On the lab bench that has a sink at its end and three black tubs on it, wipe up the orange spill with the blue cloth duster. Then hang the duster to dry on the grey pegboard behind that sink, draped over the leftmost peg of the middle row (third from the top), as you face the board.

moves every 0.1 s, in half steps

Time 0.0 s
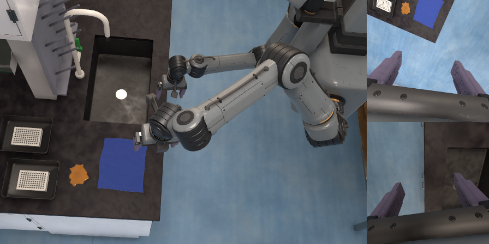C566 R524918463491599487402489484094e618863485 L505784357489599508598509518094e581715387

hold
B500500497
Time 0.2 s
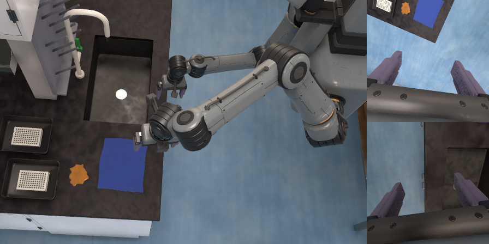C566 R524918463491599487402489484094e618863485 L505784357489599508598509517094e581715387

B500501488
B499503476
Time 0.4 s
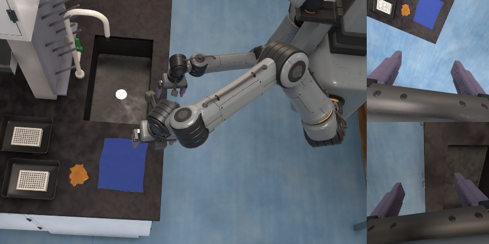C566 R524918466491599487402489486094e619863485 L504784360489599508598509515094e580715388

B498504464
B498505453
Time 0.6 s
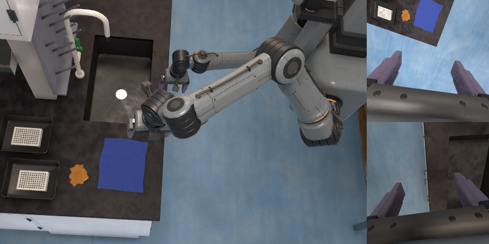C566 R526918470490599488401489490094e622863485 L501784366490599508599509511094e578715390

B498506444
B498508437
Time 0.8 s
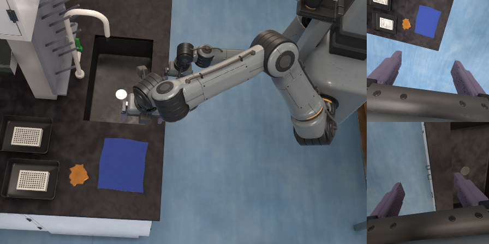C566 R531918482489599489401489501094e627863486 L494784381491599509600509500094e575715395

B498508431
B498508427
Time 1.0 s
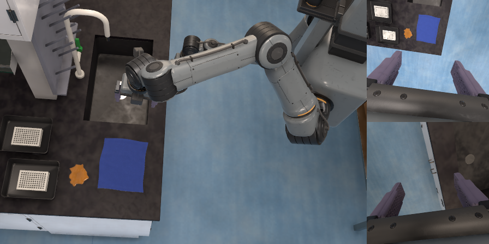C566 R536918489488599490401489510094e633863485 L491784391492599510599509492094e571715401

B498508425
B497509426
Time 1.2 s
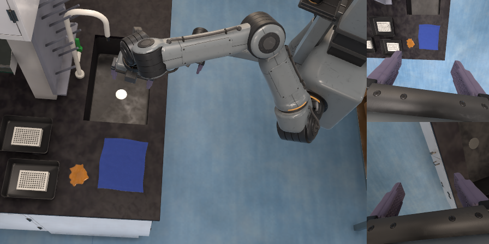C566 R546918503487599492404489524094e639863485 L487784413493599511597509477094e568715408

B497508428
B498507433
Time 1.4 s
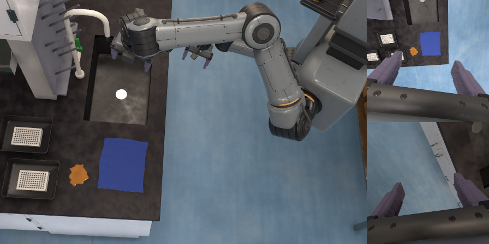C566 R554918511486599493407489535094e645863483 L486784428495599512594509466094e566715415

B498507439
B498506446
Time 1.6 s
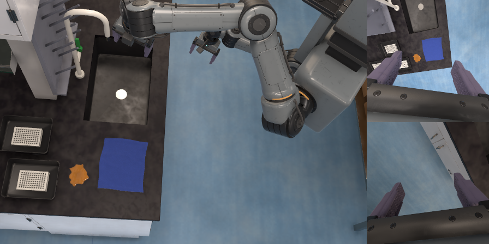C566 R562918518485599494410489543094e650863481 L486784442496599512590509458094e565715421

B498505456
B499504466
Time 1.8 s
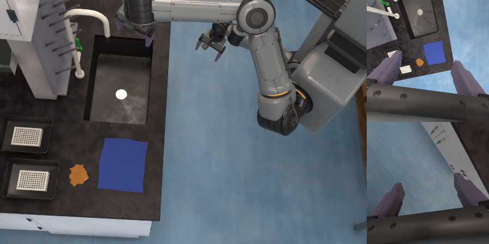C566 R567918521485599495413489548094e654863480 L487784449496599513588509453094e565715426

B499503477
B500501489
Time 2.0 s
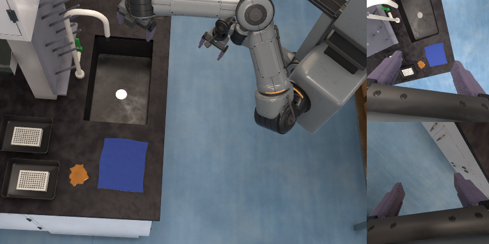C566 R570918524485599496415489551094e656863479 L488784455497599513586509450094e564715428

hold
hold
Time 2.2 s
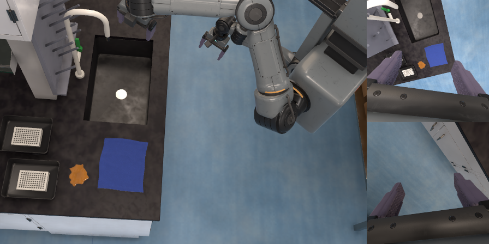C566 R571918524485599496415489551094e656863479 L488784455497599513586509449094e564715429

hold
hold
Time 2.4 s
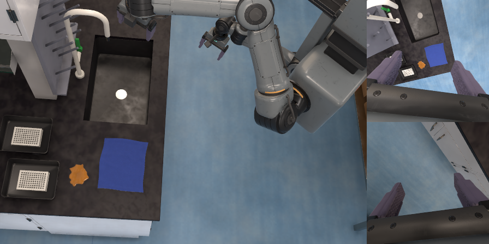C566 R570918524485599496415489551094e656863479 L488784455497599513586509450094e564715429

hold
L491508495498504502500
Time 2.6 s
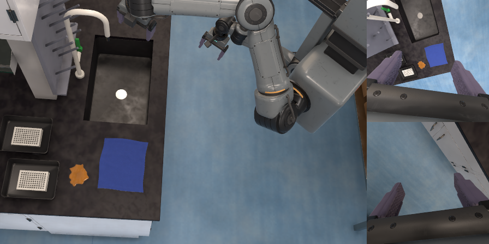C566 R570918524485599496415489551094e656863479 L488784455497599513586509450094e564715429

L481520488497510506500
L466536477495520513500
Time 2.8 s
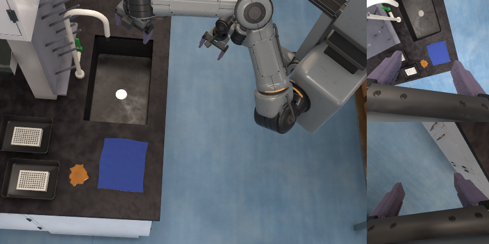C566 R570918524485599496415489551094e656863479 L485787453494599512582511444094e564716430

L451552468494530519500
L436568458492538525500
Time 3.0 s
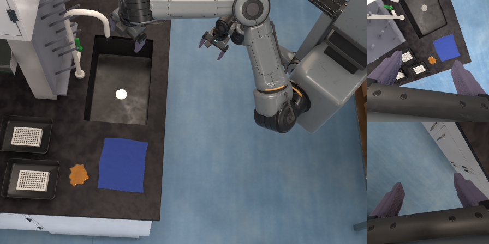C566 R571918524485599496415489551094e656863479 L478794449488599510573516434094e563720435

L425580451489546529500
L425586447485550530500e474558541
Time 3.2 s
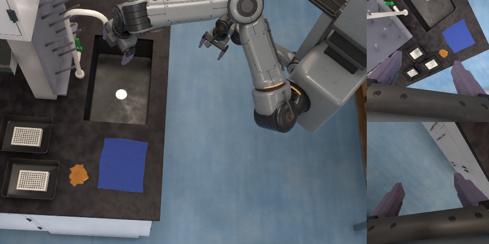C566 R571918524485599496415489551094e656863479 L470803444478597509558520421094e561727440

L429588444483552530500
L434588442479554528500
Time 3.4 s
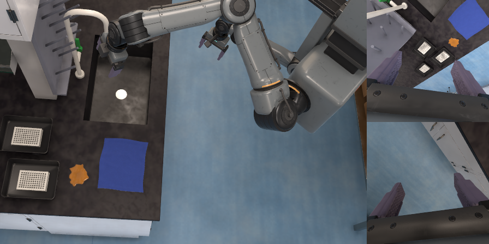C566 R570918524485599496415489551094e656863479 L464811439472596508543520412094e557733444

L440586441474556527500
L450584442472556527500
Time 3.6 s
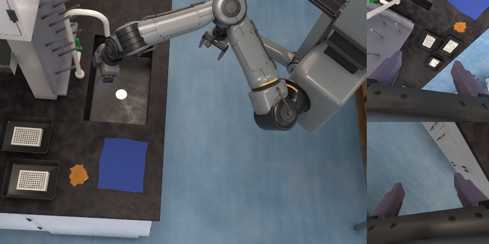C566 R571918524485599496415489551094e656863479 L456823431462592505516512402094e553741447

L461582443472554525500e476566520
L471580444470554521500e477564514
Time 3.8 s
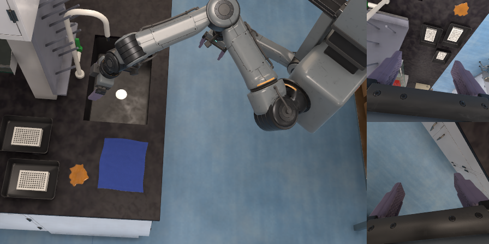C566 R571918524485599496415489551094e656863479 L452832424455589504494502400094e550749449

L479578444468554519500e479570514
L487574447466552519500e485572515
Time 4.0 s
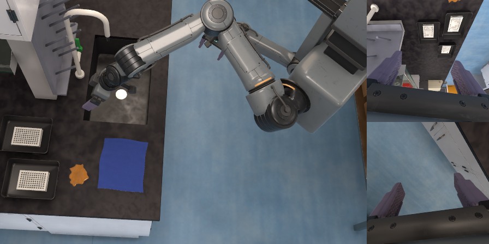C566 R571918524485599496415489551094e656863479 L450840418449586503474488404094e548757450

L493568450465550517500e489568513
L500562454465548513500
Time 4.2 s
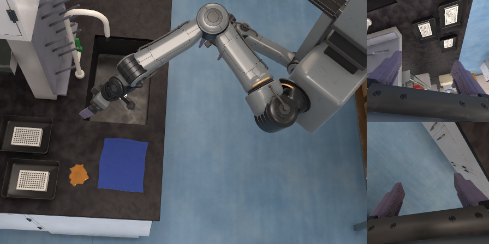C566 R571918524485599496415489551094e656863479 L449848413445583502457474414094e546764452

L502556458467544511500
L505548463471538511500e501586512
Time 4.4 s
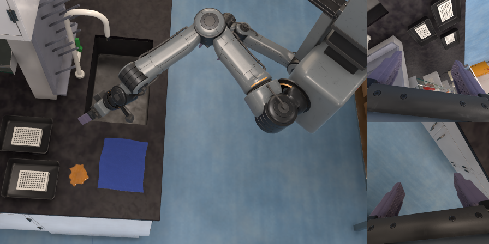C566 R570918524485599496415489551094e656863479 L449853408441581501445461426094e545772453

L507542465473534509500e515632513
L509538469472532507500e529664505
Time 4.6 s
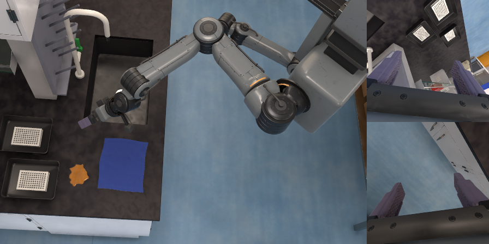C566 R570918524485599496415489551094e656863479 L450858404439579500438452438094e547786454

L512538473472532507500e535668485
L512538475472532507500e539658468
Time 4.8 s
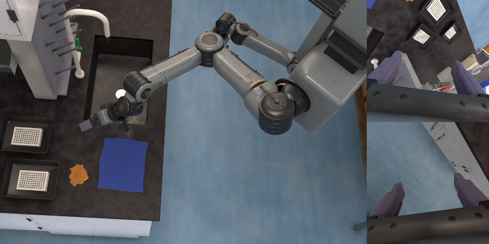C566 R571918524485599496415489551094e656863479 L452862402437578500432445452094e550805453

L511538471472534507500e542644456
L513538471470536505500e545632444
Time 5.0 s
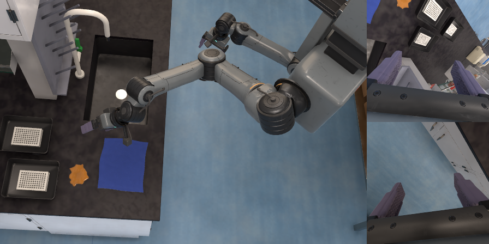C566 R571918524485599496415489551094e656863479 L453866398436576500428439468094e555821448

L515538468466538505500e550618437
L517538468462542506500e556606434
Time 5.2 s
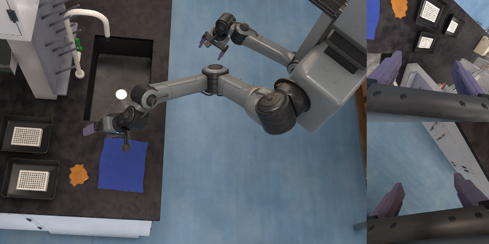C566 R570918524485599496415489551094e656863479 L454869396435576499426436483094e560834441

L519538468458544506500e562596428
L519538470458546504500e565588422
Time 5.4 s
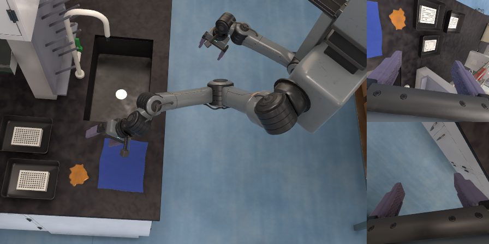C566 R571918524485599496415489551094e656863479 L457875392433574499426434512094e567845433

L517536470456548504500e564576416
L516532472456548502500e562564414
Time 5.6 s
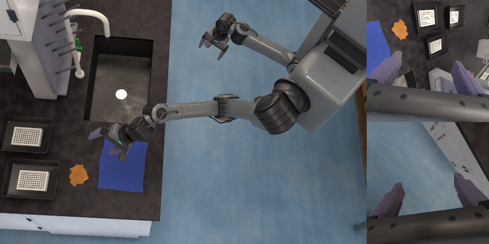C566 R571918524485599496415489551094e656863479 L459879389432573499432437537094e574854423

L516528476456546502500e558550412
L514524479456546502500e552540411
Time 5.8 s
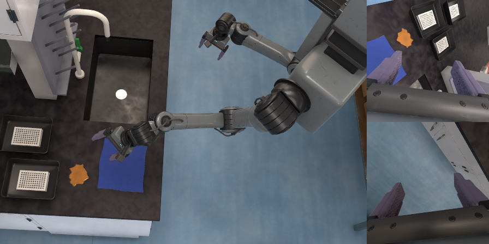C566 R571918524485599496415489551094e656863479 L460882386432573498440446559094e581860413

L512522481456548502500e545532405
L508518483456548502500e536526396
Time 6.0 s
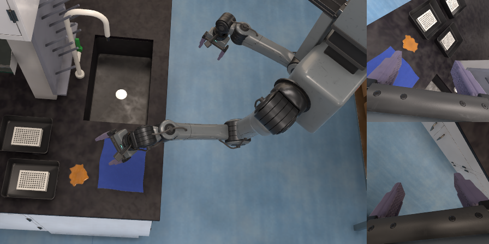C566 R571918524485599496415489551094e656863479 L462884384431573498453458578094e586864402

L507514485456548502500e526516391
L505510489456546500500e515506386
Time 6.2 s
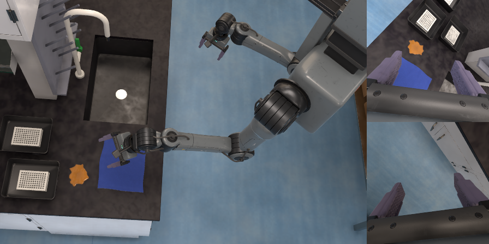C566 R571918524485599496415489551094e656863479 L463886383431572498469473591094e589866389

L503506492460542500500e505496385
L499504494466536501500e496488396
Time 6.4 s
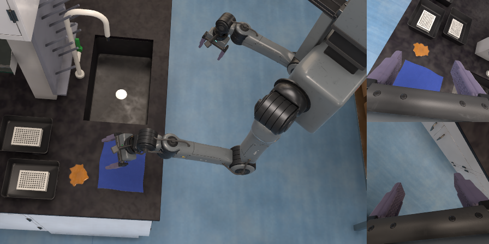C566 R571918524485599496415489551094e656863479 L463887382431572498484487598094e590865375

L500502496474530500500e492484416
L500500500482520500500e491486443
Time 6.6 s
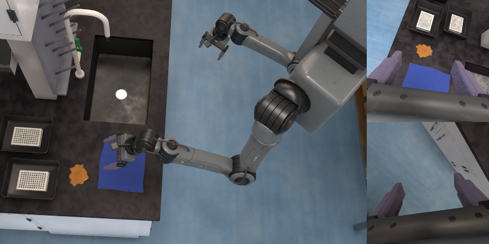C566 R571918524485599496415489551094e656863479 L463887382431572498494497600094e589863365

L500500500490512501500e493490467
L498500500496506500500
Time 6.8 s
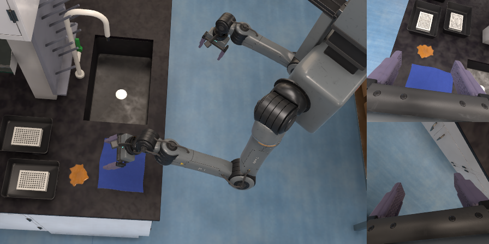C566 R571918524485599496415489551094e656863479 L463887382430572498498500600094e588862361

hold
hold
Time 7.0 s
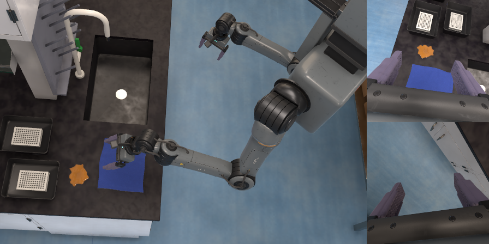C566 R571918524485599496415489551094e656863479 L463887382431572498498500600094e588862360

hold
hold
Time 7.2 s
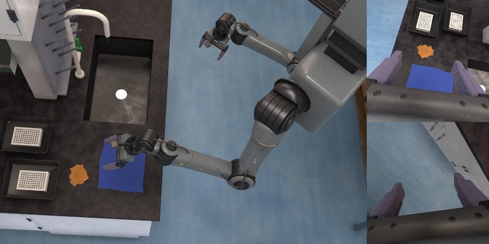C566 R571918524485599496415489551094e656863479 L463887382431572498498500600094e588862361

R500506500 L500504500
R500514500e500514500 L500514500e500514500
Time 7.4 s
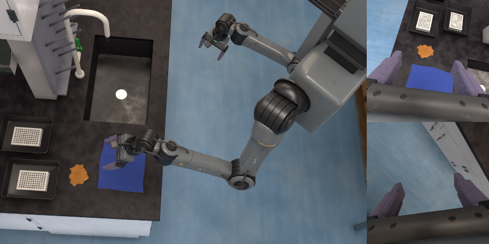C566 R570919524485599496415489551094e656863479 L463888382430572498498500600094e588862360

R500524500e500528500 L500526500e500528500
R500534500e500538500 L502534500e500538500
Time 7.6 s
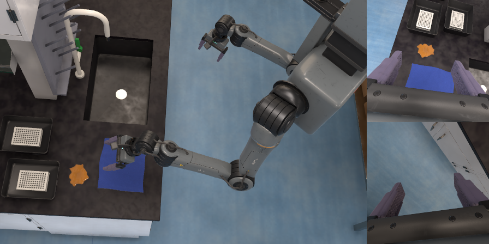C566 R571922524485599496415489551094e656866479 L463891382431572498498500600094e588865360

R500540500e500540500 L500540500e500540500
R500548500e500540500 L500548500e500540498
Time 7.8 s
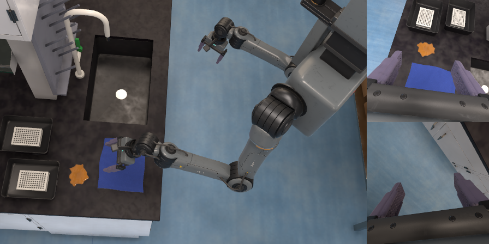C566 R570927524485599496415489551094e656871479 L463896382431572498498500600094e588870360

R500550500e500540500 L500550500e502538496
R500544500e500540500 L500544500e500540498
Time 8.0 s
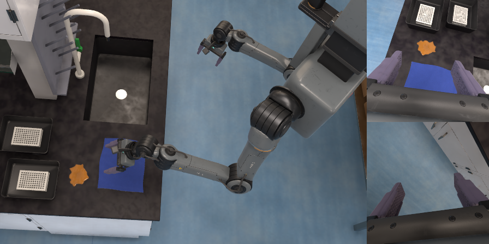C566 R571933524485599496415489551094e656875479 L463902382431572498498500600094e588874360

R500540500e500540500 L500540500e500540500
R500538500e500540500 L500538500e500540500
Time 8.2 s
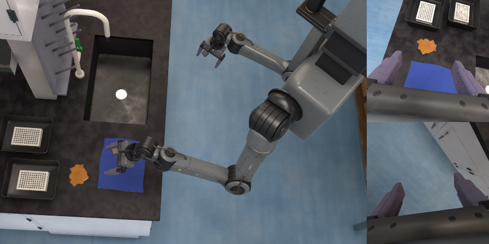C566 R570938524485599496415489551094e656880479 L463906382430572498498500600094e588878360

R500540500e500540500 L500542500e500540500
R500538500e500540500 L500538500e500540500
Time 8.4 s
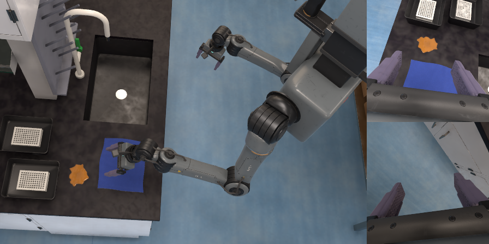C566 R571942524485599496415489551094e656884479 L463911382431572498498500600094e588883360

R500540500e500540500 L500538500e500540500
R500538500e500540500 L500538500e500540500
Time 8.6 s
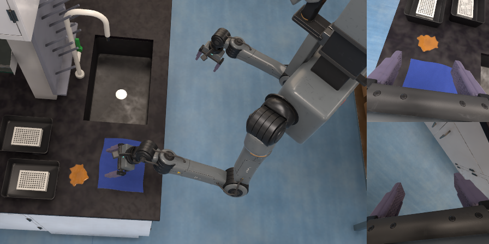C566 R570947524485599496415489551094e656889479 L463915382430572498498500600094e588887360

R500540500e500540500 L500540500e500540500
R500540500e500540500 L500540500e500540500
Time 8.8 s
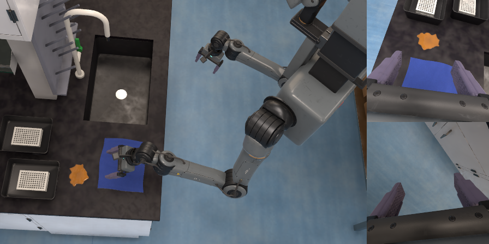C566 R571951524485599496415489551094e656893479 L463920382430572498498500600094e588892360

R500542500e500540500 L500542500e500540500
R500538500e500540500 L500538500e500540500
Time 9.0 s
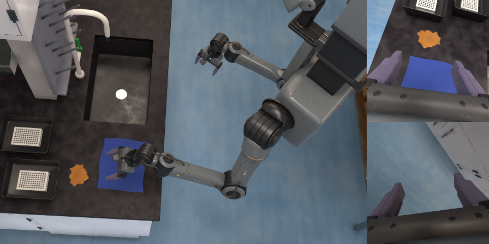C566 R570955524485599496415489551094e656898479 L463923382430572498498500600094e588896360

R500538500e500540500 L500540500e500540500
R500538500e500540500 L500538500e500540500
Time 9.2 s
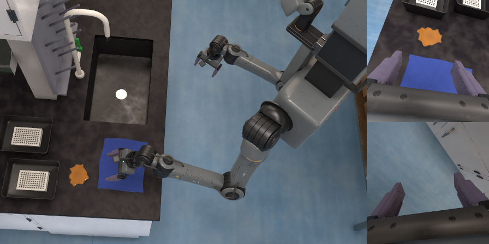C566 R570960524485599496415489551094e656902479 L463929382431572498498500600094e588901360

R500538500e500540500 L500538500e500540500
R500540500e500540500 L500540500e500540500
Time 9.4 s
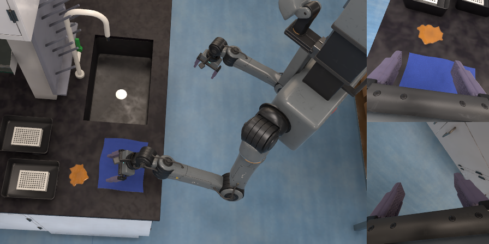C566 R570964524485599496415489551094e656907479 L463933382431572498498500600094e588905360

R500540500e500540500 L500540500e500540500
R500540500e500540500 L500538500e500540502
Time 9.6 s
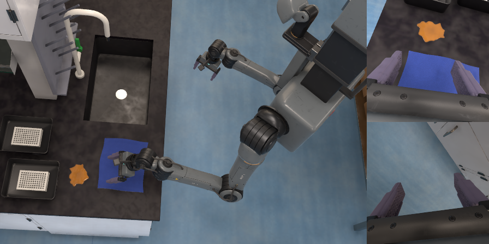C566 R570969524485599496415489551094e656911479 L463938382431572498498500600094e588910360

R500534500e500540500 L500532500e500540502
R500522500e500536500 L500524500e498538504
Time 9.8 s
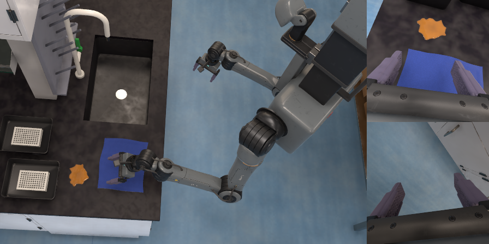C566 R570972524485599496415489551094e656916479 L463941382430572498498500600094e588914360

R500512500e500522500 L500514500e498524504
hold
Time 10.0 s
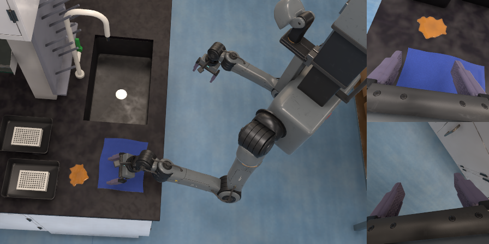C566 R571973524485599496415489551094e656919479 L463942382431572498498500600094e588918361

R500502500
hold
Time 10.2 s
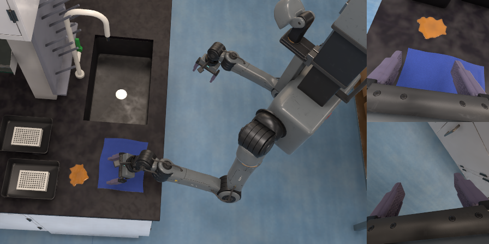C566 R570973524485599496415489551094e656918479 L463942382430572498498500600094e588917361

hold
hold
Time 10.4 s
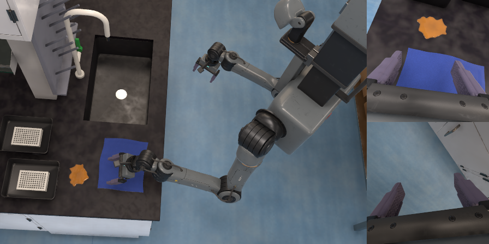C566 R571973524485599496415489551094e656918479 L463942382431572498498500600094e588917361

L494512499500500500460e492494483
L487526495500500500460e485488469
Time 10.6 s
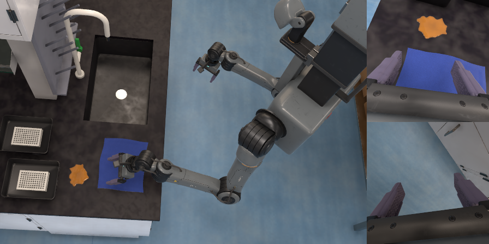C566 R571973524485599496415489551094e656918479 L462944382430572498498500600094e587917359

L481540492500500500460
L475552492
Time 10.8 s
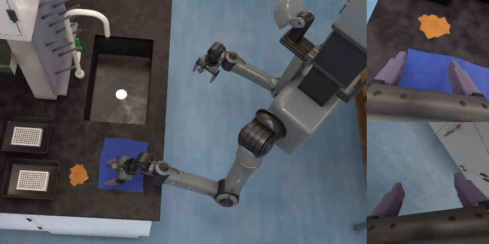C566 R570973524485599496415489551094e656918479 L460949381431572498497500600073e585916356

L477556494500500500471
L482550496
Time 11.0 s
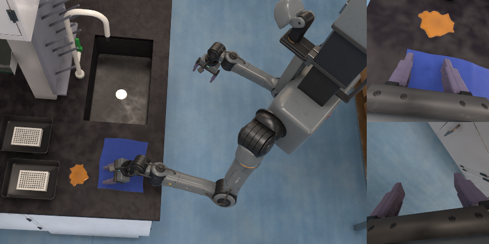C566 R570973524485599496415489551094e656918479 L457955380431572498497500600054e583915356

L490542497
L494532499e497502506
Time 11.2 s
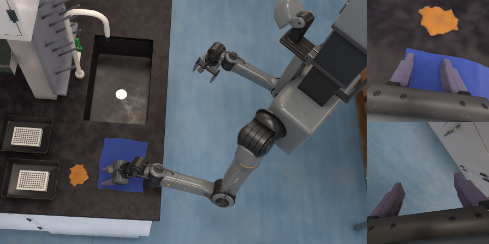C566 R570973524485599496415489551094e656918479 L456960380431572498497500600051e582915355

L498522500
L498514502
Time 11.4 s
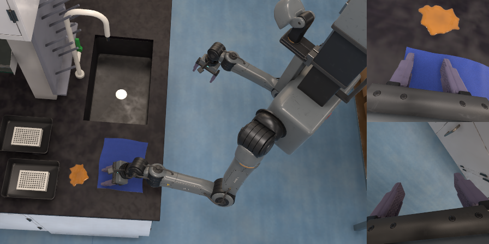C566 R570973524485599496415489551094e656918479 L456960380430572498497500600051e581915356

L502514500
hold
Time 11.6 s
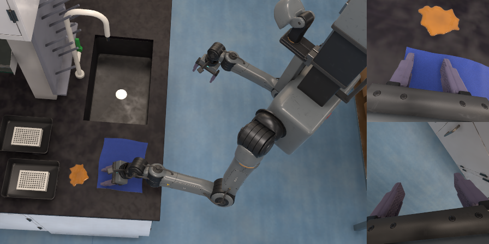C566 R570973524485599496415489551094e656918479 L456960380430571498497500600051e581915356

hold
L504514500500500498490
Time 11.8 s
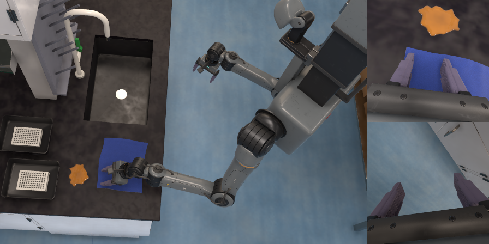C566 R570973524485599496415489551094e656918479 L456960380430571498497500600051e581915356

L502510500500500498490
L500508500500500498490
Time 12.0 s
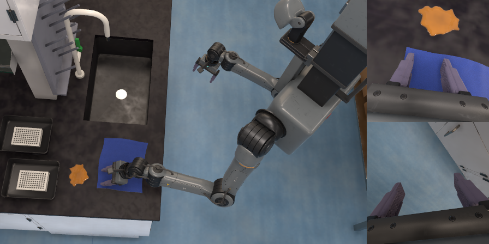C566 R570973524485599496415489551094e656918479 L456960380430571498497500600051e581915356

hold
L500506500
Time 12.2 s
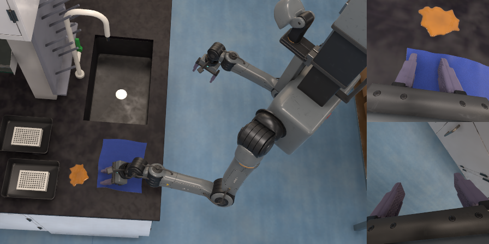C566 R570973524485599496415489551094e656918479 L455960380430571498497500600042e581915356

L500506502500500498490
L498506502500500498490
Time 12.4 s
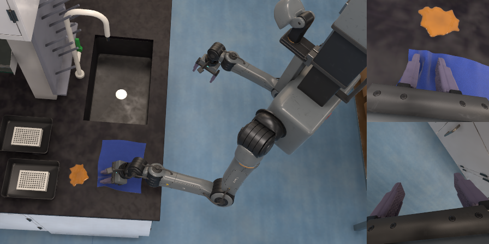C566 R570973524485599496415489551094e656918479 L455960380430571498497500600032e581915356

L498506500500500498490
L500504500502500498490
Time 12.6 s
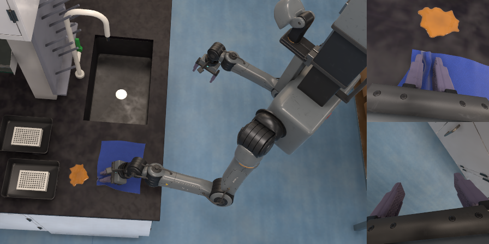C566 R570973524485599496415489551094e656918479 L454960380430571498497500600022e580915356

L500506500502500498490
L500506500500500500490
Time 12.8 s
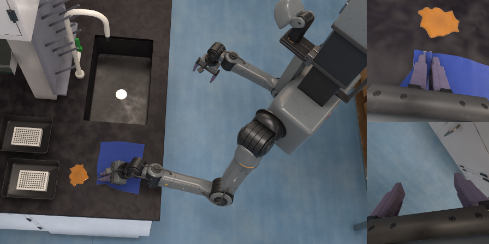C566 R570973524485599496415489551094e656918479 L454960380430572498497499600012e580915357

L500506500498502500494
L500506500500502498494
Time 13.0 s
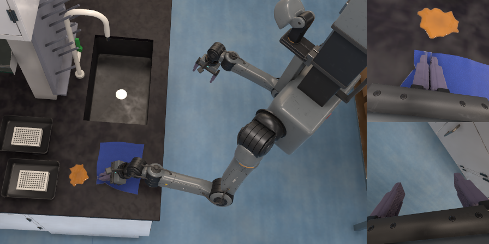C566 R570973524485599496415489551094e656918479 L454960380430571499498500600006e580915356

hold
hold
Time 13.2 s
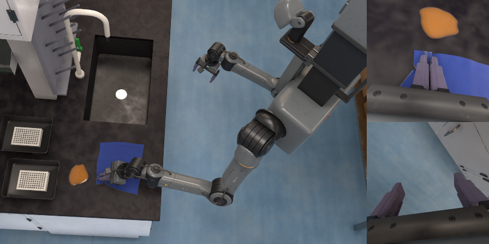C566 R570973524485599496415489551094e656918479 L454960380430572499498500600006e579915357

hold
L498506498
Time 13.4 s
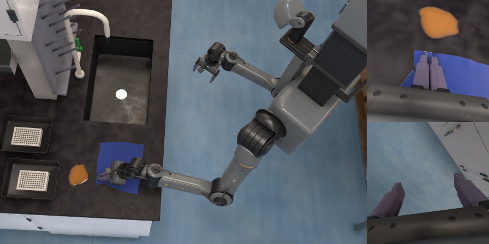C566 R570973524485599496415489551094e656918479 L454960380430572499498500600006e579915357

L487506493500500500500
L468506483498498502500
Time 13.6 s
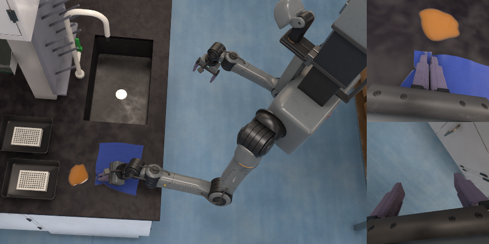C566 R571973524485599496415489551094e656918479 L452960379430571499498500600006e578915357

L449504471498498502500
L438504464498500502500
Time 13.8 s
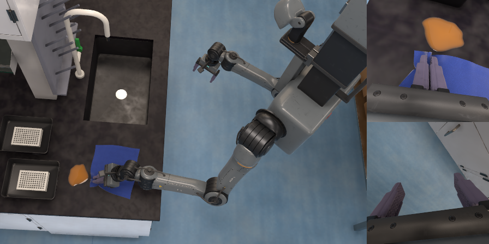C566 R571973524485599496415489551094e656918479 L447960376429570498497500600006e574913356

L434504462500500504500
L446502483500500504500
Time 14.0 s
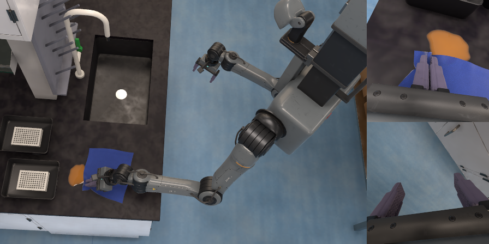C566 R570973524485599496415489551094e656918479 L439960372428569498497500600006e567911356

L468502521
L487502553
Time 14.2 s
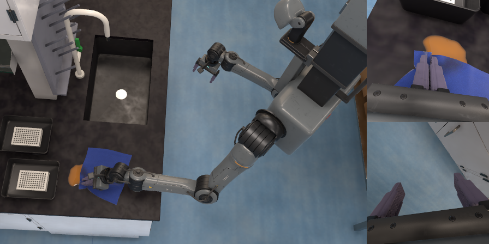C566 R570973523485599496415489551094e656918479 L435960374427568498497500600006e564910358

L499504574
L502506582
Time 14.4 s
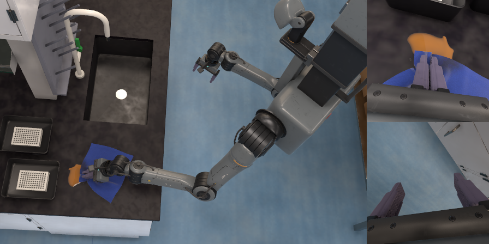C566 R570973524485599496415489551094e656918479 L435960384427568498497500600006e562911361

L504506582
L495506571
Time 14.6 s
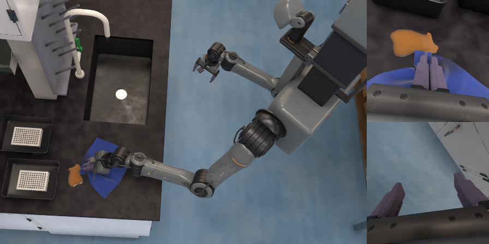C566 R570973524485599496415489551094e656918479 L435960392427568498497500600006e561911364

L479506552
L471506517
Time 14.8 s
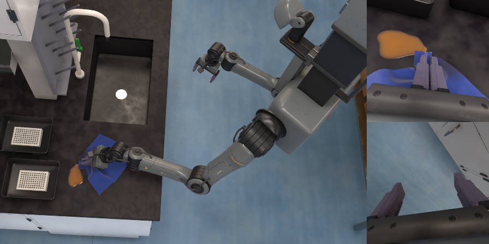C566 R570973524485599496415489551094e656918479 L432960397427568498497500600006e557910367

L477506474
L486504439
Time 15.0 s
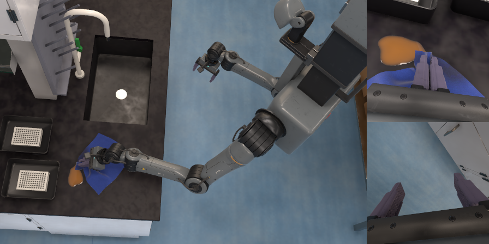C566 R570973524485599496415489551094e656918479 L430960395427568498497500600006e555909367

L495504420
L498504414
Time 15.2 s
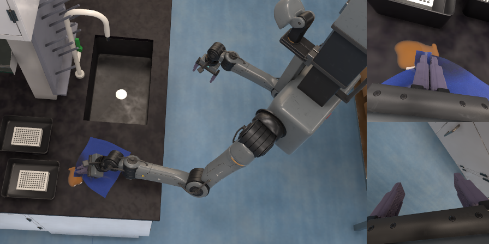C566 R570973524485599496415489551094e656918479 L429960387427568498497500600006e555908364

L500504416
L497506420
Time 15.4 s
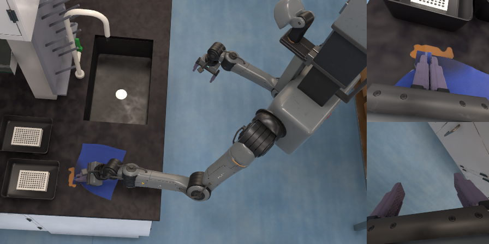C566 R570973524485599496415489551094e656918479 L428960376427568498497500600006e556907360

L487506427
L480504456
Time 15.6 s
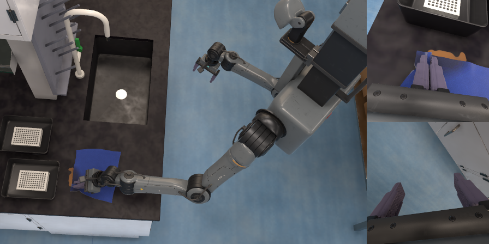C566 R570973524485599496415489551094e656918479 L426960369427568498497500600006e555905357

L472504501
L476504540
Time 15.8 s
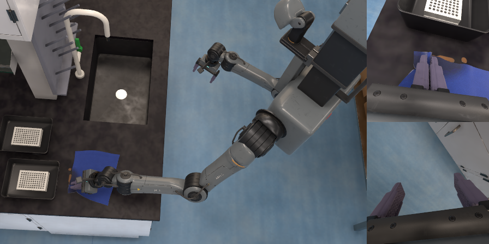C566 R570973523485599496415489551094e656918479 L423960370427568498497500600006e552904358

L488504567
L501504580
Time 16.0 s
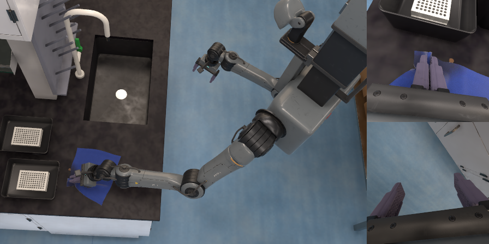C566 R570973524485599496415489551094e656918479 L422960378427568498497500600006e549904361

L506506584
L504506582
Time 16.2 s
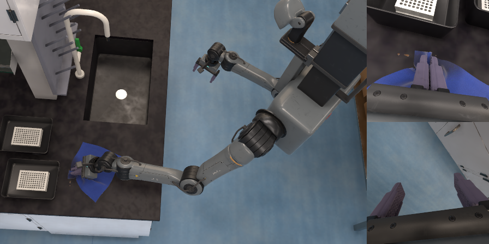C566 R570973524485599496415489551094e656918479 L423960387427568498497500600006e549904365

L501506580
L489506559
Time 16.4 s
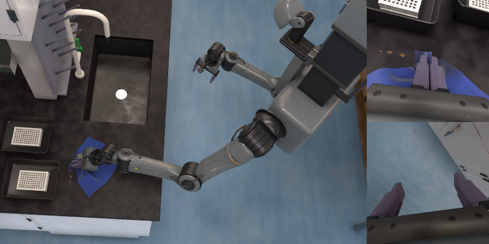C566 R570973524485599496415489551094e656918479 L422960395427568498497500600006e548904369

L470506525
L468506483
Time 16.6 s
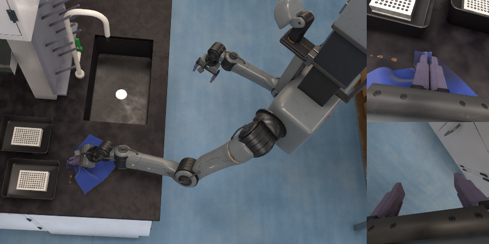C566 R571973524485599496415489551094e656918479 L418960397427568498497500600006e544902372

L481504446
L495504422
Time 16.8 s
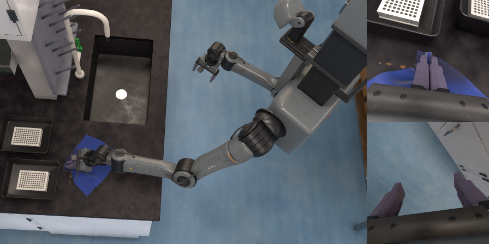C566 R570973524485599496415489551094e656918479 L416960390427568498497500600006e542901371

L500504416
L500504416
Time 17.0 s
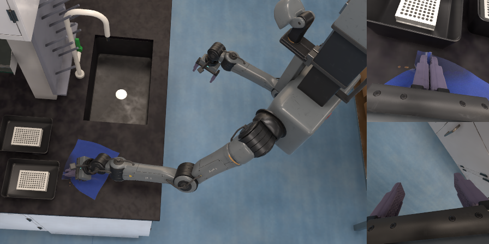C566 R570973524485599496415489551094e656918479 L416960381427568498497500600006e542900366

L500506418
L499504428
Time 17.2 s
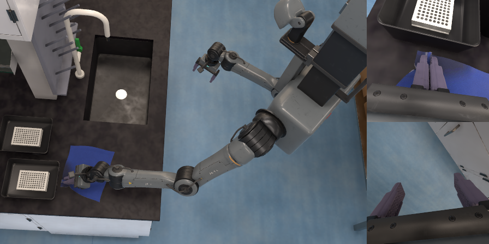C566 R570973524485599496415489551094e656918479 L416960374427568498497500600006e543899362

L501504446
L503506468
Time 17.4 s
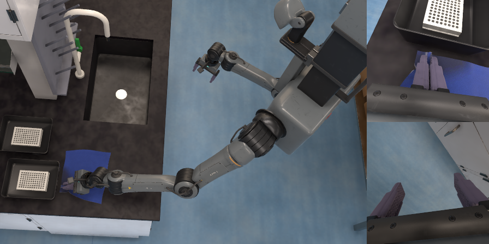C566 R570973524485599496415489551094e656918479 L416960368427568498497500600006e542897360

hold
hold
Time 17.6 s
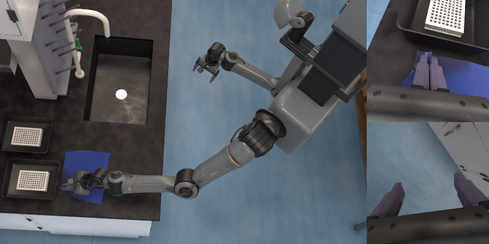C566 R570973524485599496415489551094e656918479 L416960367427568498497500600006e542897359

hold
L506488499
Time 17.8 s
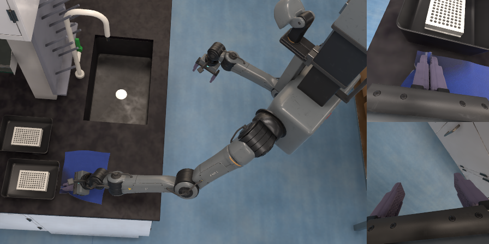C566 R570973524485599496415489551094e656918479 L416960367427568498497500600006e542897359

L512470501500502500500
L519442506500504502500
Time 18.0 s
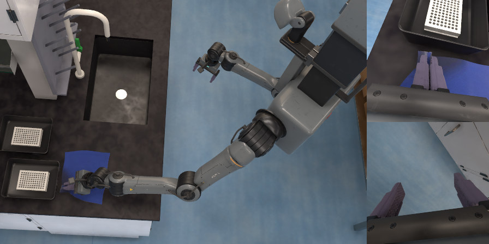C566 R571973524485599496415489551094e656918479 L418955367427568499498500600006e544898357

L524418516500504502500e533510467
L524406524500504502500e530510475
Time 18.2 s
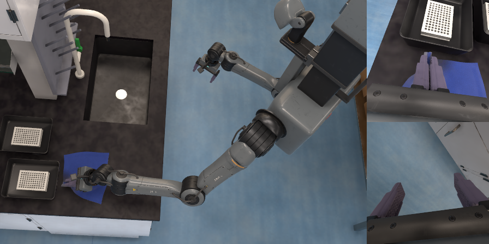C566 R571973524485599496415489551094e656918479 L421945370426568500500500600006e548899353

L523404534500506504500e522506482
L522404544500506504500e513504491
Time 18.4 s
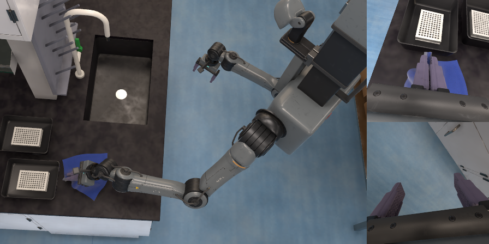C566 R571973524485599496415489551094e656918479 L423935374425566502502500600006e551900351

L521406550500506504500e506506503
L517408555501508506500e499506512
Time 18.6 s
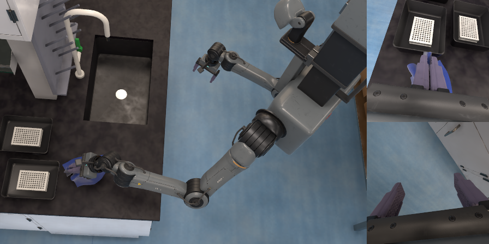C566 R571973524485599496415489551094e656918479 L426924380424565503504500600006e551900351

L515410557501506506500e492504519
L518410559500506504500e486504527
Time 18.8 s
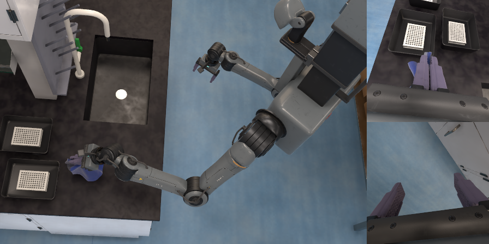C566 R571973524485599496415489551094e656918479 L428915386423563505507500600006e551901353

L518410561500506504500e481502534
L516410561501506506490e476500542
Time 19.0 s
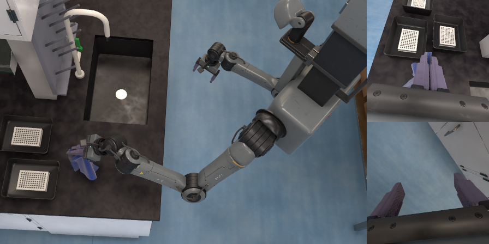C566 R571973524485599496415489551094e656918479 L430904393422562507509500600006e549901356

L516412561500508504500
L518410561500508504500
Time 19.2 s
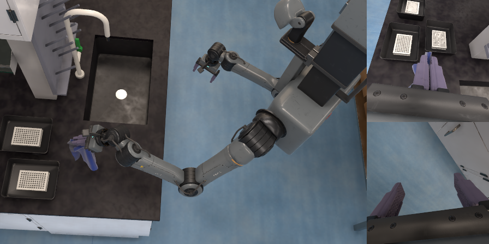C566 R571973524485599496415489551094e656918479 L431897398421561509511500599006e546901362

L518412559500506504500
L516412559503506506500
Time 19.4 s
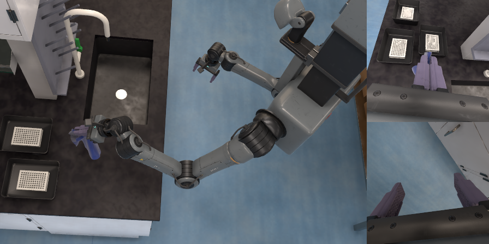C566 R571973524485599496415489551094e656918479 L434884406420559511514500599005e542900369

L516412561503506506500e471488593
L518414563500506504500
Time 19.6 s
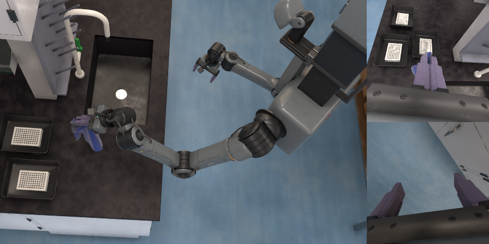C566 R571973524485599496415489551094e656919479 L436874413419557514516500599005e539899379

L518414567501508506500
L516416567501508506500
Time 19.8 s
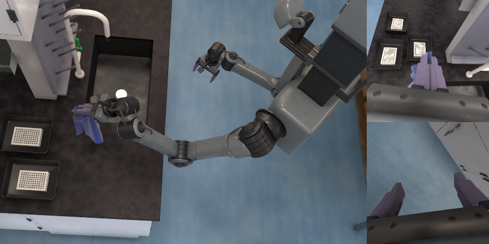C566 R571973524485599496415489551094e656919479 L438865420418555516519500598005e536896390

L516420569501506506500
L517422575501506508500
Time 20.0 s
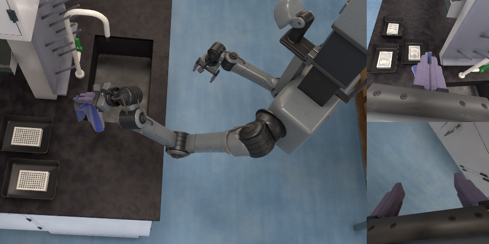C566 R570973524485599496415489551094e656919479 L439858426417554517521500598005e533892398

L515426577503506508500
L516428581503508508500
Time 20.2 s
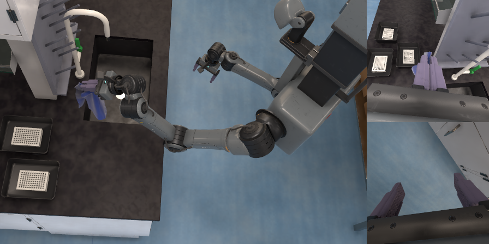C566 R571973524485599496415489551094e656919479 L441848437416550520523500597005e531888402

L518428581503508510500
L518428581503506510500
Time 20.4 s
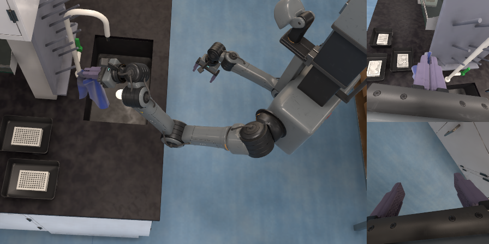C566 R571973524485599496415489551094e656919479 L443839446415547523526500597005e528884406

L516430581503506508500
L515434575503508508500
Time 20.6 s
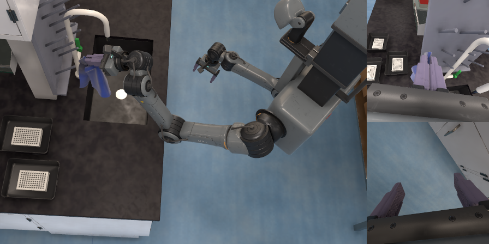C566 R571973524485599496415489551094e656919479 L445832455414544525528500596005e525878408

L514442567503508508500
L511454555503506506500
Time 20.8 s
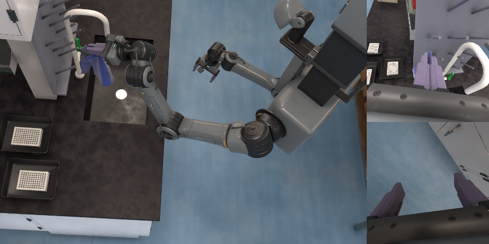C566 R571973524485599496415489551094e656919479 L447825462413542527530500595005e524873410

L508464543501504506500
L507474529
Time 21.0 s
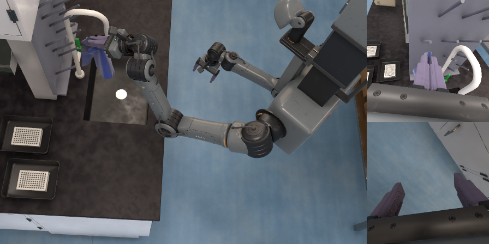C566 R571973524485599496415489551094e656919479 L447822467413540528531500595005e522870411

L503484516
hold
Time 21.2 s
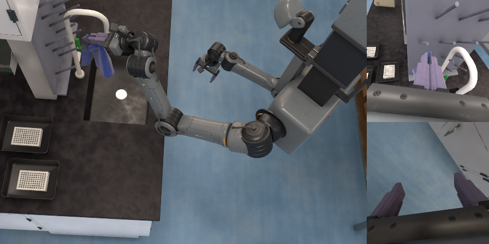C566 R571973524485599496415489551094e656919479 L448821468413540528531500595005e522868412

L500498502500502502500
L500500500
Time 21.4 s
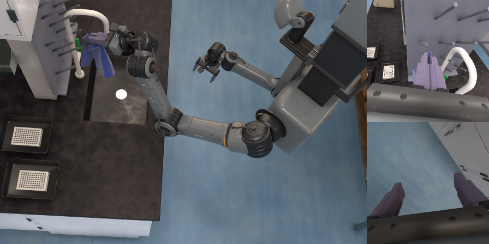C566 R571973524485599496415489551094e656919479 L448821468413539529532500595005e521868411

hold
hold
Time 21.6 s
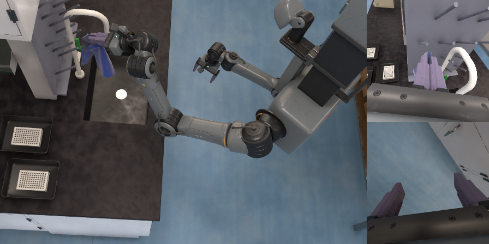C566 R571973524485599496415489551094e656919479 L448821468413539529532500595005e521868411

hold
hold
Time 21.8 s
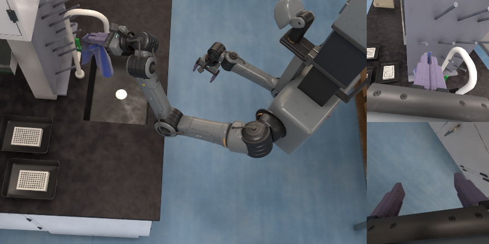C566 R571973524485599496415489551094e656919479 L448821468413539529532500595005e521868411

hold
hold
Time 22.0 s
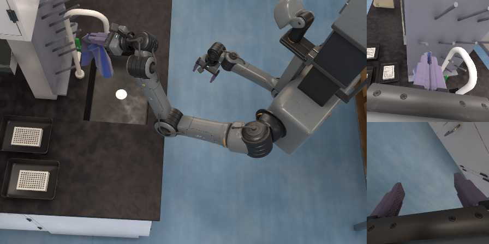C566 R571973524485599496415489551094e656919479 L448821468413539529532500595005e521868411

hold
hold
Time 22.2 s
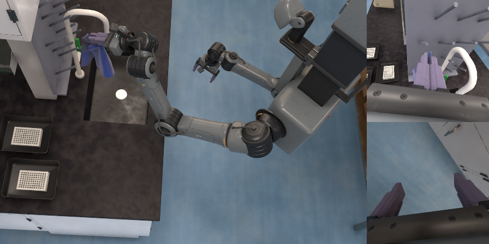C566 R571973524485599496415489551094e656919479 L448821468413539529532500595005e521868411

hold
hold
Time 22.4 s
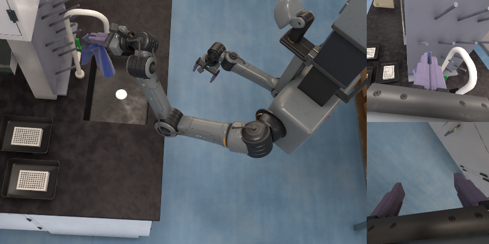C566 R571973524485599496415489551094e656919479 L448821468413539529532500595005e521868411

hold
hold
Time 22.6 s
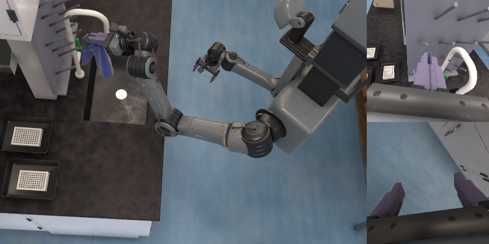C566 R571973524485599496415489551094e656919479 L448821468413539529532500595005e521868411

hold
hold
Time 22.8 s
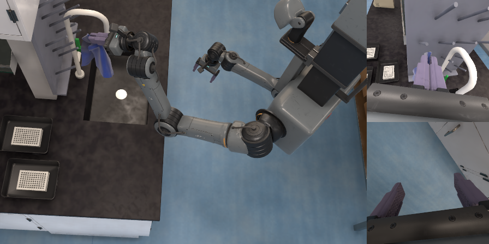C566 R571973524485599496415489551094e656919479 L448821468413539529532500595005e521868411

hold
hold
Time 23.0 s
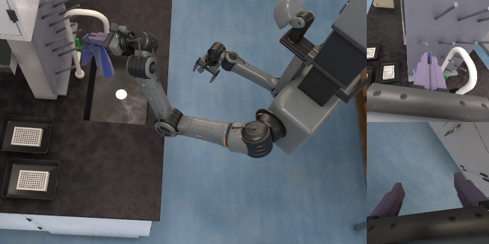C566 R571973524485599496415489551094e656919479 L448821468413539529532500595005e521868411

hold
hold
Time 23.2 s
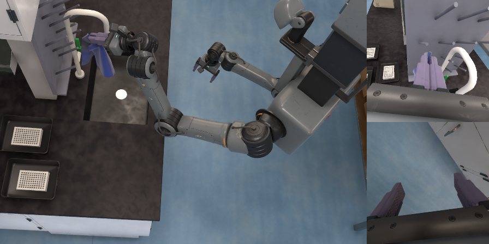C566 R571973524485599496415489551094e656919479 L448821468413539529532500595005e521868411

hold
hold
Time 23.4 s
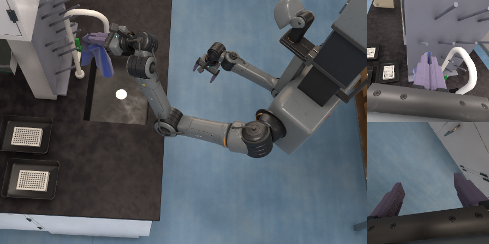C566 R571973524485599496415489551094e656919479 L448821468413539529532500595005e521868411

hold
hold
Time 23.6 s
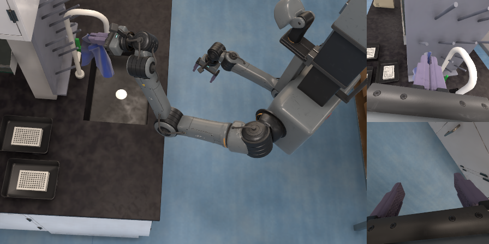C566 R571973524485599496415489551094e656919479 L448821468413539529532500595005e521868411

hold
hold
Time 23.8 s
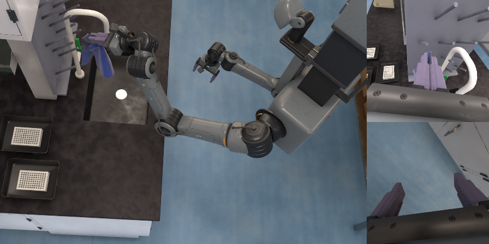C566 R571973524485599496415489551094e656919479 L448821468413539529532500595005e521868411

hold
L493498509
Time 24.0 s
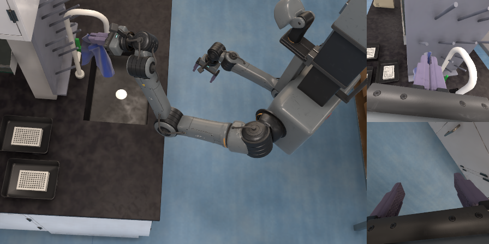C566 R571973524485599496415489551094e656919479 L448821468413539529532500595005e521868411

L482498520
L467498537502502504500
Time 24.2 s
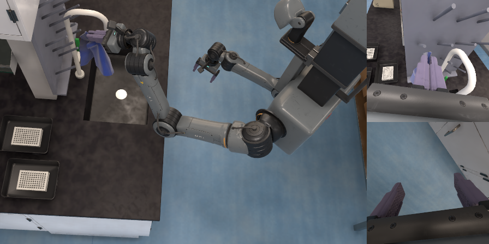C566 R571973524485599496415489551094e656919479 L445820471413539529532500595005e520866410

L456498550505504506500
L449500553503504506500
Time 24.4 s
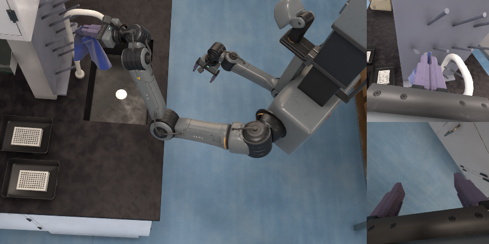C566 R571973524485599496415489551094e656919479 L440820477412537530533500595005e517860405

L445500553e483452488
L441506540502502504500e492462497
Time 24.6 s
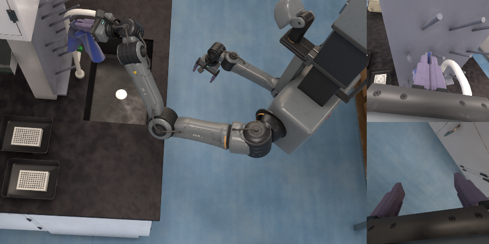C566 R570973524485599496415489551094e656918479 L435820481412536531533500594005e515854404

L438512526
L435516514
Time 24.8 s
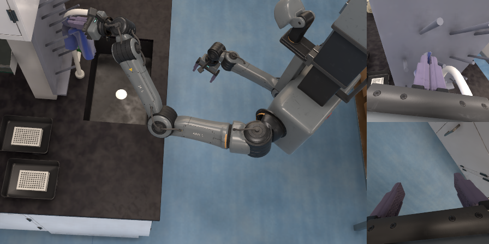C566 R571973524485599496415489551094e656918479 L426822485412535531533500594005e514851404

L434518506
L434520504
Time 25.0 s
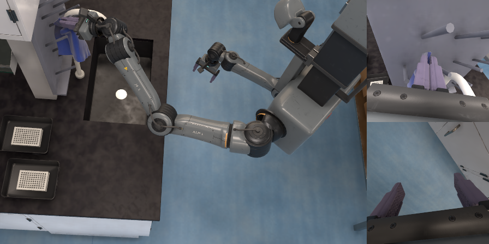C566 R570973524485599496415489551094e656918479 L418824485412535531533500594005e514847404

L436522504
L447518493
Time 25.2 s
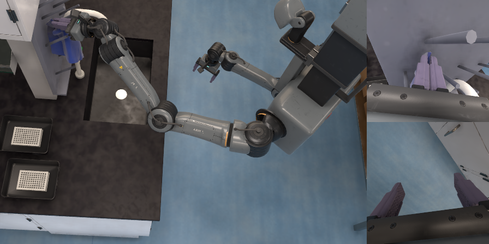C566 R571973524485599496415489551094e656918479 L412827485412535531533500594005e514844406

L460514480
L476512462
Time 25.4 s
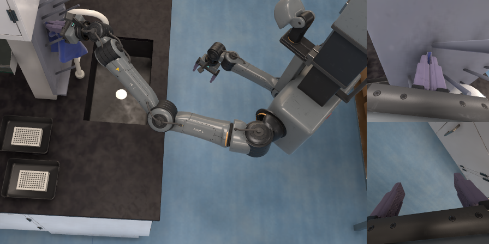C566 R571973524485599496415489551094e656918479 L408828482412535531533500594005e514843406

L489510449
L495516444
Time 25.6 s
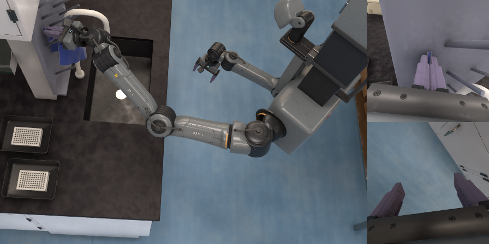C566 R571973524485599496415489551094e656918479 L407829476412534531533500594005e513845401

L497524446
L498534452
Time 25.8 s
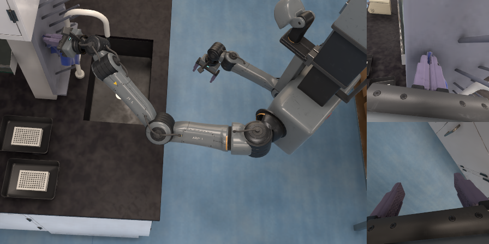C566 R570973524485599496415489551094e656918479 L407831471412534531533500594005e512848396

L498542458
L498546460
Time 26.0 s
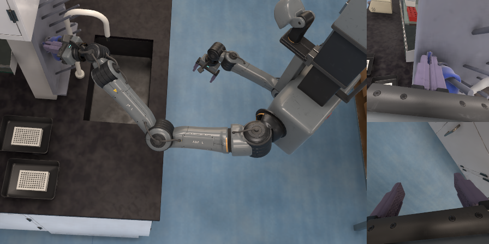C566 R571973524485599496415489551094e656918479 L406837465412534532533500594005e512851391

L498546462e506538461
L500548474
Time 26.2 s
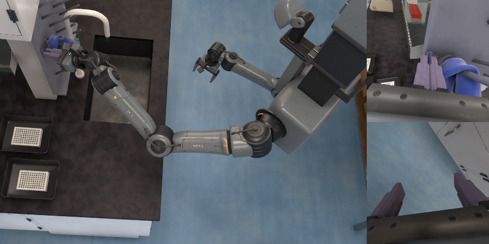C566 R570973524485599496415489551094e656918479 L406841462412534532534500594005e513855387

L501550486
L499550492
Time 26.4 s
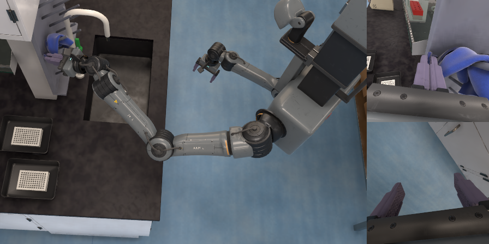C566 R571973524485599496415489551094e656918479 L406847460412535531533500594005e514858384

L500548496
L500536496
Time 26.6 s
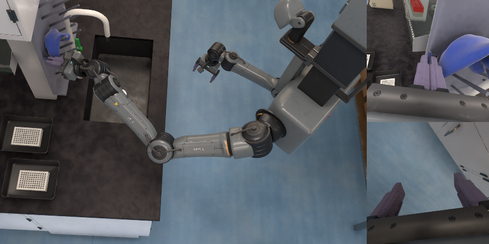C566 R571973524485599496415489551094e656918479 L406853460412535531533500594005e514861382

L500522498
L500508500
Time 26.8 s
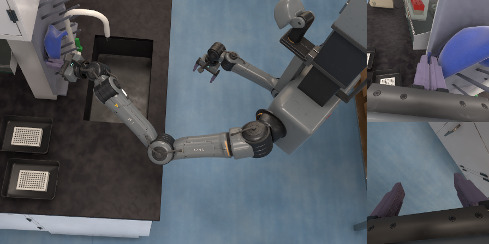C566 R571973524485599496415489551094e656918479 L406855460412535531533500594005e515861381

hold
hold
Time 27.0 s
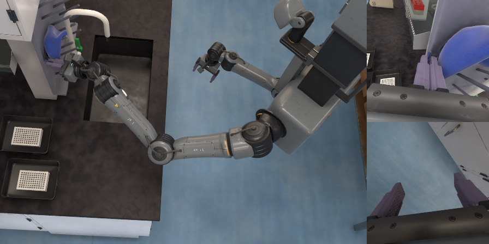C566 R570973524485599496415489551094e656918479 L406855460412535531533500594005e515862381

hold
hold
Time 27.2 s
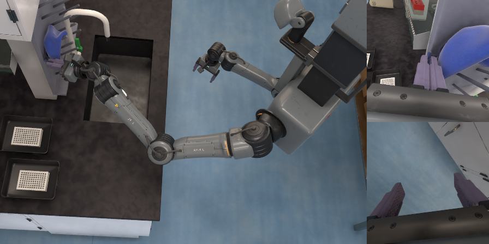C566 R571973524485599496415489551094e656918479 L406855460412535531533500594005e515862381

L500500500500500500525
hold
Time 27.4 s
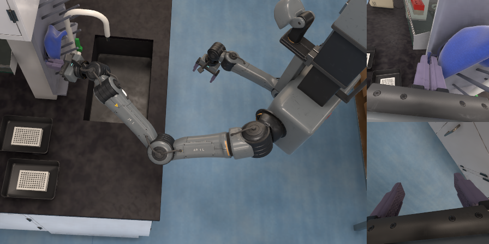C566 R571973524485599496415489551094e656918479 L406855460412535531533500594005e515862381

hold
hold
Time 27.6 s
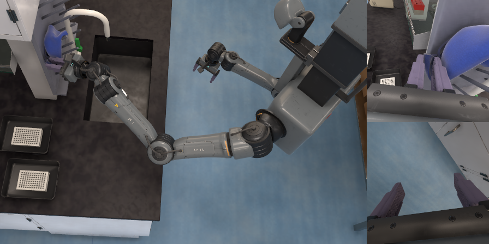C566 R571973524485599496415489551094e656918479 L406855460412535531533500594025e515862381

hold
hold
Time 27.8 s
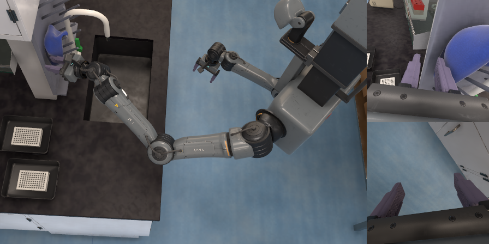C566 R571973524485599496415489551094e656918479 L406855460412535531533500594030e515862381

hold
L506498497
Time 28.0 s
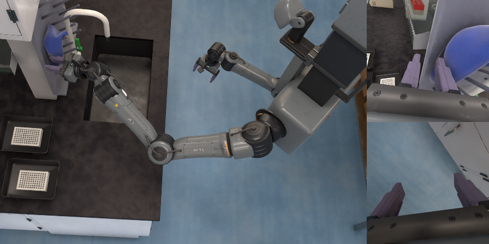C566 R571973524485599496415489551094e656918479 L406855460412535531533500594030e515862381

L515494491
L528490481
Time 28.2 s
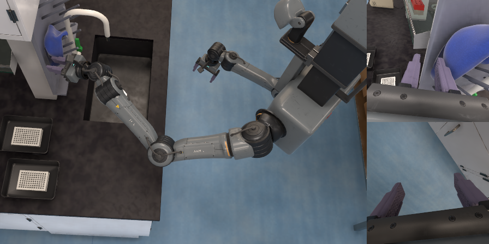C566 R570973524485599496415489551094e656918479 L409854458412534532533500594030e515862380

L540484474
L552478473
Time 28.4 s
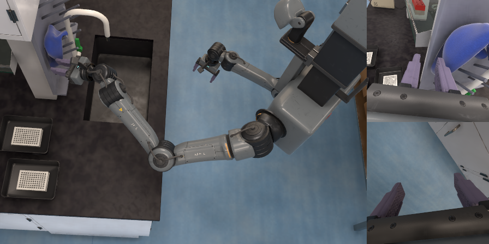C566 R571973524485599496415489551094e656918479 L414852455412534531533500594030e516863376

L556474473500500500509
L561472482500500498500
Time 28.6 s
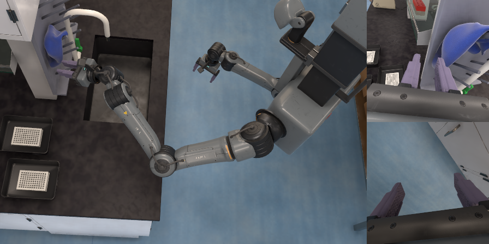C566 R571973524485599496415489551094e656918479 L420849452412534531533500594030e517864371

L566466494500500496521
L571460505498500496500e501516528
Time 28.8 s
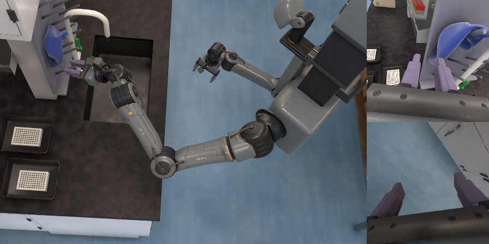C566 R571973524485599496415489551094e656918479 L426846452412535532534499594030e517865370

L574456515498498496533e499518556
L574454517497498494500
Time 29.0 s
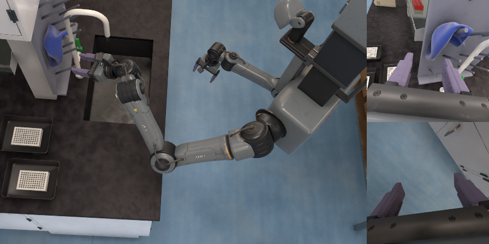C566 R571973524485599496415489551094e656918479 L437840454412537531533500594062e517867376

L572454517499500494517
L560456518500500498500e522528651
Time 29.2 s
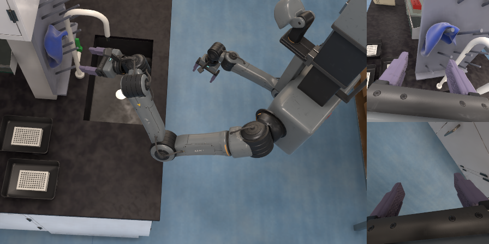C566 R570973524485599496415489551094e656918479 L444834455413538531533500594072e518869387

L543468514498498498500e544540665
L535484511e551526640
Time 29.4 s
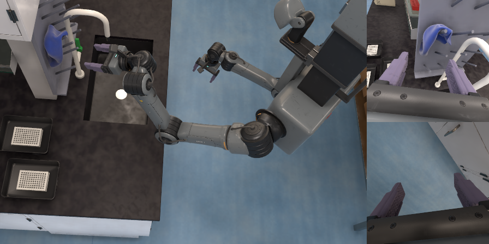C566 R571973524485599496415489551094e656918479 L449832457413539530533500594072e522874405

L533486509498498496503e546512604
L527484508
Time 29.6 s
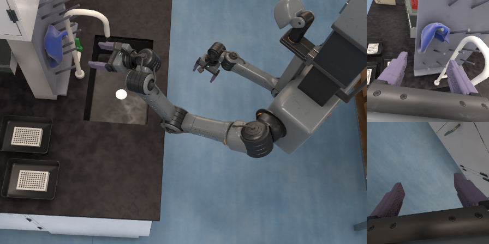C566 R571973524485599496415489551094e656918479 L451830457413539530532500595075e527875417

L521488508
L513494505500500498500
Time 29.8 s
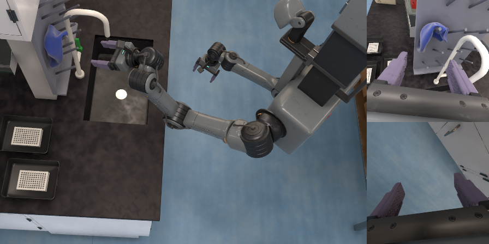C566 R571973524485599496415489551094e656918479 L454829458413540529532500595075e530875422

hold
hold
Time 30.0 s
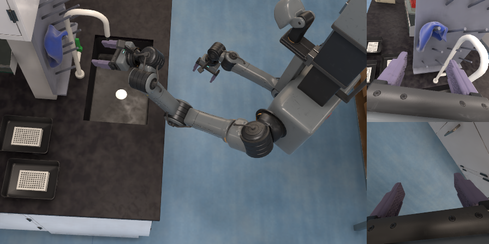C566 R571973524485599496415489551094e656918479 L454829458414541530532500595075e531875424

hold
hold
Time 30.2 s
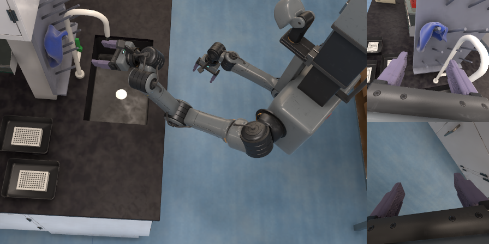C566 R570973524485599496415489551094e656918479 L454829458414541530532500595075e531875424

L500500500
hold
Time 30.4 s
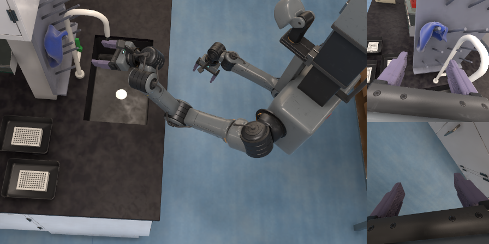C566 R571973524485599496415489551094e656918479 L454829458414541529532500595075e531875424

hold
hold
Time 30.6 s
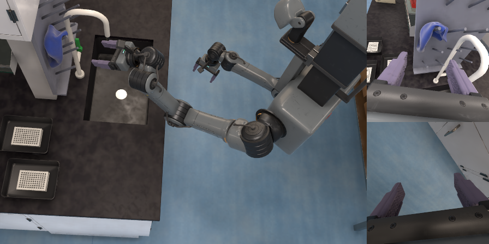C566 R571973524485599496415489551094e656918479 L454829458414541529532500595075e531875424

hold
hold
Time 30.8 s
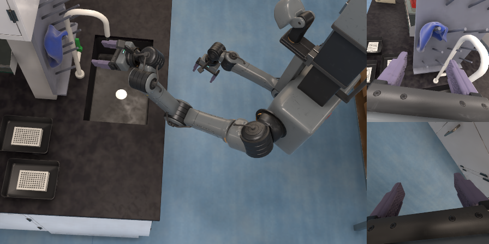C566 R571973524485599496415489551094e656918479 L454829458414541530532500595075e531875424

hold
hold
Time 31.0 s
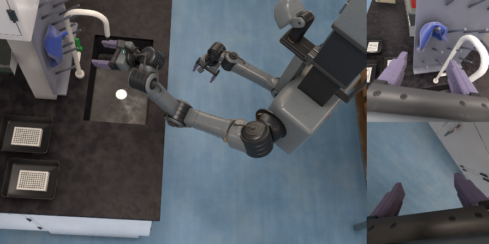C566 R571973524485599496415489551094e656918479 L454829458414541530532500595075e531875424

hold
hold
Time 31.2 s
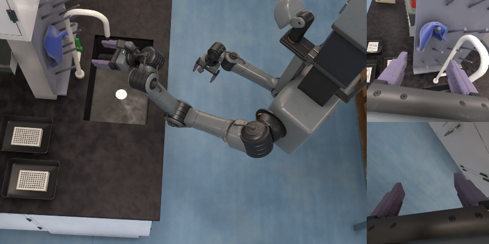C566 R571973524485599496415489551094e656918479 L454829458414541530532500595075e531875424

hold
hold
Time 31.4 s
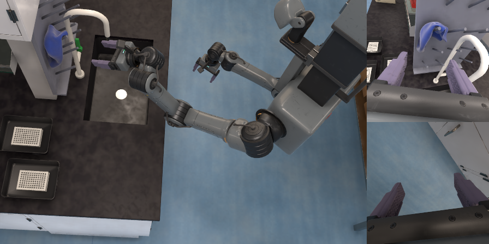C566 R571973524485599496415489551094e656918479 L454829458414541530532500595075e531875424

done
